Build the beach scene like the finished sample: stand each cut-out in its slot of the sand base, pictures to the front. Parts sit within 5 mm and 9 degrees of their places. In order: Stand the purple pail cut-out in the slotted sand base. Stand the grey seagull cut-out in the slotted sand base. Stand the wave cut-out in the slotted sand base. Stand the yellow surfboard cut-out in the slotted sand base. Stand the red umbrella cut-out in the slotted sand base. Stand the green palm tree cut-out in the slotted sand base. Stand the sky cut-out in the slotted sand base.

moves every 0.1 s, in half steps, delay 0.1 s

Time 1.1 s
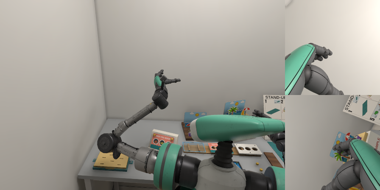C523 R642623470435483575574512566096t515488623i521606624m504606625r487607622l472604602e663706383 L535576498572490569569521431096t515512623i521394624m504394625r487393622l472396602e456644443

hold
R501494498 L501496498
R501482498e538464467 L499484496e512502518
R501470498e560434442 L497472495e516496523
R500458494502500499500e546422438 L498458493502500499500e519484522
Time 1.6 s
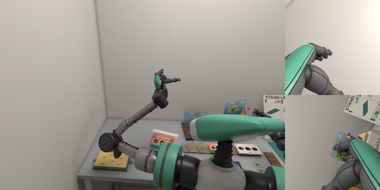C523 R642620470436483575574512566096t515488623i521606624m504606625r487607622l472604602e665704382 L535574498572490569569521431096t515512623i521394624m504394625r487393622l472396602e457645445

R498454493e520432458 L500452494e523478523
R497444495e511430474 L499444496e526470526
R498444499e509430482 L500444500e527466522
R502450501e503438482 L502450501e521466514
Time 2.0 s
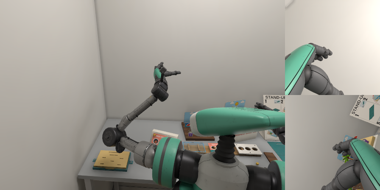C523 R641610469435483574574511567096t515488623i521606624m504606625r487607622l472604602e672688373 L534563496572488569569522431096t515512623i521394624m504394625r487393622l472396602e462640450

R502456501e499442481 L502456501e515468506
R500456500e499444481 L500456500e513468504
R500456500e498444483 L500454500e515468504
R500454500e498444485 L500454500e517468505
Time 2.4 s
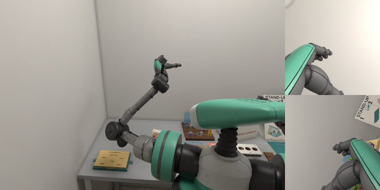C523 R642600469435483574574511567096t515488623i521606624m504606625r487607622l472604602e673676370 L535554496572489569569521431096t515512623i521394624m504394625r487393622l472396602e465633452

R502456501e498444485 L502456501e518468503
R502456501e500444485 L499454502e516468502
R500456500e499446487 L501456502e518468503
R500458500e499446489 L501456502e518468503
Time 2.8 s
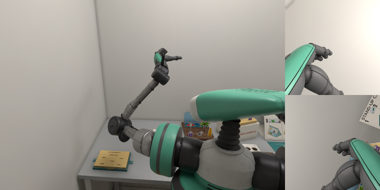C523 R642591469435483574574511567096t515488623i521606624m504606625r487607622l472604602e673665367 L535544497572489569569521431096t515512623i521394624m504394625r487393622l472396602e469626453

R499458502e499448489 L502458501e520470503
R502456501e501446490 L499458502e522470504
R502458501e499448489 L499460502e522472504
R502460501e499448489 L501460502e524472504
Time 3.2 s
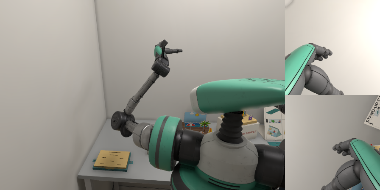C523 R642582469435483574574511567096t515488623i521606624m504606625r487607622l472604602e673654365 L535536497572489569569521431096t515512623i521394624m504394625r487393622l472396602e473620454

R499460502e501448490 L501458502499500502500e528472506
R499460502e501448490 L501460502e533474507
R501468502e499452487 L503466503e534482503
R502478501498500501500e496460484 L503476503e535492501
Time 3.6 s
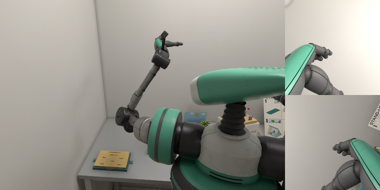C523 R642574470435483574574511567096t515488623i521606624m504606625r487607622l472604602e673643363 L535528497572490569569522431096t515512623i521394624m504394625r487393622l472396602e478615455

R502490501e499476487 Le534504503
Re502490494 L500498500498500499500
hold
hold
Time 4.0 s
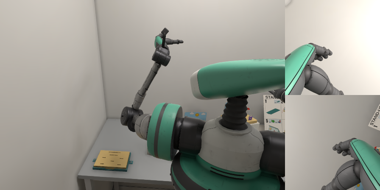C523 R642573470435483574574512567096t515488623i521606624m504606625r487607622l472604602e673638360 L535526498572490569569521431096t515512623i521394624m504394625r487393622l472396602e484615455

hold
hold
B500499500
B502491499
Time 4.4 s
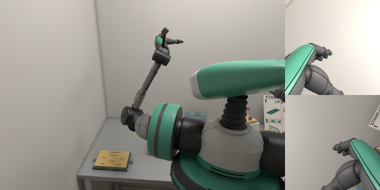C523 R642573470435483574574512567096t515488623i521606624m504606625r487607622l472604602e673638360 L535526498572490569569521431096t515512623i521394624m504394625r487393622l472396602e484615456

R500498500 B506479497
B510465495
L521496498 B512454494
B514444493
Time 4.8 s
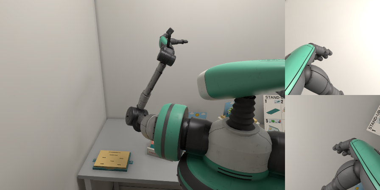C523 R651572468436484575574512566096t515488623i521606624m504606625r487607622l472604602e680638359 L544526497573490568569520430096t515512623i521394624m504394625r487393622l472396602e492615455

B516438492
B517435491
B517435491
B516439492
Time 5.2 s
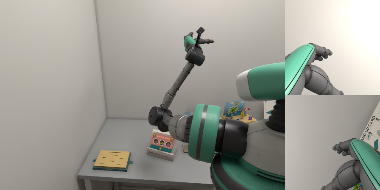C523 R681573462438483576576512564096t515488623i521606624m504606625r487607622l472604602e704638353 L575526493574490566567521429096t515512623i521394624m504394625r487393622l472396602e519615453

B515446493
B512455494
B509466495
B505480497
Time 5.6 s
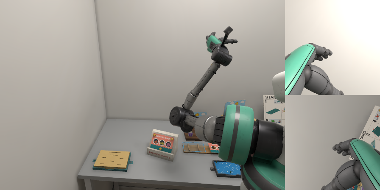C523 R705573457439483578577512563096t515488623i521606624m504606625r487607622l472604602e727638347 L601526490575490565565521427096t515512623i521394624m504394625r487393622l472396602e544615451

hold
hold
hold
hold
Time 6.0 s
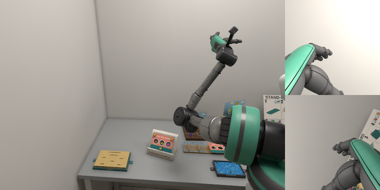C523 R707573456439483578577512563096t515488623i521606624m504606625r487607622l472604602e732638345 L602526490575490565565521427096t515512623i521394624m504394625r487393622l472396602e549614451

hold
hold
hold
hold
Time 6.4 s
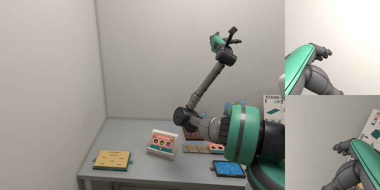C523 R708573456439483578577512563096t515488623i521606624m504606625r487607622l472604602e732638345 L603526490576490565565521427096t515512623i521394624m504394625r487393622l472396602e549615451

hold
hold
hold
hold
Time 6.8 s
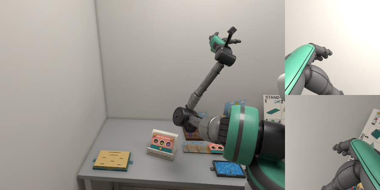C523 R707573457439483578577512563096t515488623i521606624m504606625r487607622l472604602e732638345 L602526490576490565565521427096t515512623i521394624m504394625r487393622l472396602e549614451

Li501500500m501500500r500516501l500505502
Li502500500r500543492l502529507
Li502500500m502500500r502561465l506557491
Lr503546448l507557463
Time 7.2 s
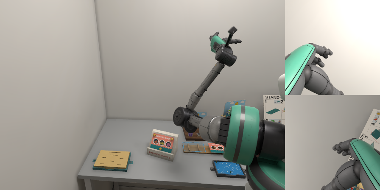C523 R708573456439483578577512563096t515488623i521606624m504606625r487607622l472604602e732638345 L603526490576490565565521427096t515512623i523395624m505394625r487428618l473417609e549614451

Ll504530455
Lr501503482l500506469
Ll500500491
Lt500499500i500505501m500502500r500499496l501500496
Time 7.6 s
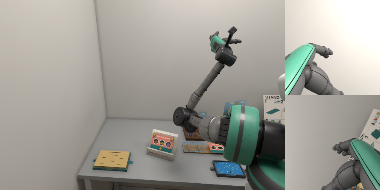C523 R708573456439483578577512563096t515488623i521606624m504606625r487607622l472604602e732638345 L603526490576490565565521427096t515512623i523394624m506394625r490461570l478461562e549614451

L498504502t500493501i500510501m500507500
L498510502t500489501i500514501m500512500
Lt500485501i501512500m500512500
L500504500t500487500i501511500m500512500
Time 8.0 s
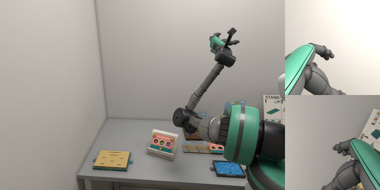C523 R708573456439483578577512563096t515488623i521606624m504606625r487607622l472604602e732638345 L602527490576490565565521427082t515503624i523408626m506404625r490460566l479461560e549615450

Lt500488500i500511500m500512500
Lt500487500i500511500m500512500
Lt500487500i500512500m500512500
Lt500489500i500512500m500512500
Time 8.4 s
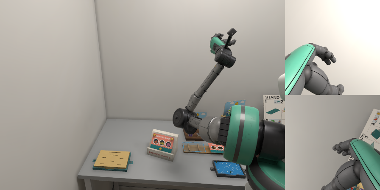C523 R708573456439483578577512563096t515488623i521606624m504606625r487607622l472604602e732638345 L602527490576490565565521427051t515486624i524422626m506419625r490460566l479461560e549616450

Lt500491500i500513500m500512500
Lt500491500i500506500m500512500
L500500502t500490500i500506500m500505500
L500508510499498506500t500496500m500505500
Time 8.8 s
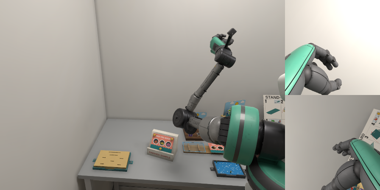C523 R708573456439483578577512563096t515488623i521606624m504606625r487607622l472604602e732638345 L602527490576490565565521427025t515474625i524435626m506434626r490460566l479461560e549616450

L500526527495494513500t500496500e505512497
L500548547491490523500t500494498i499504498m500505498r500500499l500500499e511524494
L500572566486488534500t500499500i500500499m500501500e516536491
L501598582482486545500t499500500i500499500e515544487
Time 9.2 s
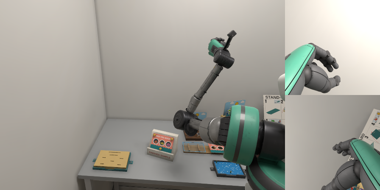C523 R708573456439483578577512563096t515488623i521606624m504606625r487607622l472604602e732638345 L602534497573501568566525429013t515467624i523440625m506439624r490460566l479461559e550618449

L496628593478484555500t500502501e519554480
L493656597474484564500r500500501e520560474
L486680591468488573500e519564467
L482704582462492580500e519566461
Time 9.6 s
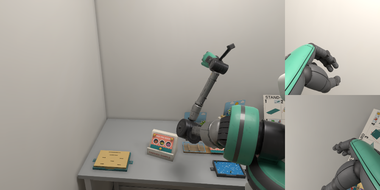C523 R708573456439483578577512563096t515488623i521606624m504606625r487607622l472604602e732638345 L600563516557540572561538430016t515469625i524438625m506438626r490460566l479461559e553629445

L473722566459498585500e518566453
L467732546457504587500e518566447
L460732522453510584500e515562442
L457724501452514580500e513556441
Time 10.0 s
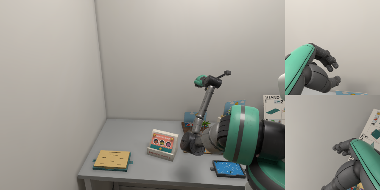C523 R708573457439483578577512563096t515488623i521606624m504606625r487607622l472604602e732638345 L593610527521583552536543417016t515469625i524438625m506438626r490460566l479461559e557642436

L454706484454518572500e510548443
L457684472455520564500e508540446
L461654465459520555500e506532454
L467622464466518544500e505524460
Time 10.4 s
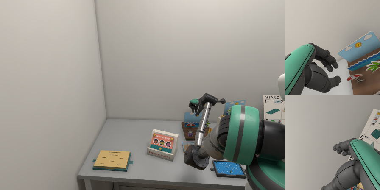C523 R708573456439483578577512563096t515488623i521606624m504606625r487607622l472604602e732638345 L582651523482596522508523403016t515469625i524438625m506438626r490460566l479461559e559652425

L474588470473514531500e504518470
L482552480484510517500e502510482
L492524490492504508500
hold
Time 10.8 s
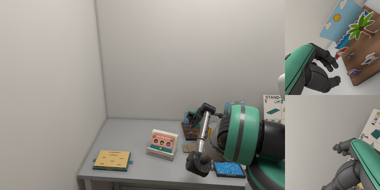C523 R708573456439483578577512563096t515488623i521606624m504606625r487607622l472604602e732638345 L577667517466594508496507400016t515469625i524438625m506438626r490460566l479461559e560656418

L500498500500500500500
L500498500
hold
hold
hold
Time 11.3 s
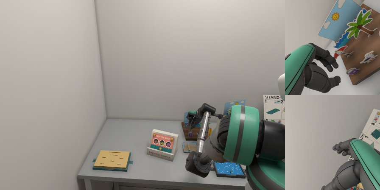C523 R708573456439483578577512563096t515488623i521606624m504606625r487607622l472604602e732638345 L577667516465593508496507400016t515469625i524438625m506438626r490460566l479461559e560657418

L502498500
hold
L500498500
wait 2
L503510503
L507522508
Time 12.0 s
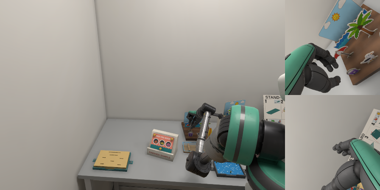C523 R708573456439483578577512563096t515488623i521606624m504606625r487607622l472604602e732638345 L577667517465593508496507400016t515469625i524438625m506438626r490460566l479461559e560656418

L507536508
L503546505502502498500
L500550500
L498548498t500496500i500502500m500503500
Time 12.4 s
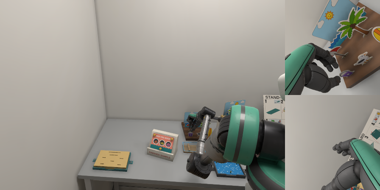C523 R708573457439483578577512563096t515488623i521606624m504606625r487607622l472604602e732638345 L578675518466594508496507400016t515469625i524438625m506438626r490460566l479461559e561657417

L500536500t500494500i500504500m500505500
L500528500t500494500i500505500m500506500
Lt500494500i500505500m500506500
Lt500495500i500505500m500506500
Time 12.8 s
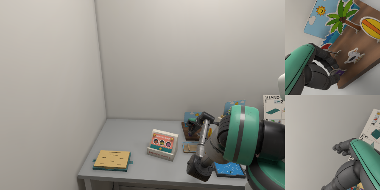C523 R708573456439483578577512563096t515488623i521606624m504606625r487607622l472604602e732638345 L578682518466594509496508400005t515463625i524442625m506443626r490460566l479461559e561658414

L500500500t500495500i500505500m500505500
Lt500498499i500505500m500501499
Lt500491497i499502499m500504498r500500499
Lt501484494i498505497m500507496r500500497l500499498
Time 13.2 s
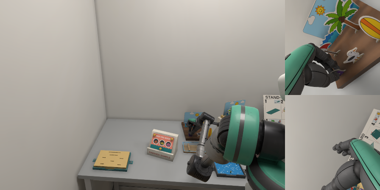C523 R708573456439483578577512563096t515488623i521606624m504606625r487607622l472604602e732638345 L578682518466594509496508400000t515461625i524447626m506447626r490460566l479461559e561659414

Lt502479492i498507496m499509495l501500497
Lt502481492m499509495r500500497l501499497
L500496500i498509497m499510495r500500497l501499498
L500484500r500500497l500500498
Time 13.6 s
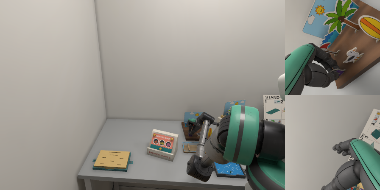C523 R708573457439483578577512563096t515488623i521606624m504606625r487607622l472604602e732638345 L578682518466594509496508400000t515458624i524446625m506447625r490460563l479460556e561659414

L498466500t502482493r500500497l500500498
L489444494
L476428487r500500497l500499498
L458418477
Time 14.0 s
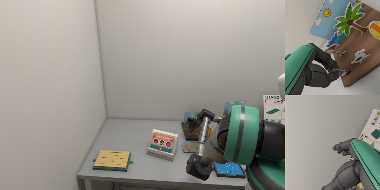C523 R708573457439483578577512563096t515488623i521606624m504606625r487607622l472604602e732638345 L577674517466594509496508400000t515459624i523446625m507447625r491460560l479460554e560658415

L443414469
L432414463r499499499l500499498
L427416461
L423422459498502502500
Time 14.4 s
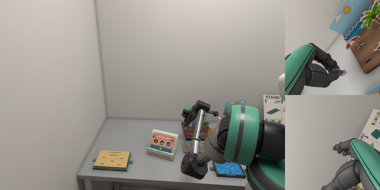C523 R708573456439483578577512563096t515488623i521606624m504606625r487607622l472604602e732638345 L566657510466594509495508400000t515459624i523446625m507447625r490460557l478459551e554656415

L420426456r500498499
L416432455
L414436453498502500500
L408444451
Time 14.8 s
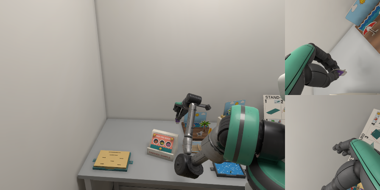C523 R708573456439483578577512563096t515488623i521606624m504606625r487607622l472604602e732638345 L550643501466593509494508400000t515459624i523446625m507447625r490458556l478458551e547654413

L407450449
L403462448500500502500
L401472446500502502500
L399486445
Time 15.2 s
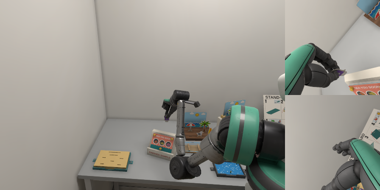C523 R708573456439483578577512563096t515488623i521606624m504606625r487607622l472604602e732638345 L531634490466593509493507401000t515459624i523446625m507447625r490458556l478458551e541653409

L399498445498502502500
L399512445
L401524446500502502500
L403534446
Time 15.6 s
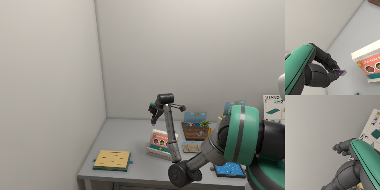C523 R708573456439483578577512563096t515488623i521606624m504606625r487607622l472604602e732638345 L511634479465593509491507401000t515459624i523446625m507447625r490458556l478458551e539654402

L407544447
L409552449498502502500
L412558452
L416564453
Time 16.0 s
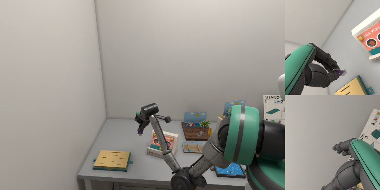C523 R708573456439483578577512563096t515488623i521606624m504606625r487607622l472604602e732638345 L492643468465593509490506401000t515459624i523446625m507447625r490458556l478458551e540656393

L418568453
L420572456
L425572459500502500500
L434570463
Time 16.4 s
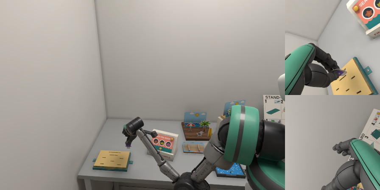C523 R708573456439483578577512563096t515488623i521606624m504606625r487607622l472604602e732638345 L476657458465593509489506401000t515459624i523446625m507447625r490458556l478458551e541657386

L446562468
L462550477e505502495
L476536487500500502500
L491520496
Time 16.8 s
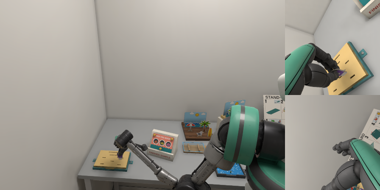C523 R707573456439483578577512563096t515488623i521606624m504606625r487607622l472604602e732638345 L466669452465593509488506401000t515459624i523446625m507447625r490458556l478458551e541657383

hold
hold
hold
L498502500
L498506502
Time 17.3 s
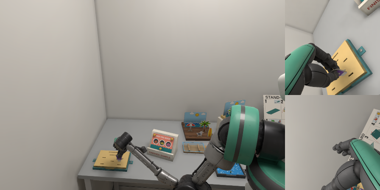C523 R708573456439483578577512563096t515488623i521606624m504606625r487607622l472604602e732638345 L466671452465593509488505401000t515459624i523446625m507447625r490458556l478458551e542658383

L496510501500502498500
L496510501500504498500
L496510501
L498510502498502498500
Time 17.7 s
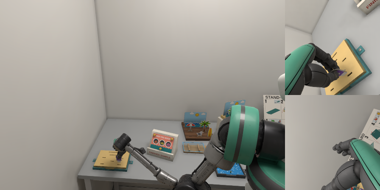C523 R708573456439483578577512563096t515488623i521606624m504606625r487607622l472604602e732638345 L465673452466593510487506401000t515459624i523446625m507447625r490458556l478458551e541657384

L498510502498502498500
L498508500
L498510500500502500500
L500510500
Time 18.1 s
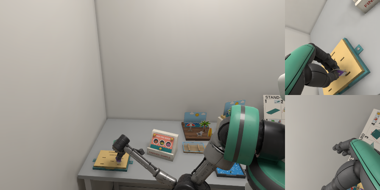C523 R708573456439483578577512563096t515488623i521606624m504606625r487607622l472604602e732638345 L464675452467594510486505401000t515459624i523446625m507447625r490458556l478458551e541657384

L500510500
L500510500
L500512500
L502512500
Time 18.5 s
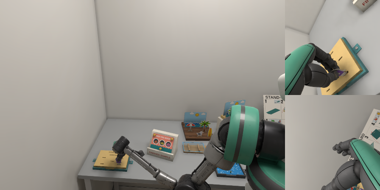C523 R708573456439483578577512563096t515488623i521606624m504606625r487607622l472604602e732638345 L464677452467594510485505401000t515459624i523446625m507447625r490458556l478458551e541657384

L502512500
L500510500
L500510500
L500510500
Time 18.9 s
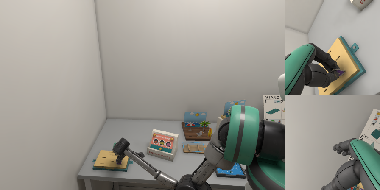C523 R708573456439483578577512563096t515488623i521606624m504606625r487607622l472604602e732638345 L464680452467594510485505401000t515459624i523446626m507447625r490458556l478458551e542658383

L500510500
hold
Lt503482493r500499499
hold
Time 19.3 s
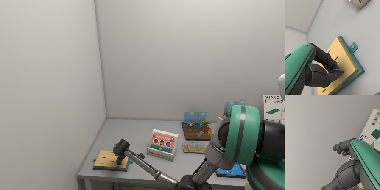C523 R708573456439483578577512563096t515488623i521606624m504606625r487607622l472604602e732638345 L464681452467594510485505401000t515459624i523447625m507447625r490458556l478458551e542658383

hold
L500498500t502491497i499504498m499505498
L500496498t499500500i500500501m500501500
L500494500t500501500i500499500m500499500
L500496500t500501500i500499500m500498500
Lt500501499i500498499m500498499
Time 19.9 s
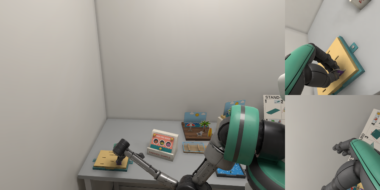C523 R708573456439483578577512563096t515488623i521606624m504606625r487607622l472604602e732638345 L465680452467594510485505401000t515461625i523445626m507446626r490457556l478458551e542658383

Lt500502500i500497500m500497500
L500496500t500508500i500493500m500493500r500500503l500502502
L500492500t500507500r500501504l500502505
L500480500r500502507l500501504
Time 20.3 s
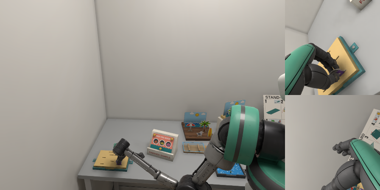C523 R708573456439483578577512563096t515488623i521606624m504606625r487607622l472604602e732638345 L465680452467594510485505401007t515464625i523441626m507442626r490457556l478459551e542658383

L502466500r500501504l501501506
L507446504r500499503
L519432508r500500502
L541424519e499500514
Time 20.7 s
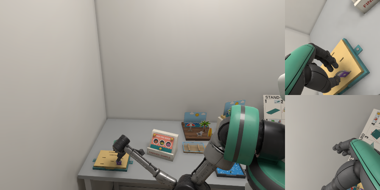C523 R708573456439483578577512563096t515488623i521606624m504606625r487607622l472604602e732638345 L465674453467594510485505401016t515468624i523438626m507438626r490458563l479461558e540657383

L563424530500498500500r500501501l500500501
L581434540r500501501
L593444545r500501501
L598456548r500501501
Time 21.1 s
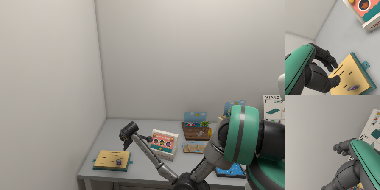C523 R708573456439483578577512563096t515488623i521606624m504606625r487607622l472604602e732638345 L476659458466594510486505401016t515468624i523438626m507438626r490459564l479461559e541657386

L598462548500498500500r500500501
L600468548
L602474549502498500500
L606480550502498498500
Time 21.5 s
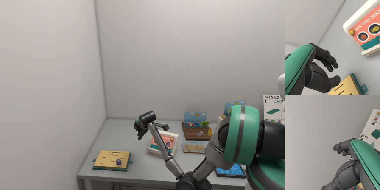C523 R708573456439483578577512563096t515488623i521606624m504606625r487607622l472604602e732638345 L496651468466594509487505401016t515469624i523438626m507438626r490460566l479461560e545659389

L606484550
L606488550500498500500e524506532
L604494549500496500500
L605500552
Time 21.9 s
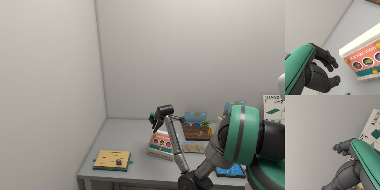C523 R708573456439483578577512563096t515488623i521606624m504606625r487607622l472604602e732638345 L517647479466593509489506401016t515469624i523438626m507438626r490460566l479461560e549660394

L605504552502498500500
L606510550502498500500
L604512549
L604516549500498498500
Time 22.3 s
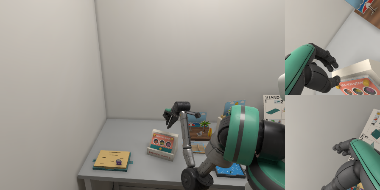C523 R708573456439483578577512562096t515488623i521606624m504606625r487607622l472604602e732638345 L538648490465593509491506401016t515469624i523438626m507438626r490460566l479461560e553661401

L604520549500498500500
L604526547502498500500
L602530547502498500500
L600534546
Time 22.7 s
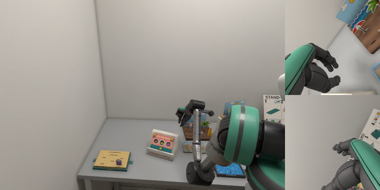C523 R708573457440483578577512562096t515488623i521606624m504606625r487607622l472604602e732638345 L558652500465593509493507400016t515468624i523438626m507438626r490460566l479461560e560661408

L600538546500498498500
L598544546
L595548545502498500500e535492526
L580550538e515490524
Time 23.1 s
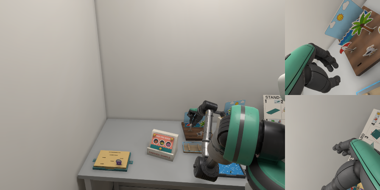C523 R708573456440483578577512562096t515488623i521606624m504606625r487607622l472604602e732638345 L578660510465593508495507400016t515468624i523438626m507438626r490460566l479461560e569660415

L563552528e513492517
L541548519500500498500e511498505
L522538511
L507522504
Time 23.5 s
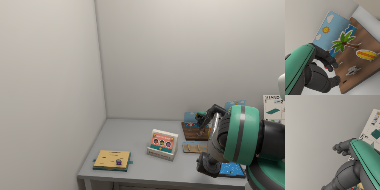C523 R708573457439483578577512563096t515488623i521606624m504606625r487607622l472604602e732638345 L592670517464593508495507400016t515469624i523438626m507438626r490460566l479461560e573658418

hold
hold
hold
L500512500
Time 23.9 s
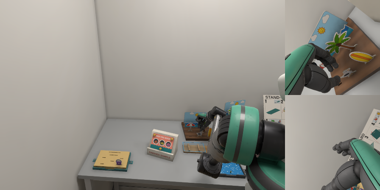C523 R708573456439483578577512563096t515488623i521606624m504606625r487607622l472604602e732638345 L593673518465593509495507400016t515469624i523438626m507438626r490460566l479461560e573658418

L500526500t500497500i500504500m500504500
L500540498t500495500i500506500m500506500
L498544498i500507500m500506500
L498540500t500496500i500507499m500506499
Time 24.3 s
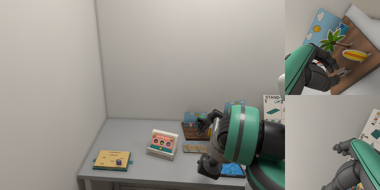C523 R708573456439483578577512563096t515488623i521606624m504606625r487607622l472604602e732638345 L593678518465593509495507400008t515465624i524442626m507442626r490460566l479461560e573659417

L500530500t500496500i500507499m500506499
L500514500t500496500
Lt500499500i500501500m499500500
Lt501492497i499503498m499502498r500500499l500500499
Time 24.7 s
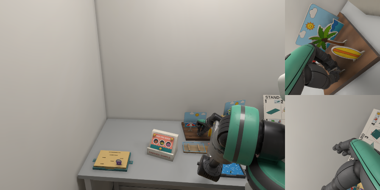C523 R708573456439483578577512563096t515488623i521606624m504606625r487607622l472604602e732638345 L593683518465593509495508400000t515462625i524448626m507448625r490460566l479461560e573660415

Lt502486494i498506497m499505497r500500497l501500497
Lt502482493i498508496m500508496
Lr500500497l501499497
L500496500t502484494i498508497r500500497l501500497
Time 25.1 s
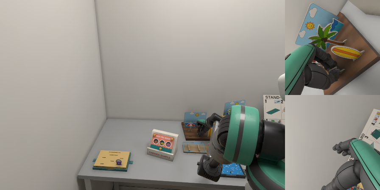C523 R708573457439483578577512563096t515488623i521606624m504606625r487607622l472604602e732638345 L593683518465593509495507400000t515460624i524448625m507448624r490460563l479461557e572660415

L500484500l500500498
L498466500r500500497l500500498
L485444495
L468428489r499499497l500499498
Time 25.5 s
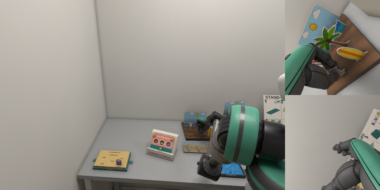C523 R708573457439483578577512563096t515488623i521606624m504606625r487607622l472604602e732638345 L592679517465593509495507400000t515460624i524448625m507448624r491460559l479461554e573659415

L445420480
L428420472
L415422467r500499499l500499499
L411426466
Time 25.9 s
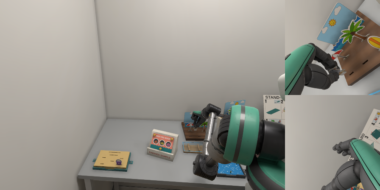C523 R708573456439483578577512563096t515488623i521606624m504606625r487607622l472604602e732638345 L581664513465593509495508400000t515460624i524448625m507448624r490459557l479460552e568659416

L407430467
L405436467498502502500r500499499l500499499
L401440464
L399444464
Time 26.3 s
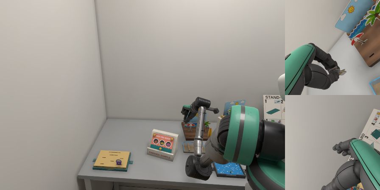C523 R708573456439483578577512563096t515488623i521606624m504606625r487607622l472604602e732638345 L562650505465593509494507400000t515460624i524448625m507448624r490458556l478458551e559658414

L398448461
L396454461498500500500
L394462461
L392468460498502500500
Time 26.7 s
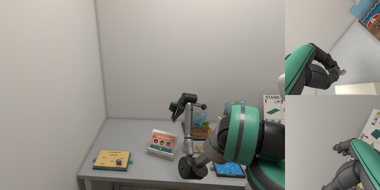C523 R708573456439483578577512563096t515488623i521606624m504606625r487607622l472604602e732638345 L542640497465593509494507400000t515460624i524448625m507448624r490458556l478458551e551657412

L390476460
L388484459
L388496459498500502500
L389504457
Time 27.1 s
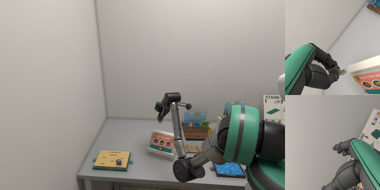C523 R708573456439483578577512563096t515488623i521606624m504606625r487607622l472604602e732638345 L520636488465593508493506400000t515460624i524448625m507448624r490458556l478458551e545655409

L389512457500502502500
L390520458
L392528460
L392534460498500502500
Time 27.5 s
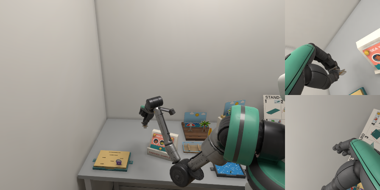C523 R708573456439483578577512563096t515488623i521606624m504606625r487607622l472604602e732638345 L498639479465593508492506401000t515460624i524448625m507448624r490458556l478458551e541655404

L394542461
L398546461
L400552462500502500500
L402556462
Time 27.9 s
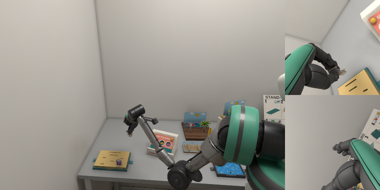C523 R708573456439483578577512563096t515488623i521606624m504606625r487607622l472604602e732638345 L477648471465593507491504400000t515460624i524448625m507448624r490458556l478458551e537654400

L404560463
L406562463500500502500
L407566465
L411568466
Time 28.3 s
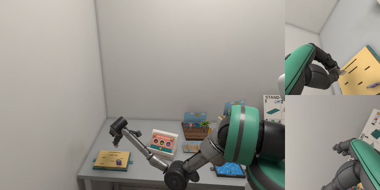C523 R708573456439483578577512563096t515488623i521606624m504606625r487607622l472604602e732638345 L458660463465594508490504401000t515460624i524448625m507448624r490458556l478458551e533651396

L422566471498500502500
L434558475
L453548482500500502500
L470536487
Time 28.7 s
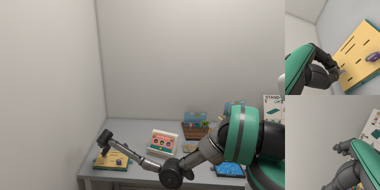C523 R707573456439483578577512563096t515488623i521606624m504606625r487607622l472604602e732638345 L442673457465594507490503401000t515460624i524448625m507448624r490458556l478458551e527647396

L487520495
hold
hold
hold
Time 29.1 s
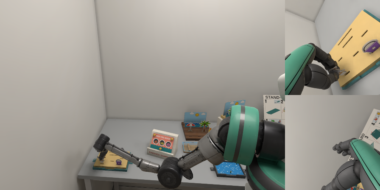C523 R708573456439483578577512563096t515488623i521606624m504606625r487607622l472604602e732638345 L440677455465593507490504401000t515460624i524448625m507448624r490458556l478458551e526646395

hold
L500504500502502500500
L500506500
L500506500500502500500
L500506500
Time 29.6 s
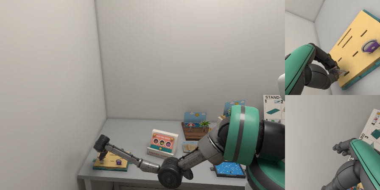C523 R708573456439483578577512563096t515488623i521606624m504606625r487607622l472604602e732638345 L440677456465593508489504401000t515460624i524448625m507448624r490458556l478458551e526646395

L500510500
L500512498
L500510500
L500510500
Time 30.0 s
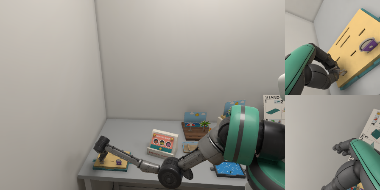C523 R708573456439483578577512563096t515488623i521606624m504606625r487607622l472604602e732638345 L440679455465593508488504401000t515460624i524448625m507448624r490458556l478458551e526646395

L500510500
L500512500
L500512500
L500508500
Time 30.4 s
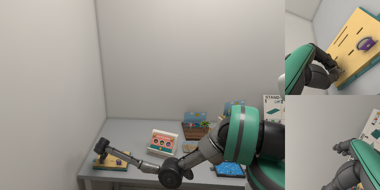C523 R708573456439483578577512563096t515488623i521606624m504606625r487607622l472604602e732638345 L440681455465593508488504401000t515460624i524448625m507448624r490458556l478458551e526646395

hold
hold
L500498500t501492497i499504498m499504498
L500496500t501500500i500501500m500501500
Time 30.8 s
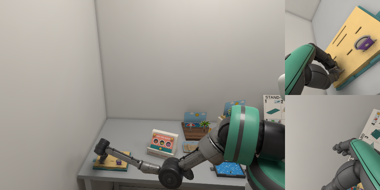C523 R708573456439483578577512563096t515488623i521606624m504606625r487607622l472604602e732638345 L440682455465593508488504401000t515460624i524448625m507448624r490458556l478458551e526646395

Lt500501500i500499500m500499500
L500496500t500501500i500498500m500498500
Lt500501500i500498500m500497500
L500496500t500502500i500497500m500497500
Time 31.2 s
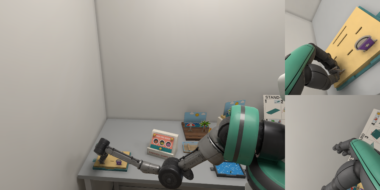C523 R708573456439483578577512563096t515488623i521606624m504606625r487607622l472604602e732638345 L440682455465593508488504401001t516463624i524446625m507446625r490458556l478458551e526646395

L500496500t500506500i500493500m500493500r500500503l500501503
L500492500t500505500i500493500m500493500r500501504
L500482500m499495500r500503504l501502506
L500466500r500501505l500501503e499498506
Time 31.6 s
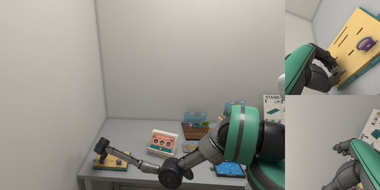C523 R708573456439483578577512563096t515488623i521606624m504606625r487607622l472604602e732638345 L440681456465593508488504401014t516468624i524439625m507439625r490459559l478459554e526646395

L503446503l500500503e498496508
L515432507r500499503l500500502
L535426520r500500502
L557428531t499500500r500500502
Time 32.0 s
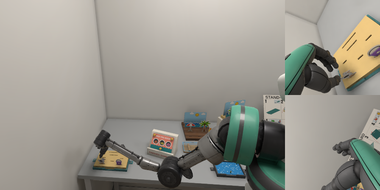C523 R707573456439483578577512563096t515488623i521606624m504606625r487607622l472604602e732638345 L442669457464593508488504401015t516468624i524438625m506438625r490459564l478460558e526645396

L577436543500500498500l501500501
L590446548501500496500r500500501
L595456551
L597462554499500496500l500501501
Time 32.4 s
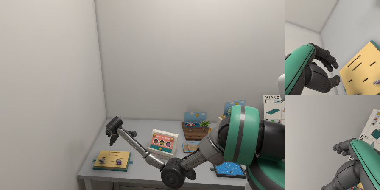C523 R708573456439483578577512562096t515488623i521606624m504606625r487607622l472604602e732638345 L457657465465593508489504401015t515468624i524438625m506438625r490459566l479460559e530649398

L597468554499498496500
L599472554501498494500
L599476554501500494500
L600480557501500494500
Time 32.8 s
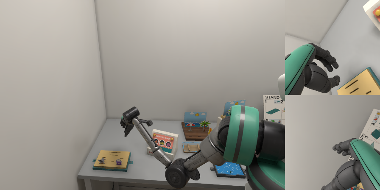C523 R708573456439483578577512563096t515488623i521606624m504606625r487607622l472604602e732638345 L477651477468594508490505401015t515468624i524438625m506438625r490459566l479461560e535652401

L600484557
L601488555499498494500e530508529
L601490555499498494500
L601492555501500494500
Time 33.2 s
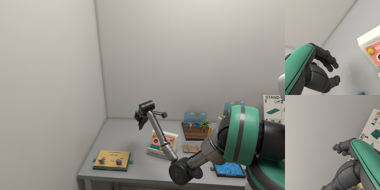C523 R708573456439483578577512562096t515488623i521606624m504606625r487607622l472604602e732638345 L497648488471595507491505401015t515468624i524438625m506438625r490459566l479461560e540654405

L603496555501500494500
L603498555501500494500
L601502555499498494500
L601506555499498494500
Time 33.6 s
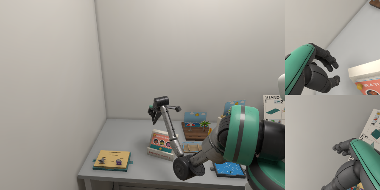C523 R708573456439483578577512562096t515488623i521606624m504606625r487607622l472604602e732638345 L517647500474596508492506401015t515468624i524438625m506438625r490459566l479461560e546654411

L600508557501498494500
L600510557501500494500
L601514555501500494500
L601516555501500494500
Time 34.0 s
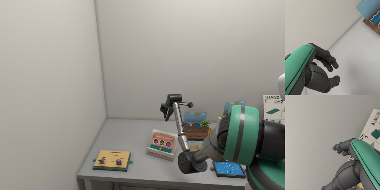C523 R708573456440483578577512562096t515488623i521606624m504606625r487607622l472604602e732638345 L537649512478597507493506400015t515468624i524438625m506438625r490459566l479461560e552654418

L601518555
L601520555501498496500
L601524553501498494500
L599526552
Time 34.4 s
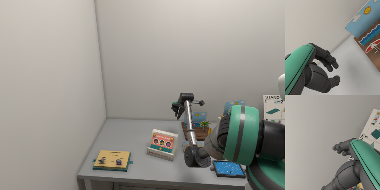C523 R708573456440483578577512562096t515488623i521606624m504606625r487607622l472604602e732638345 L557653524480598507495506400015t515468624i524438625m506438625r490459566l479461560e560652425

L597532552501500496500
L597534552501500496500
L595538551
L592542549503500497500
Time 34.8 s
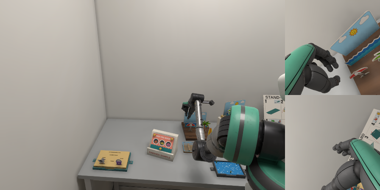C523 R708573456440483578577512562096t515488623i521606624m504606625r487607622l472604602e732638345 L577659535483598507495507400015t515468624i524438625m506438625r490459566l479461560e570650431

L581546542
L566548535
L542544523500498498500
L522536513
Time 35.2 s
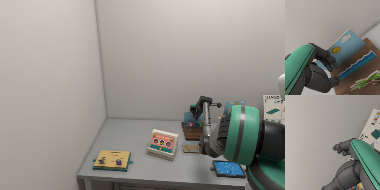C523 R708573457440483578577512562096t515488623i521606624m504606625r487607622l472604602e732638345 L592669544484598508495507400015t515468624i524438625m506438625r490459566l479461560e579646436

L507520504
L502508500
hold
hold
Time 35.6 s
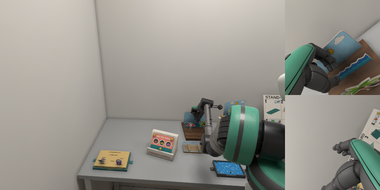C523 R708573456439483578577512563096t515488623i521606624m504606625r487607622l472604602e732638345 L594672545485599508496507400015t515468624i524438625m506438625r490459566l479461560e580645437

hold
L500510500
L500524500t500498500i500502500m500502500
L500538502t500496500i500505500m500504500
L499542504t500496500
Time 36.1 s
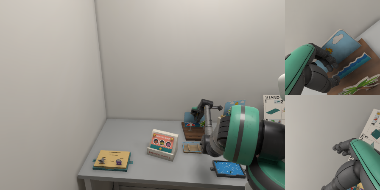C523 R708573456439483578577512563096t515488623i521606624m504606625r487607622l472604602e732638345 L594675545485599508496507400014t515468624i524439625m506438625r490459566l479461560e580645436

L501536506t500496500i500505500m500504500
L501526506t500496500i500505500m500504500
L501512504t500496500i500505500m500504500
L500504502t500496500i500505500m500504500
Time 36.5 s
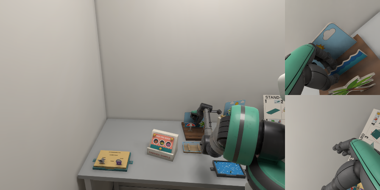C523 R708573457439483578577512563096t515488623i521606624m504606625r487607622l472604602e732638345 L594682546485599508496507400004t515463624i524445626m506444625r490459566l479461560e580645436

Lt500499500i500501499m500504500
Lt500497499i499503499m500501500
Lt501489496i498505498m500502498r500500498l500499498
Lt502482493i498509497m499505496r500500497l501500497
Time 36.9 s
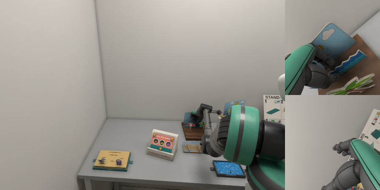C523 R708573456439483578577512563096t515488623i521606624m504606625r487607622l472604602e732638345 L594682546485599508496507400000t515462625i524447626m506447625r490459566l479461560e581645436

L500496500t502482493i498509496m499507496l501499497
L500484500i497510496r500500497l501499497
L498466500r500500497
L491444496r500500497l500500498
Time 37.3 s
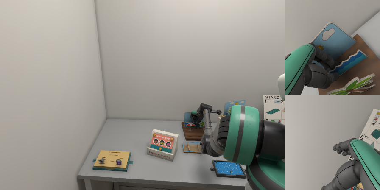C523 R708573457439483578577512563096t515488623i521606624m504606625r487607622l472604602e732638345 L594682546485599508496507400000t515459624i524448625m506447624r490459562l479460556e581645436

L478428489r500500497l500500498
L456420478
L435422468r500499497l500499498
L419430460e464514486
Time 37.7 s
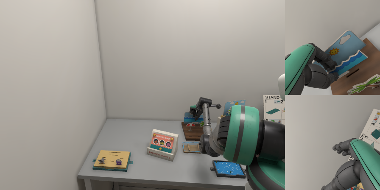C523 R708573457439483578577512563096t515488623i521606624m504606625r487607622l472604602e732638345 L590669544485598508496508400000t514459624i523448626m506447624r490459559l479460553e578645436

L411438456e462514486
L405446455498502502500r499499499l500499499
L402452454
L400456454498502500500
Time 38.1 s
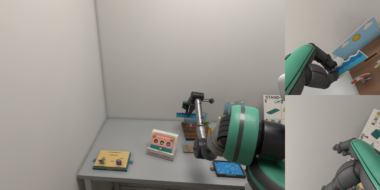C523 R708573456439483578577512563096t515488623i521606624m504606625r487607622l472604602e732638345 L573656535485598508496508400000t514459624i523448626m506447624r490458557l478459552e570648433

L398460451
L398464449
L398470449498502502500
L398474451
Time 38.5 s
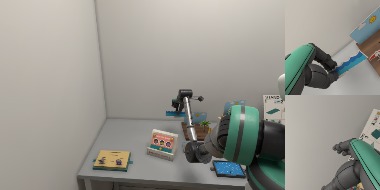C523 R708573456439483578577512563096t515488623i521606624m504606625r487607622l472604602e732638345 L553647525485599508495507400000t514459624i523448626m506447624r490458556l478458551e560650429

L396476451
L396480451498502500500
L395484448
L395490448
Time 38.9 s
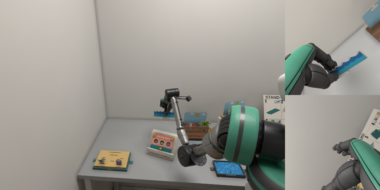C523 R708573456439483578577512563096t515488623i521606624m504606625r487607622l472604602e732638345 L533643514485599508493507400000t514459624i523448626m506447624r490458556l478458551e551650425

L395494448500502502500
L397498449
L397502449e470492485
L397506449498502500500
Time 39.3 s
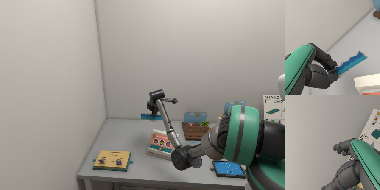C523 R708573456439483578577512563096t515488623i521606624m504606625r487607622l472604602e732638345 L512641503484598508492506401000t514459624i523448626m506447624r490458556l478458551e544649420

L395512448
L397518449
L396522451
L400530452500502502500
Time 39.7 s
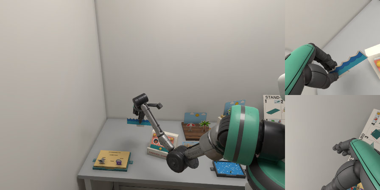C523 R708573456439483578577512563096t515488623i521606624m504606625r487607622l472604602e732638345 L491644492485599507491506401000t514459624i523448626m506447624r490458556l478458551e538647416

L400536452
L404546452
L408552453498500502500
L417566457
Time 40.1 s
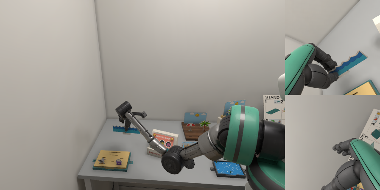C523 R708573456439483578577512563096t515488623i521606624m504606625r487607622l472604602e732638345 L471651482485599507489506401000t514459624i523448626m506447624r490458556l478458551e531645413

L426574463
L445580472
L463576482
L482564490
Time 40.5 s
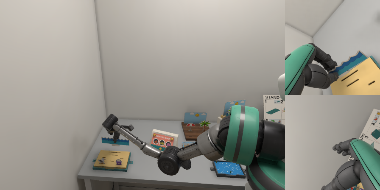C523 R707573456439483578577512563096t515488623i521606624m504606625r487607622l472604602e732638345 L457665474485599506489505401000t514459624i523448626m506447624r490458556l478458551e527642409

L493546496
L498524498
L500508500
hold
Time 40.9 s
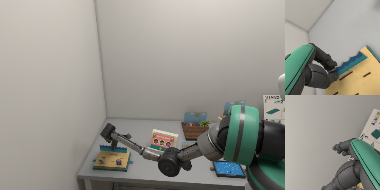C523 R708573456439483578577512563096t515488623i521606624m504606625r487607622l472604602e732638345 L454675473485599506489504401000t514459624i523448626m506447624r490458556l478458551e527643408

L500498500500502500500
hold
hold
hold
L500500500502496498500
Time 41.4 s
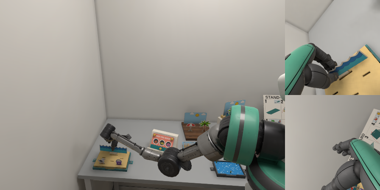C523 R708573456439483578577512563096t515488623i521606624m504606625r487607622l472604602e732638345 L454676473484599506488504401000t514459624i523448626m506447624r490458556l478458551e527643408

L500504498505492495500
L498508498505490495500
L498508498503494497500
L500508500
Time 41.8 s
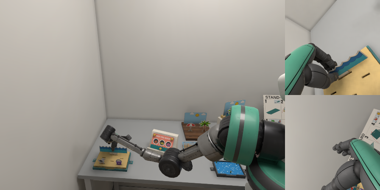C523 R708573456439483578577512563096t515488623i521606624m504606625r487607622l472604602e732638345 L454676473486599508493507400000t514459624i523448626m506447624r490458556l478458551e528644408

L502510500
L502512500
L500512500
L500510500
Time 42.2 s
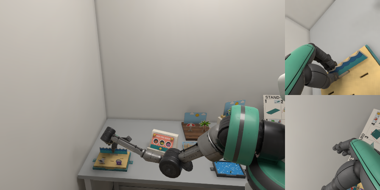C523 R708573456439483578577512563096t515488623i521606624m504606625r487607622l472604602e732638345 L454679473487599508494507400000t514459624i523448626m506447624r490458556l478458551e529644408

L500510500
L500512500
L500510500
L500508500t501484494r500499499
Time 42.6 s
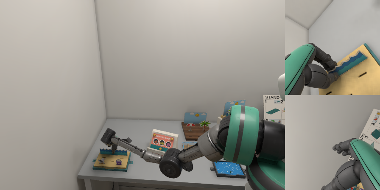C523 R708573456439483578577512563096t515488623i521606624m504606625r487607622l472604602e732638345 L454681473487599508494507400000t514459624i523448626m506447624r490458556l478458551e529645408

hold
hold
hold
L500498500t501488495i499507497m500505498
L500496500t500496498i500502499m500502499
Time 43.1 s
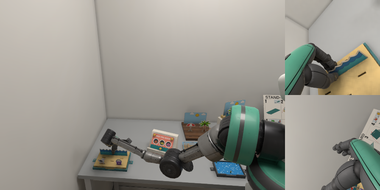C523 R708573456439483578577512563096t515488623i521606624m504606625r487607622l472604602e732638345 L454681473487599508494508400000t514459624i523448626m506447624r490457556l478458551e529645408

L500494500t500501500i500499500m500499500
Lt500501500
Lt500501500i499498500m500498500
Lt500502500i500498500m500498500
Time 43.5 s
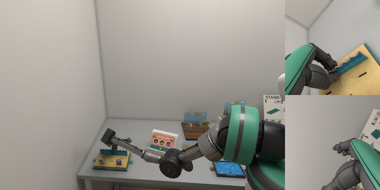C523 R707573456439483578577512563096t515488623i521606624m504606625r487607622l472604602e732638345 L454681473487599508494507400000t514461624i524447626m506445625r490457556l478458551e529645408

L500496500t500506500i500493500m500494500r500501501l500501501
L500492500t501506500i500492500m500494500r500501502l500500503
L500480500i500494500r500502506l500501504
L502466500r500501504l501502506
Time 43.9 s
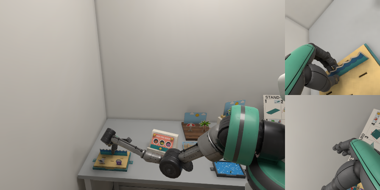C523 R708573456439483578577512563096t515488623i521606624m504606625r487607622l472604602e732638345 L454680473487599508494507400011t514466624i523441625m506440625r490458557l478458552e529645408

L508446502m500499501r500502504e502496509
L520430504r500502503l500500502
L543424511r500501503l500500502
L569426519500500502500
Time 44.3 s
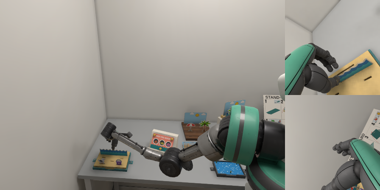C523 R707573456439483578577512563096t515488623i521606624m504606625r487607622l472604602e732638345 L456670473487599508494508400015t515468624i523438626m506438625r490461563l478460558e529644409

L589436524
L601446526500500502500r500499501
L607456527500500502500r500499501l501501500
L611462528500500502500r500499501
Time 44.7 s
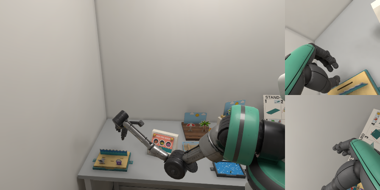C523 R708573456439483578577512562096t515488623i521606624m504606625r487607622l472604602e732638345 L472657478485598508494507400015t515468624i523438626m506438626r490461565l478460559e536649410

L612468529502500502500
L612472529502500502500
L614478529499500504500
L614482529499500504500e548518506
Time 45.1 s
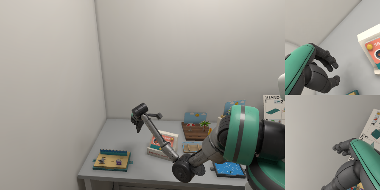C523 R708573456439483578577512563096t515488623i521606624m504606625r487607622l472604602e732638345 L494650484482598509494508400015t515468624i523438626m506438626r490460566l479461559e545655410

L614486529501500504500
L614490529501500504500
L616494529501500504500
L616498529499500504500
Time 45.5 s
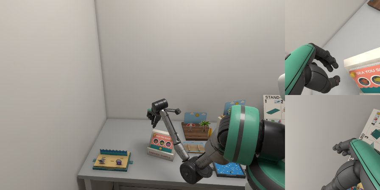C523 R708573457439483578577512562096t515488623i521606624m504606625r487607622l472604602e732638345 L517647490478597509494508400015t515468624i523438626m506438626r490460566l479461559e554658410

L614502529499498504500
L614506529501498504500
L614508529501500504500
L616510529501500504500
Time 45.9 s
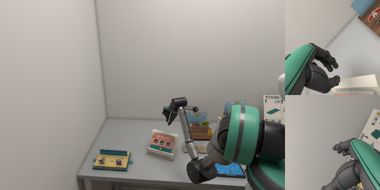C523 R708573456439483578577512562096t515488623i521606624m504606625r487607622l472604602e732638345 L540647497474596508495507400015t515468624i523438626m506438626r490460566l479461559e562660411

L614514529501500506500e519500508
L614520529e510498510
L612522529501500504500e519496516
L612522529501500504500e533494519
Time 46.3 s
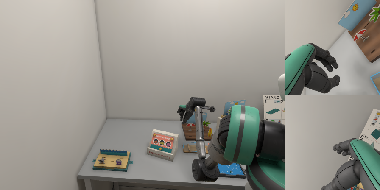C523 R708573456439483578577512563096t515488623i521606624m504606625r487607622l472604602e732638345 L563650503471595508495507400015t515468624i523438626m506438626r490460566l479461559e566660413

L613524527501500504500e519490525
L613528527499500504500e520488529
L609532528e530488529
L607534527502500502500e530484531
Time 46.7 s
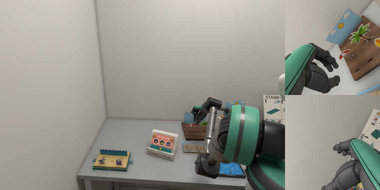C523 R708573456440483578577512562096t515488623i521606624m504606625r487607622l472604602e732638345 L585655510467594508496507400015t515468624i523438626m506438626r490460566l479461559e571658418

L597534523e527484526
L582534520e519484527
L559532513500500500500e507486522
L537526510e501492515
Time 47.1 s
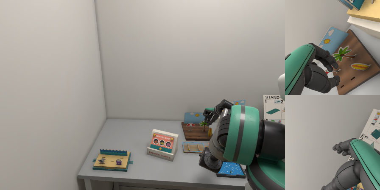C523 R708573457440483578577512562096t515488623i521606624m504606625r487607622l472604602e732638345 L605662515466594509496508400015t515468624i523438626m506438626r490460566l479461559e577655424

L515516505
L504506501
hold
hold
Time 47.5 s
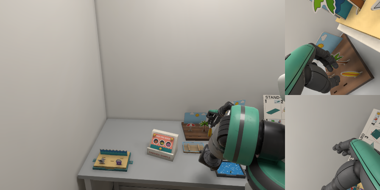C523 R708573457439483578577512563096t515488623i521606624m504606625r487607622l472604602e732638345 L609666517465593509496507400015t515468624i523438626m506438626r490460566l479461559e577654426

hold
L500510500
L500520500
L500530500
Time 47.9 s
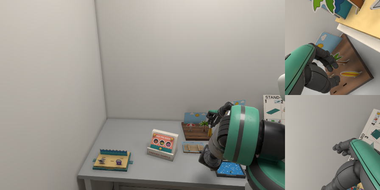C523 R708573456439483578577512563096t515488623i521606624m504606625r487607622l472604602e732638345 L609667517466593509496508400015t515468624i523438626m506438626r490460566l479461559e577654426

L500534500t500499501i500503500m500503500
L500538500t500497501i500505500m500506500
L500536500t500496500i500506500
L500530500t500494500i500506500m500506500
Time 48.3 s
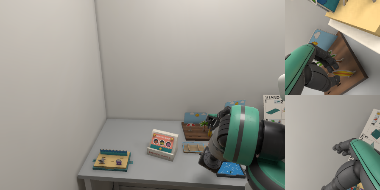C523 R708573456439483578577512563096t515488623i521606624m504606625r487607622l472604602e732638345 L609674517465593509496508400010t515466625i523441626m506442626r490460566l479461559e576655424

L500520500t500494500i500506500m500506500
L500510500t500495500i500506500m500506500
hold
L500502498t501492497i499504498m500503498
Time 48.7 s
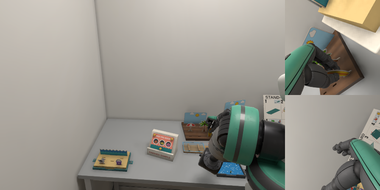C523 R708573456439483578577512563096t515488623i521606624m504606625r487607622l472604602e732638345 L610677517466593509496508400000t515462625i524447626m506448626r490460566l479461559e576656422

Lt502485494i498506497m500505496r500500497l500500498
Lt503480492i498508496m500508495l501500497
L500492500i498509496r500500497
L500474500i498510496m499509495r500500497l501499497
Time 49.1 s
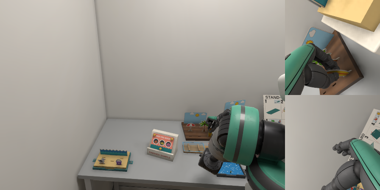C523 R708573456439483578577512563096t515488623i521606624m504606625r487607622l472604602e732638345 L610677517466593509496508400000t515460624i524448626m507448625r490460563l479461557e576656422

L489456502r500500497
L471444500r500500497l500500498
L445438498r500500497l500500498
L423432497
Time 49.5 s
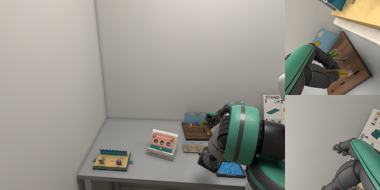C523 R708573456439483578577512563096t515488623i521606624m504606625r487607622l472604602e732638345 L606669517466593509496508400000t515460624i524448625m507448625r490460560l479461554e575655424

L407430496r500499498l500499498
L401432495
L399436492
L397436492r499499499l500499499
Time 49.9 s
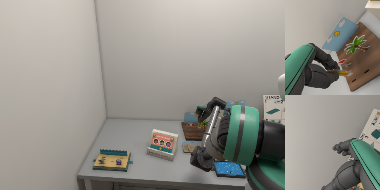C523 R708573456439483578577512563096t515488623i521606624m504606625r487607622l472604602e732638345 L588655515466594509495508400000t515460624i524448625m507448625r490459557l479460552e567654424

L395440492500502502500
L393444491
L392448487r500498499l500499499
L391452484
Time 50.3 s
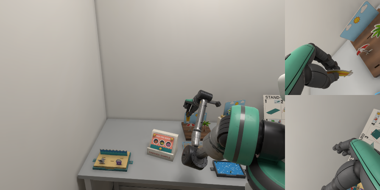C523 R708573456439483578577512563096t515488623i521606624m504606625r487607622l472604602e732638345 L567643513465593509494508400000t515460624i524448625m507448625r490458557l478459551e556652424

L389458482498502502500
L388464480
L387470475
L386478471500500500500
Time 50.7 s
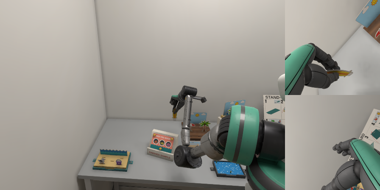C523 R708573456439483578577512563096t515488623i521606624m504606625r487607622l472604602e732638345 L544635508465593509493507400000t515460624i524448625m507448625r490457556l478458551e547650422

L384486467
L385494463500502502500
L388504459
L390512458
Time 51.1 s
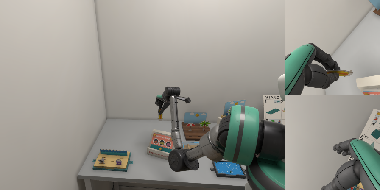C523 R708573456439483578577512563096t515488623i521606624m504606625r487607622l472604602e732638345 L521633501465593509492507401000t515460624i524448625m507448625r490457556l478458551e541649417

L391520454
L394528450
L399536447498502502500t504481492
L401540448
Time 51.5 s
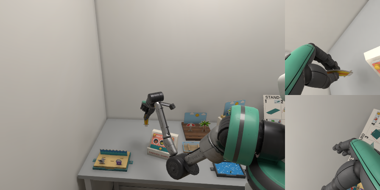C523 R708573456439483578577512563096t515488623i521606624m504606625r487607622l472604602e732638345 L500638491465593509492507401000t515460624i524448625m507448625r490457556l478458551e538651409

L403544446
L406550445
L410554444500502500500
L412556444
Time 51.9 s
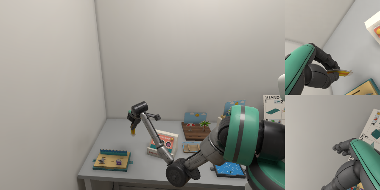C523 R708573456439483578577512563096t515488623i521606624m504606625r487607622l472604602e732638345 L481647479465593509491506401000t516460624i524448626m507448625r490457556l478458551e536652402

L414560444
L416564445500500502500
L422564446
L433560453
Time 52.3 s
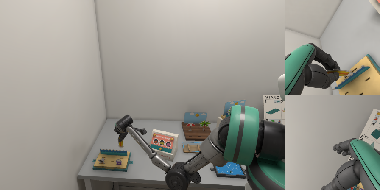C523 R708573456439483578577512563096t515488623i521606624m504606625r487607622l472604602e732638345 L464659468465593509489506401000t516460624i524448626m507448625r490457556l478458551e535653396

L448552464
L464540476
L480526487
L493512494
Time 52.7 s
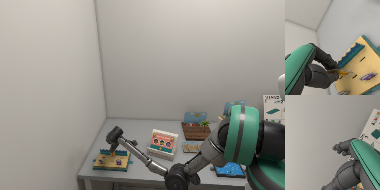C523 R707573456439483578577512563096t515488623i521606624m504606625r487607622l472604602e732638345 L454669461465593509489506401000t516460624i524448626m507448625r490457556l478458551e533652393

hold
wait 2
L500500500
L498502498
L497504497502502498500
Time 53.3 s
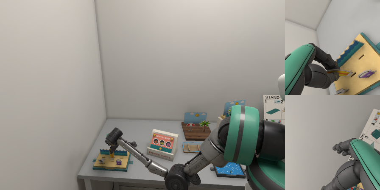C523 R708573456439483578577512563096t515488623i521606624m504606625r487607622l472604602e732638345 L454670460464593509489506401000t516460624i524448626m507448625r490457556l478458551e533652393

L498504498
L500504498500500498500
L500508498
L500510500
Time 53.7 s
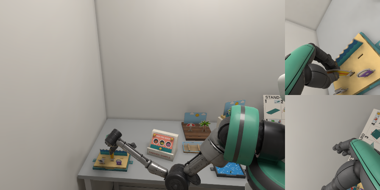C523 R708573456439483578577512563096t515488623i521606624m504606625r487607622l472604602e732638345 L454671460465593510489506401000t516460624i524448626m507448625r490457556l478458551e533652392

L500510500
L500510500
L500512500
L500512500
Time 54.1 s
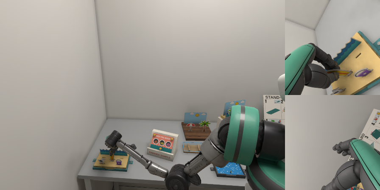C523 R708573456439483578577512563096t515488623i521606624m504606625r487607622l472604602e732638345 L453674460465593510489506401000t516460624i524448626m507448625r490457556l478458551e533652392

L500512500
L500510500
hold
hold
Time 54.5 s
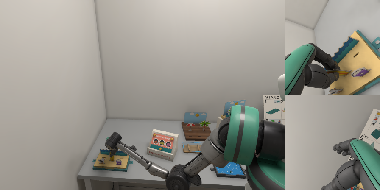C523 R708573456439483578577512563096t515488623i521606624m504606625r487607622l472604602e732638345 L453676460465593510489506401000t516460624i524448626m507448625r490457556l478458551e534653392

hold
L500498500t502491497i498505498m499505498
L500496500t499500500i500501500m500501500
Lt500501500i500499500m500499500
L500496500t500501500i500498500m500498500
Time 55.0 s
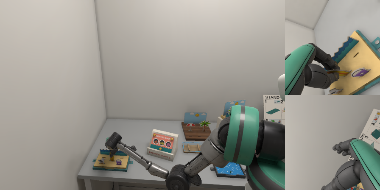C523 R708573456439483578577512563096t515488623i521606624m504606625r487607622l472604602e732638345 L453676460465593510489506401000t515461624i524447626m507448626r490457556l478458551e534653392

Lt500501499m500497499
Lt500502500i500497500m500497500
L500496500t500507500i500492500m500492500r500502504l500502503
L500492500t500506500r500501503l500501503
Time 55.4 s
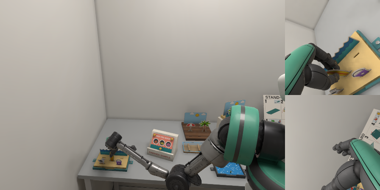C523 R708573456439483578577512563096t515488623i521606624m504606625r487607622l472604602e732638345 L453675460465593510489506401003t515463624i524445626m507444625r490457556l478458551e534653392

L500480500r500502506l501502506
L500468500t500501500m499499500r500501505l501501504
L503450503r500500504l500500503e492492510
L511438506r500500502l500500502
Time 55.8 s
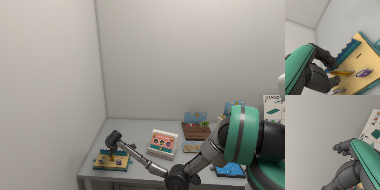C523 R708573456439483578577512563096t515488623i521606624m504606625r487607622l472604602e732638345 L453672460465593510489506401016t515469624i524438626m507438625r490459562l478460556e533652392

L533434519r500500502
L555440530
L577448541r500500502l501500501
L592456549
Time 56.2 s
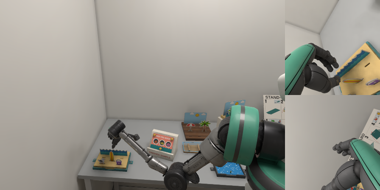C523 R707573456439483578577512563096t515488623i521606624m504606625r487607622l472604602e732638345 L459660463465593510489506401016t515469624i524438626m506438625r490459565l478460558e533651394

L599464552
L599466554500498500500l500501501
L601472553
L601476553500498498500
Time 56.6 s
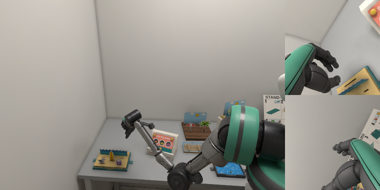C523 R708573456439483578577512562096t515488623i521606624m504606625r487607622l472604602e732638345 L478652474465593509490506401016t515469624i524438626m506438625r490459566l479461559e537654397

L601482555
L603486555e527508528
L603490555500498500500
L603494555
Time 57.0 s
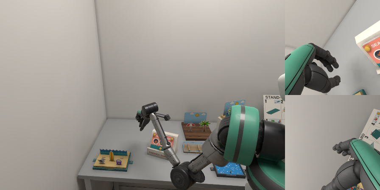C523 R708573456439483578577512563096t515488623i521606624m504606625r487607622l472604602e732638345 L498648485465593509491506401016t515469624i524438626m506438625r490459566l479461560e542656402

L603498555
L603502555
L603504555502498498500
L603508555
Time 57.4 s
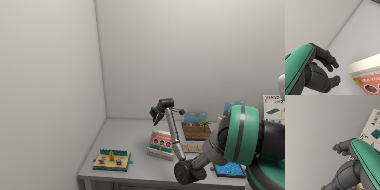C523 R708573456439483578577512563096t515488623i521606624m504606625r487607622l472604602e732638345 L519647497465593509492506400016t515469624i524438626m506438625r490459566l479461560e547656407

L603514553
L603516553500498500500
L603520553
L601522555
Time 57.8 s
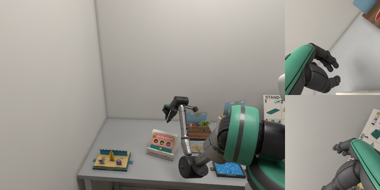C523 R708573456440483578577512562096t515488623i521606624m504606625r487607622l472604602e732638345 L539649509465593509494507400016t515469624i524438626m506438625r490459566l479461560e553656414

L601526553
L599528552
L599532552502498498500
L596534550
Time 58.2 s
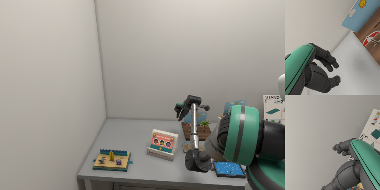C523 R708573456440483578577512562096t515488623i521606624m504606625r487607622l472604602e732638345 L559654520465593508494507400016t515469624i524438626m506438625r490459566l479461560e561655422

L588536546
L573536539
L552532526
L532526515
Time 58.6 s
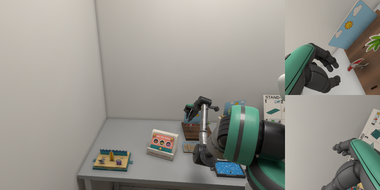C523 R708573457440483578577512562096t515488623i521606624m504606625r487607622l472604602e732638345 L577662530465593508496507400016t515469624i524438626m506438625r490459566l479461560e571652428

L515516507
hold
hold
hold
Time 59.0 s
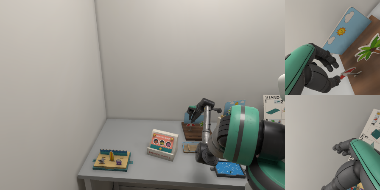C523 R708573456439483578577512563096t515488623i521606624m504606625r487607622l472604602e732638345 L581665532465593509496508400016t515469624i524438626m506438625r490459566l479461560e573652429

hold
L498510500
L498522500t500498500i499504499m500503500
L500534500t500495500i499507499m500505500
L500536502i500506500m500505500
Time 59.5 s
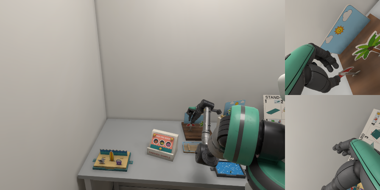C523 R708573456439483578577512563096t515488623i521606624m504606625r487607622l472604602e732638345 L581668532465593509495508400013t515467624i524440625m506440625r490459566l479461560e573652428

L499532504t500496500i500504500m500505500
L499524504t500496500i500505500m500505500
Lt500496500i500505500m500505500
L500504500t500496500m500504500
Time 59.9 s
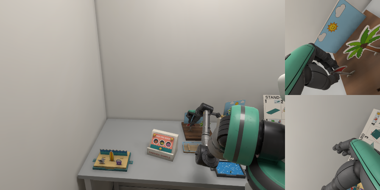C523 R708573456439483578577512563096t515488623i521606624m504606625r487607622l472604602e732638345 L581674533465593509495508400001t515462624i524447626m506446625r490459566l479461560e573653427

Lt500497499i499502499m500501499
Lt501489496i498504498m500504497r500500498l500499498
Lt502483493i498507497m499507496r500500497l501500497
L500500500t502482493i498509496m499508496r500500497l501499497
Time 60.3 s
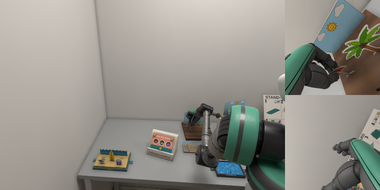C523 R708573456439483578577512563096t515488623i521606624m504606625r487607622l472604602e732638345 L581674533465593509495508400000t515460624i523448626m506447625r490459565l478461559e573653427

L500496500i498510496m499509496r500500497l501499497
L500484500r500500497
L498466500r500500497l500500498
L487444493r500500497l500500498
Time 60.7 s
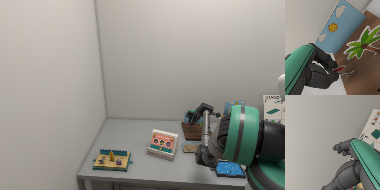C523 R708573456439483578577512563096t515488623i521606624m504606625r487607622l472604602e732638345 L581672533465593509495508400000t515460624i524448625m506448625r490459561l479460555e573653427

L471430483
L447422470r500499497l500499498
L429424460
L416428453
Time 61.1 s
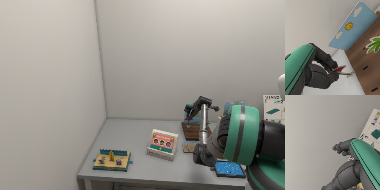C523 R708573457439483578577512563096t515488623i521606624m504606625r487607622l472604602e732638345 L574659529465593509495508400000t515460624i524448625m506448625r490459558l479459553e570653428

L410432452r499499498l500499499
L407438449498502502500
L407442449
L405446449
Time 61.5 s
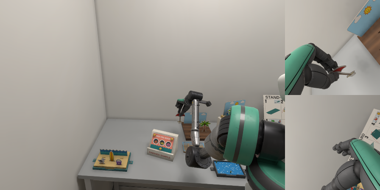C523 R708573456439483578577512563096t515488623i521606624m504606625r487607622l472604602e732638345 L556646518465593509494508400000t515460624i524448625m506448625r490458556l478458551e561653425

L403450446
L401454446498502500500e466496486
L399458445
L399462445
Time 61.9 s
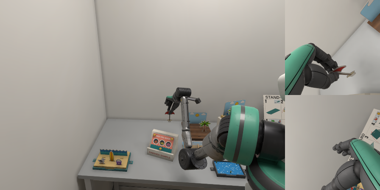C523 R708573456439483578577512563096t515488623i521606624m504606625r487607622l472604602e732638345 L537636507465593509493508401000t515460624i524448625m506448625r490458556l478458551e553652422

L398468443
L398474443498502502500
L396478443
L396488443
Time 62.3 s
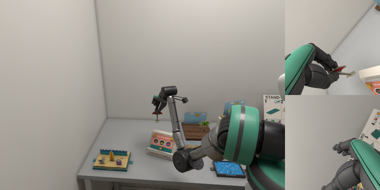C523 R708573456439483578577512563096t515488623i521606624m504606625r487607622l472604602e732638345 L517630495465593509492507401000t515460624i524448625m506448625r490458556l478458551e546651419

L394496440500502500500
L396508441
L396516443
L399530445
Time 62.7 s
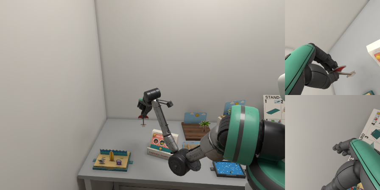C523 R708573456439483578577512563096t515488623i521606624m504606625r487607622l472604602e732638345 L496630483466593510491507401000t515460624i524448625m506448625r490458556l478458551e541650415

L403542446
L411560450500502502500
L418572453
L433588461
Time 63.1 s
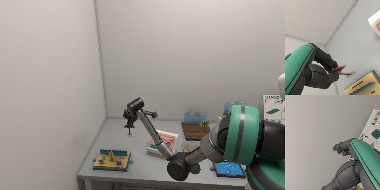C523 R708573456439483578577512563096t515488623i521606624m504606625r487607622l472604602e732638345 L477639472465593510490507401000t515460624i524448625m506448625r490458556l478458551e538651409

L448598468e518520475
L464598478e525520479
L478590487e524518483
L491570494
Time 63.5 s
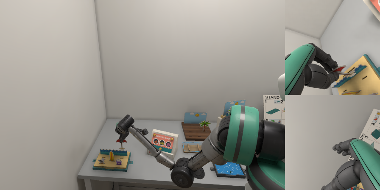C523 R708573456439483578577512563096t515488623i521606624m504606625r487607622l472604602e732638345 L467659466465593510490507401000t515460624i524448625m506448625r490458556l478458551e541655404

L498550498
L500524500
hold
hold
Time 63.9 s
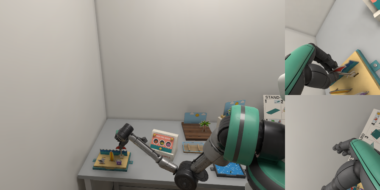C523 R708573456439483578577512563096t515488623i521606624m504606625r487607622l472604602e732638345 L466668465465593510490506401000t515460624i524448625m506448625r490458556l478458551e544657401

hold
L500500500500502500500
L500504498502506500500
L498506498504506501500
L498508498
L500508500
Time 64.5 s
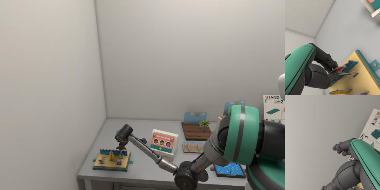C523 R708573456439483578577512563096t515488623i521606624m504606625r487607622l472604602e732638345 L466668465465593512487507401000t515460624i524448625m506448625r490458556l478458551e544657401

L500510500
L500510500
L500510500
L500510500
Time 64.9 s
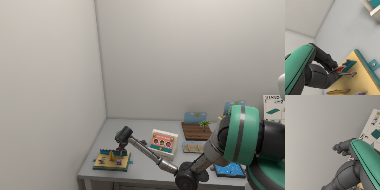C523 R708573456439483578577512563096t515488623i521606624m504606625r487607622l472604602e732638345 L466670465465593512487508401000t515460624i524448625m506448625r490458556l478458551e545657401

L500512500
L500512500
L500512500
L500508500
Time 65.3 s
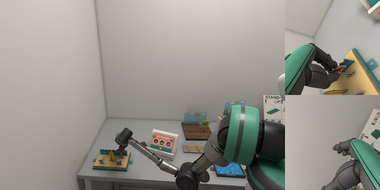C523 R708573456439483578577512563096t515488623i521606624m504606625r487607622l472604602e732638345 L466673465465593512487508401000t515460624i524448625m506448625r490458556l478458551e546658400

hold
hold
hold
L500498500t501491497i499505498m500504498
L500496500t501500500i500501500m500501500
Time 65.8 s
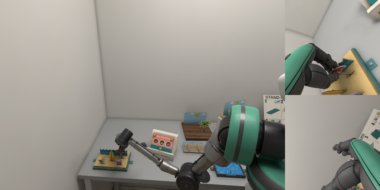C523 R708573456439483578577512563096t515488623i521606624m504606625r487607622l472604602e732638345 L466673465465593512487508401000t515460624i524448625m506448625r490458556l478458551e546658400

L500496500t500501500i500499500m500499500
L500496500t500501500i500498500m500498500
Lt500501500i500498500m500498500
L500496500t500502500i500497500m500497500
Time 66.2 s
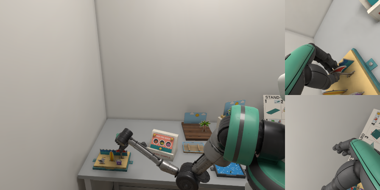C523 R708573456439483578577512563096t515488623i521606624m504606625r487607622l472604602e732638345 L466673465465593512487508401001t515462624i524446626m506446626r490458556l478458551e546658400

L500496500t500507500i500492500m500492500r500500503l501502502
L500492500t500505500r500501504l500501503
L500482500r500502507l500502506
L502466500
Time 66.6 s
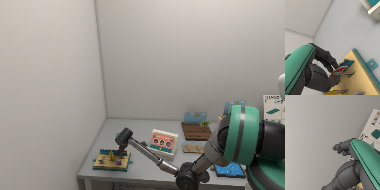C523 R708573456439483578577512563096t515488623i521606624m504606625r487607622l472604602e732638345 L466672465465593512487508401014t515468624i524439626m506439626r490459559l478460554e545658400

L513452505r500500503l500500503
L528442512r500500502l501500502
L552440524r500500502e510500521
L574442535498500498500
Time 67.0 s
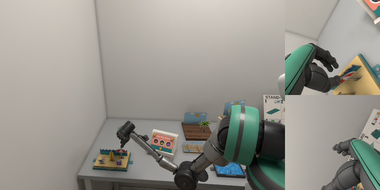C523 R707573456439483578577512563096t515488623i521606624m504606625r487607622l472604602e732638345 L470662467465593512487508401015t515468624i524438626m506438626r490460564l478461558e544657401

L593450543499500496500r500500501l500500501
L599456544499498496500
L601462544499498496500
L602466547499498494500
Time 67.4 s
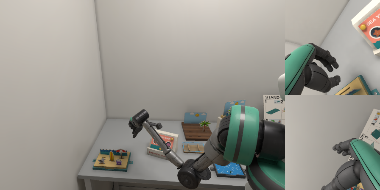C523 R708573457439483578577512563096t515488623i521606624m504606625r487607622l472604602e732638345 L488652475466593511488508401015t515468624i524438626m506438626r490460566l478461560e549658405

L604472547499500494500
L604474547499500494500
L604478547500500492500e539500527
L606482548500498492500e541498529
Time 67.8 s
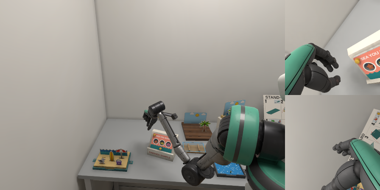C523 R708573456439483578577512563096t515488623i521606624m504606625r487607622l472604602e732638345 L509646485470595511489508401015t515468624i524438626m506438626r490460566l478461560e555659409

L606486548500498492500e539498527
L606490548499498494500e538498525
L606494548499498494500
L606498548500498492500
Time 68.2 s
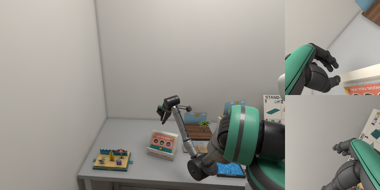C523 R708573456439483578577512562096t515488623i521606624m504606625r487607622l472604602e732638345 L530644496474596510491508401015t515468624i524438626m506438626r490460566l478461560e563658415

L606500548500500492500e525494518
L606502548500500492500e511492515
L606508548500498492500
L606512548500498492500e519492518
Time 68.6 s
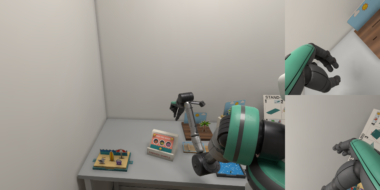C523 R708573456439483578577512563096t515488623i521606624m504606625r487607622l472604602e732638345 L552644506479597509492508401015t515468624i524438626m506438626r490460566l478461560e568657419

L606514548499498494500e514490521
L605518545499498494500e522490521
L605520545499500494500e522486523
L605524545499500494500e519486525
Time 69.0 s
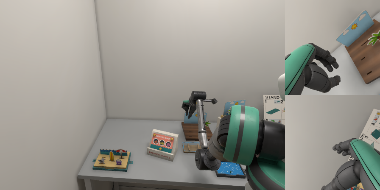C523 R708573457439483578577512562096t515488623i521606624m504606625r487607622l472604602e732638345 L573647516484598508494507400015t515468624i524438626m506438626r490460566l478461560e572655424

L602526547501498494500e521484525
L601530545501498494500e517482526
L591530540e520480523
L576532535501500496500e523484517
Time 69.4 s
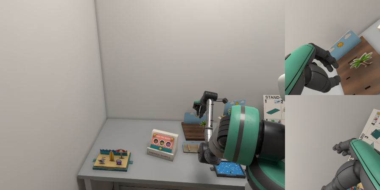C523 R708573456439483578577512562096t515488623i521606624m504606625r487607622l472604602e732638345 L594653526487599508495507400015t515468624i524438626m506438626r490460566l478461560e576652429

L554530524e514490511
L534526514e505496505
L515514507500500498500
hold
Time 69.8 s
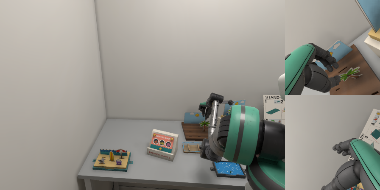C523 R708573457439483578577512563096t515488623i521606624m504606625r487607622l472604602e732638345 L604659531488599508496507400015t515468624i524438626m506438626r490460566l478461560e579649432

hold
hold
L498510500
L498522500
L500534500
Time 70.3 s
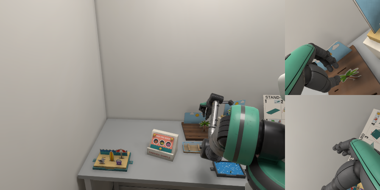C523 R708573456439483578577512563096t515488623i521606624m504606625r487607622l472604602e732638345 L604659531488599508496507400015t515468624i524438626m506438626r490460566l478461560e579649432

L500538502t500497500i500504500m500503500
L500542502t500495500i500506500m500506500
L499540504t500495500i500506500
L501532504t500495500i500506500m500506500
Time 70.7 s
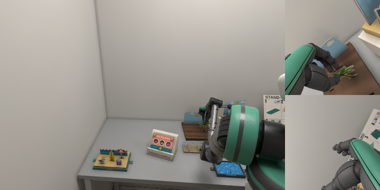C523 R708573456439483578577512563096t515488623i521606624m504606625r487607622l472604602e732638345 L604667531488599508496507400010t515466624i524441626m506441626r490460566l478461560e579651430

L500524502t500495500i500506500m500506500
L500512500t500495500m500505500
Lt500499499i499503499m500501499
Lt501492497i498505498m500503498r500500499l501500499
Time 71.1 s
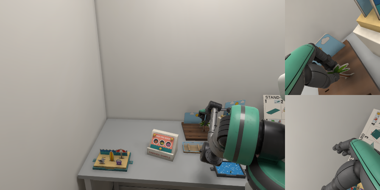C523 R708573456439483578577512563096t515488623i521606624m504606625r487607622l472604602e732638345 L604672532488599508496507400000t515461625i524447626m506447626r490460566l478461560e578652429

Lt501484494i498507497m500506496r500500497l501500497
Lt502481492i498509496m499508495
Lr500500497l501500497
L500498500t502482493i497510496m499509496r500500497
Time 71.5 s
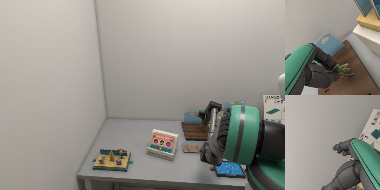C523 R708573457439483578577512563096t515488623i521606624m504606625r487607622l472604602e732638345 L604672532488599508496507400000t515460624i524448626m506448625r490460563l479461557e578652429

L500484500l501500498
L496466499r500500497l500500498
L481452494
L460446485m500508496r500499497l500500498
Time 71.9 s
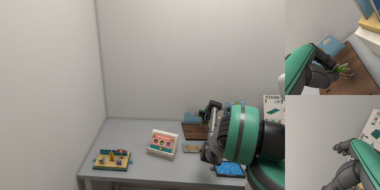C523 R708573457439483578577512563096t515488623i521606624m504606625r487607622l472604602e732638345 L604669532488599508496508400000t515460624i523448626m506448625r490460560l479461555e579651429

L436440476
L416436471
L405438467r500499499l500499499
L401440466498502500500
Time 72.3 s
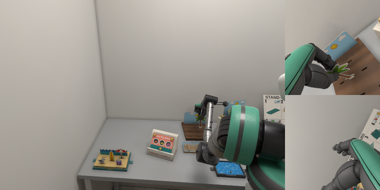C523 R708573456439483578577512563096t515488623i521606624m504606625r487607622l472604602e732638345 L593658527489599508496508400000t515460624i523448626m506448625r490459557l479461553e573652429

L399442464
L397444463r500499499l500499499
L397448463
L395450465498502502500
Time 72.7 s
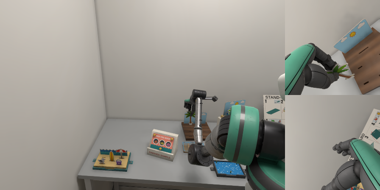C523 R708573456439483578577512563096t515488623i521606624m504606625r487607622l472604602e732638345 L573646520489599508495508400000t515460624i523448626m507448625r490458557l478459552e563652427

L396454463
L394456462
L394460462
L392462462500502500500
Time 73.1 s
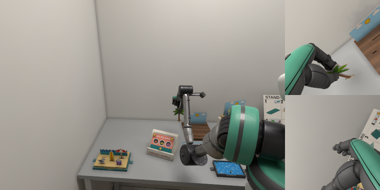C523 R708573456439483578577512563096t515488623i521606624m504606625r487607622l472604602e732638345 L552637512489599508494507400000t515460624i523448626m507448625r490458556l478459551e554650426

L390466462
L390470462
L388478459498502502500
L388480459
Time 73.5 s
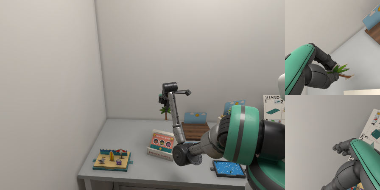C523 R708573456439483578577512563096t515488623i521606624m504606625r487607622l472604602e732638345 L530630503489599508493507401000t515460624i523448626m507448625r490458556l478459551e545647424

L388486459
L388492461
L386500459500502502500
L386504459
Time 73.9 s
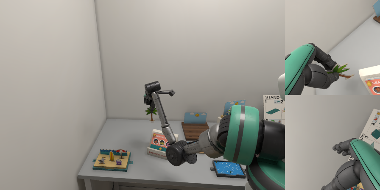C523 R708573456439483578577512563096t515488623i521606624m504606625r487607622l472604602e732638345 L508627494489599507492506401000t515460624i523448626m507448625r490458556l478459551e537643422

L388512459
L390518462
L390524462498502502500
L390528462
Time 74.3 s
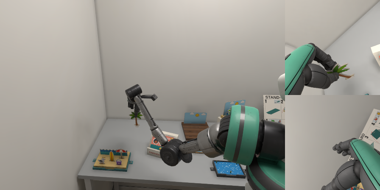C523 R708573456439483578577512563096t515488623i521606624m504606625r487607622l472604602e732638345 L485629486489599507491506401000t515460624i523448626m507448625r490458556l478459551e530640419

L392538460
L396546461
L399552464500500502500
L403560465
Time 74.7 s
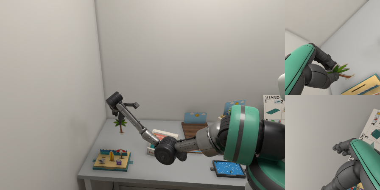C523 R708573456439483578577512563096t515488623i521606624m504606625r487607622l472604602e732638345 L464637477489599507489505401000t515460624i523448626m507448625r490458556l478459551e523634416

L409570468
L419580470500500502500t503482493i498509497r499499500
L437584478
L456582484
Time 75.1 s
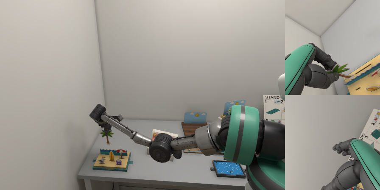C523 R708573456439483578577512563096t515488623i521606624m504606625r487607622l472604602e732638345 L446650470489599507489506401000t515460624i524448626m507448625r490458556l478459551e517628413

L475568491
L489548495
L498526500
L500510500
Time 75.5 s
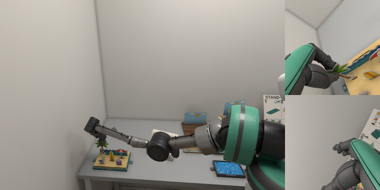C523 R707573456439483578577512563096t515488623i521606624m504606625r487607622l472604602e732638345 L439664468489599507488505401000t515460624i524448626m507448625r490457556l478459551e515626411

hold
hold
hold
L500502500503500497500
L500504500507500495500
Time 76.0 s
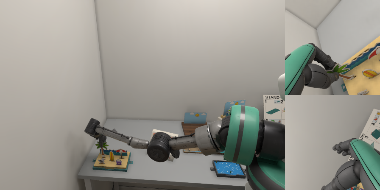C523 R708573456439483578577512563096t515488623i521606624m504606625r487607622l472604602e732638345 L439665468488599507489505401000t515460624i524448626m507448625r490457556l478459551e515626411

L500504498507500495500
L500504498505500497500
L498504498
L498504500
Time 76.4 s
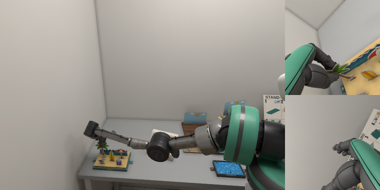C523 R708573456439483578577512563096t515488623i521606624m504606625r487607622l472604602e732638345 L440666468491599511489509401000t515460624i524448626m507448625r490457556l478459551e515626411

L500508500
L500510500
L500512498
L500510498
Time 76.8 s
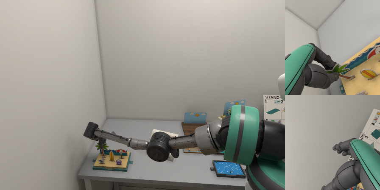C523 R708573456439483578577512563096t515488623i521606624m504606625r487607622l472604602e732638345 L439668468491599511489510401000t515460624i524448626m507448625r490457556l478459551e515625411

L500512500
L500510500
L500510500
L500508500
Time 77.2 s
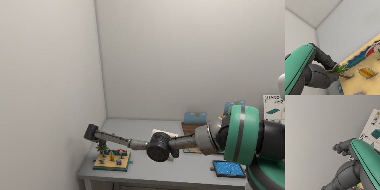C523 R708573456439483578577512563096t515488623i521606624m504606625r487607622l472604602e732638345 L439670468491599511489510401000t516460624i524448626m507448625r490457556l478459551e515626411

hold
hold
L500498500t502486495i498507497m499506497
L500496500t501495499i500502499m500502499
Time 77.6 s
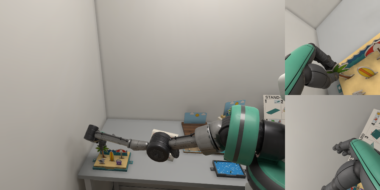C523 R708573456439483578577512563096t515488623i521606624m504606625r487607622l472604602e732638345 L439671468491599511489510401000t515460624i524448626m507448625r490457556l478459551e515626411

Lt500501500i500499500m500499500
L500496500t500501500i500499500m500499500
Lt500502500i499498500m500498500
Lt500502500i500498500m500498500
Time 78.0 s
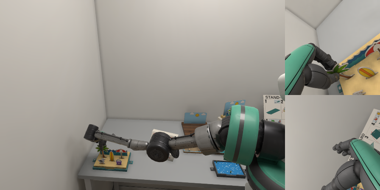C523 R708573456439483578577512563096t515488623i521606624m504606625r487607622l472604602e732638345 L439670468491599511489510401001t515462625i524446626m506446626r490457556l478459551e515626411

L500496500t500505500i500493500m500494500r500501501l500501501
L500492500t500506500i500491500m500493500r500500503l501502503
L500480500t500504500i500494500m500494500r500500504l501502505
L500464500r500501503
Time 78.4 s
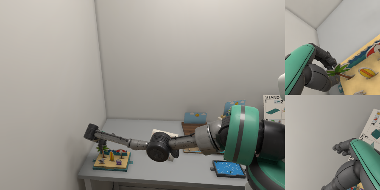C523 R708573456439483578577512563096t515488623i521606624m504606625r487607622l472604602e732638345 L439669468491599511489510401013t515467625i524439626m507440625r490458558l478460553e515626411

L502442502r501503504
L509428504i500500499r500502505l500500502
L530428515
L553436528r500500502l500500502
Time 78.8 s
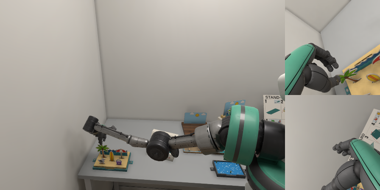C523 R707573456439483578577512563096t515488623i521606624m504606625r487607622l472604602e732638345 L440657468491599511489510401015t515468625i524438625m507438626r490460564l478461557e515625411

L577450541r500500501l501500502
L593460551500500500500r500500501
L604472557
L608480558500500500500e554546524
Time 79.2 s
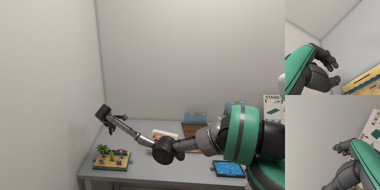C523 R708573456439483578577512562096t515488623i521606624m504606625r487607622l472604602e732638345 L456648477490599510489509401015t515468625i524438625m507438626r490460566l479461559e521633414

L608486558
L608492558
L606494558500498500500
L607498556
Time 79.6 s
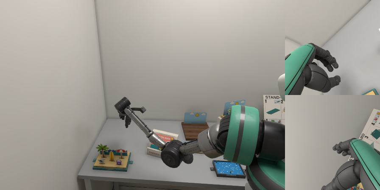C523 R708573457440483578577512562096t515488623i521606624m504606625r487607622l472604602e732638345 L477645490489599510489509401015t515468625i524438625m507438626r490460566l479461559e532642419

L608500556
L608502556500500500500
L608502558500498500500
L606504558500498500500
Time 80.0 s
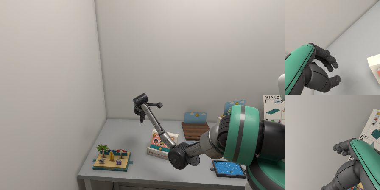C523 R708573456440483578577512562096t515488623i521606624m504606625r487607622l472604602e732638345 L499645502488599510491509401015t515468625i524438625m507438626r490460566l479461559e541647421

L606506558500498500500
L607506556
L608506556500498500500
L607506556e546500524
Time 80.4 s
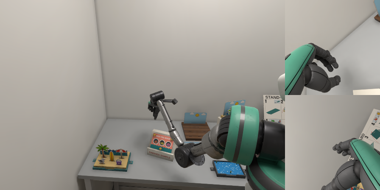C523 R708573456439483578577512562096t515488623i521606624m504606625r487607622l472604602e732638345 L520646514488599509492508401016t515468625i524438625m507438626r490460566l479461559e549649424

L607508556500498502500e547498527
L608508556e547494527
L608508558
L606508558
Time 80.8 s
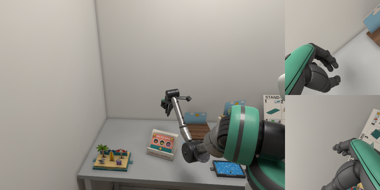C523 R708573457440483578577512562096t515488623i521606624m504606625r487607622l472604602e732638345 L541648526487599508493507400016t515468625i524438625m507438626r490460566l479461559e558648430

L607510556502498500500
L607510556
L607510556500498502500
L607512556
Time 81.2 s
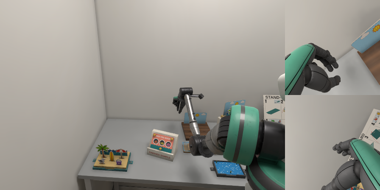C523 R708573456440483578577512562096t515488623i521606624m504606625r487607622l472604602e732638345 L562649538486599508494508400016t515468625i524438625m507438626r490460566l479461559e567645436

L607514556
L605516556
L596518550502500500500
L583520543
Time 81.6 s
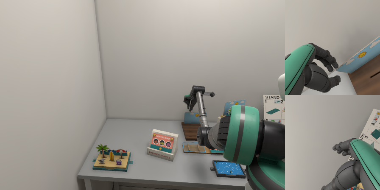C523 R708573457440483578577512562096t515488623i521606624m504606625r487607622l472604602e732638345 L583652550485599508495507400016t515468625i524438625m507438626r490460566l479461559e577637444

L559522531
L537522520
L517516508
L505506503
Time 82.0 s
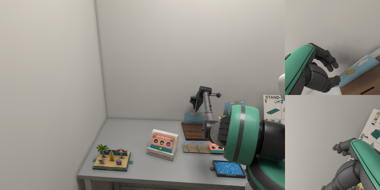C523 R708573457439483578577512563096t515488623i521606624m504606625r487607622l472604602e732638345 L594657556485599508495507400016t515468625i524438625m507438626r490460566l479461559e584631448

hold
hold
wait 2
L498512500500498500500
L500526500t500497500i500502500m500503500
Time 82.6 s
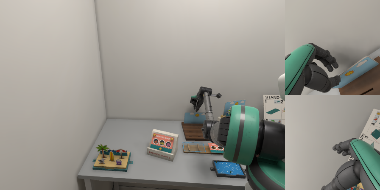C523 R708573456439483578577512563096t515488623i521606624m504606625r487607622l472604602e732638345 L594657557485599508495508400016t515468625i524438625m507438626r490460566l479461559e584631448

L501540504t500495500i500504500m500506500
L500542508t500495500i500504500
L500536510t500495500i500504500m500506500
L500526508t500495500i500504500m500506500
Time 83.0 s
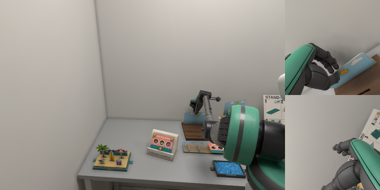C523 R708573456439483578577512563096t515488623i521606624m504606625r487607622l472604602e732638345 L594665558485599508496507400006t515463625i524442625m507443626r490460566l479461559e584631447

L501514506t499495500i500505500m500506500
Lt500498500i500505500m500501499
Lt500498499m500502499
Lt501490497i499502499m499506498r500500499
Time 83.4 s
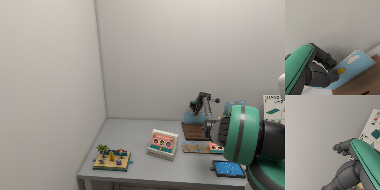C523 R708573456439483578577512563096t515488623i521606624m504606625r487607622l472604602e732638345 L595667559485599508496508400000t515461625i524447626m507447626r490460566l479461559e584630448

Lt501483494i498504497m499509496r500500497l500500498
L500492500t502479491i498507496m499511494l501500497
L500476500t502480492r500500497
L490458498m498511494r500500497l501499497
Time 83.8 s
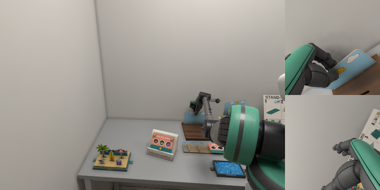C523 R708573457439483578577512563096t515488623i521606624m504606625r487607622l472604602e732638345 L595667559485599508495507400000t515459624i523447625m508447626r490460563l479461557e584630448

L471448494r500500497
L443444488r500500497l500500498
L420442483r500499497l500500498
L402442479
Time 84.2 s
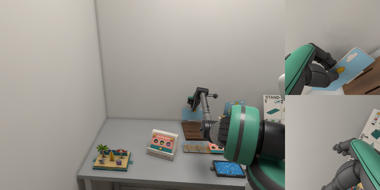C523 R708573456439483578577512563096t515488623i521606624m504606625r487607622l472604602e732638345 L587657557485598508496508400000t515459624i524446625m506448626r490460560l479460554e582631448

L394446477
L393448475500502500500r500499498l500499499
L391450472
L392454470
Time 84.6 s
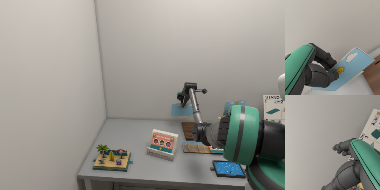C523 R708573457439483578577512563096t515488623i521606624m504606625r487607622l472604602e732638345 L566646551485598509495508400000t515459624i524446625m506448626r490459557l479460552e572633446

L390456470r499499499l500499499
L388462467498502500500e454494496
L389464464
L390470458
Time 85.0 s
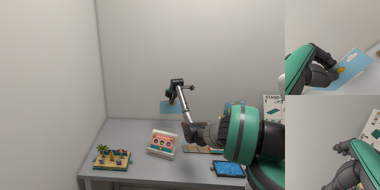C523 R708573456439483578577512563096t515488623i521606624m504606625r487607622l472604602e732638345 L544638544486599509494508400000t515459624i524446625m506448626r490458556l478458551e562633445

L389474455500502502500
L390480451
L393486448
L393492444
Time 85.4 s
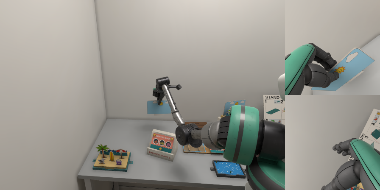C523 R708573456439483578577512563096t515488623i521606624m504606625r487607622l472604602e732638345 L522633534485598509493508401000t515459624i524446625m506448626r490458556l478458551e552633442

L394496440498502500500
L397504437
L400508433
L403516430500502502500e469508473
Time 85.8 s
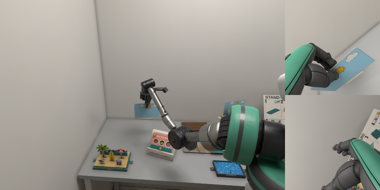C523 R708573456439483578577512563096t515488623i521606624m504606625r487607622l472604602e732638345 L502633522485599508492507401000t515459624i524446625m506448626r490458556l478458551e542633437

L405520428t501482492r500499499
L408528427
L410532425
L412536424498502500500
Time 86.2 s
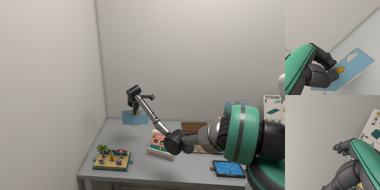C523 R708573456439483578577512563096t515488623i521606624m504606625r487607622l472604602e732638345 L483638507485598509491507401000t515459624i524446625m506448626r490457556l478458551e536635431

L416540424
L418546425
L422552426500500502500
L429554429
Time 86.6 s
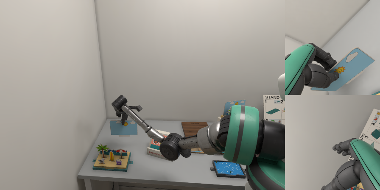C523 R708573456439483578577512563096t515488623i521606624m504606625r487607622l472604602e732638345 L466646491486599509490507401000t515459624i524446625m506448626r490457556l478458551e531636424

L439556440
L454552455
L471546471
L486532487
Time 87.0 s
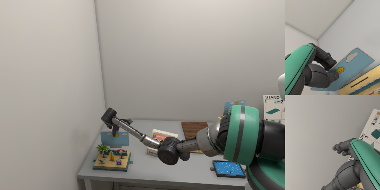C523 R707573456439483578577512563096t515488623i521606624m504606625r487607622l472604602e732638345 L455657480485599509489507401000t515459624i524446625m506448626r490457556l478458551e528637419

hold
hold
hold
hold
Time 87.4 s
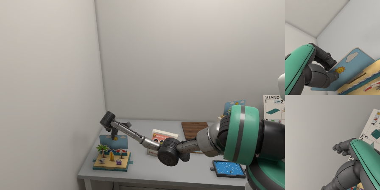C523 R708573456439483578577512563096t515488623i521606624m504606625r487607622l472604602e732638345 L454660479485598508489507401000t515459624i524446625m506448626r490457556l478458551e528638417

L500500500500502500500
L500502498500510502500
L500506498500516502500t500482493
L500508498502512500500
L500508498500506500500
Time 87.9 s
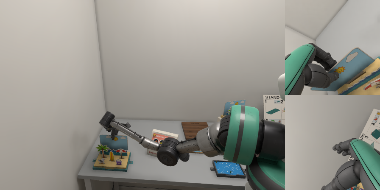C523 R708573456439483578577512563096t515488623i521606624m504606625r487607622l472604602e732638345 L454661478484598509484506402000t515459624i524446625m506448626r490457556l478458551e527637417

L500508500
L500510500500500500500
L500510500
L500510500
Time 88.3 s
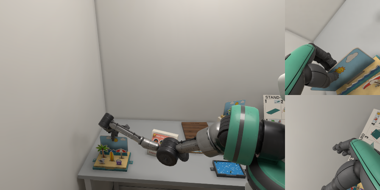C523 R708573456439483578577512563096t515488623i521606624m504606625r487607622l472604602e732638345 L454663478485598510481507402000t515459624i524447625m506448626r490457556l478458551e526637417

L500510500
L500512500
L500512500
L500510500
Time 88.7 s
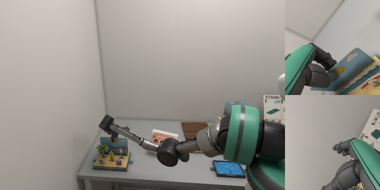C523 R708573456439483578577512563096t515488623i521606624m504606625r487607622l472604602e732638345 L454665478485598510481507402000t515459624i524447625m506448626r490457556l478458551e527638417

L502506498
hold
hold
hold
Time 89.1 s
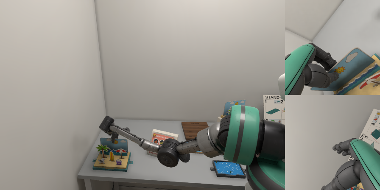C523 R708573456439483578577512563096t515488623i521606624m504606625r487607622l472604602e732638345 L455666478485598510481507402000t514459624i524447625m506448626r490457556l478458551e527638416

L500500500t500491497i499504499m500506497
L500496500t500501500i500501500m500501500
L500496500i500499500m500499500
L500496500t500501500i500498500m500498500
Lt500501500i500497500m500497500
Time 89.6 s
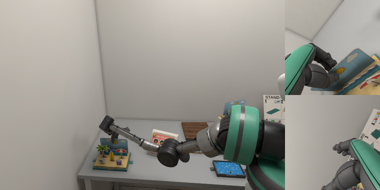C523 R708573456439483578577512563096t515488623i521606624m504606625r487607622l472604602e732638345 L455666478485598510481507402000t515461625i524446625m506447626r490457556l478458551e527638416

L500496500t500502500i500497500m500497500
L500496500t500506500i500493500m500492500r500501504l501502502
L500492500t500502499i500498500m500497499l501503503
L500480500t500506499i500494500m500494499r500502507l500502505
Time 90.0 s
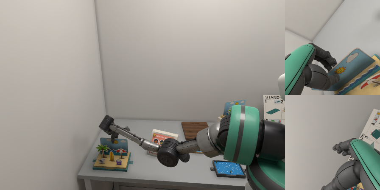C523 R708573456439483578577512563096t515488623i521606624m504606625r487607622l472604602e732638345 L455665478485598510481507402010t515465625i524440625m506441626r490458558l479460552e527638416

L500466498t500510500i500490501m500491500
L502448492t500510500i500491500m500490500r500500503l501501503e496490509
L504436482i500495500r500500502l501500502
L509428459r500500502l501500502
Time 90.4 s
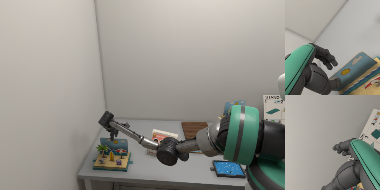C523 R707573456439483578577512563096t515488623i521606624m504606625r487607622l472604602e732638345 L455658477485598510481507402028t515474624i524431625m506431625r490459563l479462557e526637417

L514434436r500500502
L517444422l500500501
L517456424l500499501
L513468439
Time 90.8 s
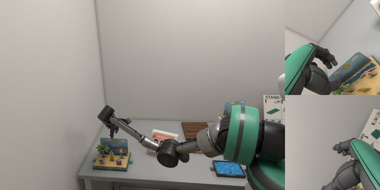C523 R708573456439483578577512563096t515488623i521606624m504606625r487607622l472604602e732638345 L458645465484598510482507402031t515476624i524430625m506430625r490459566l479461559e526638416

L509478459
L505488479
hold
hold
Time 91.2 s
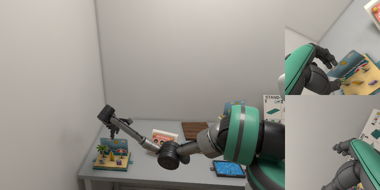C523 R708573456439483578577512563096t515488623i521606624m504606625r487607622l472604602e732638345 L460641457484598510481507402031t515476624i524430625m506430625r490459566l479461559e527640414

hold
hold
hold
hold
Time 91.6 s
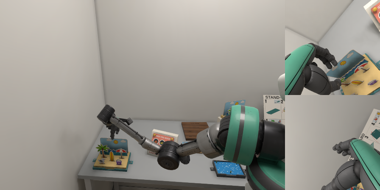C523 R708573456439483578577512563096t515488623i521606624m504606625r487607622l472604602e732638345 L460641457485598510481507402031t515476624i524430625m506430625r490459566l479461559e526639414

hold
hold
hold
hold
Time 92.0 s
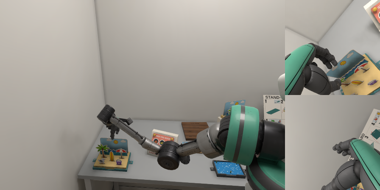C523 R708573456439483578577512563096t515488623i521606624m504606625r487607622l472604602e732638345 L460641457485598510481507402031t515476624i524430625m506430625r490459566l479461559e526639414

done
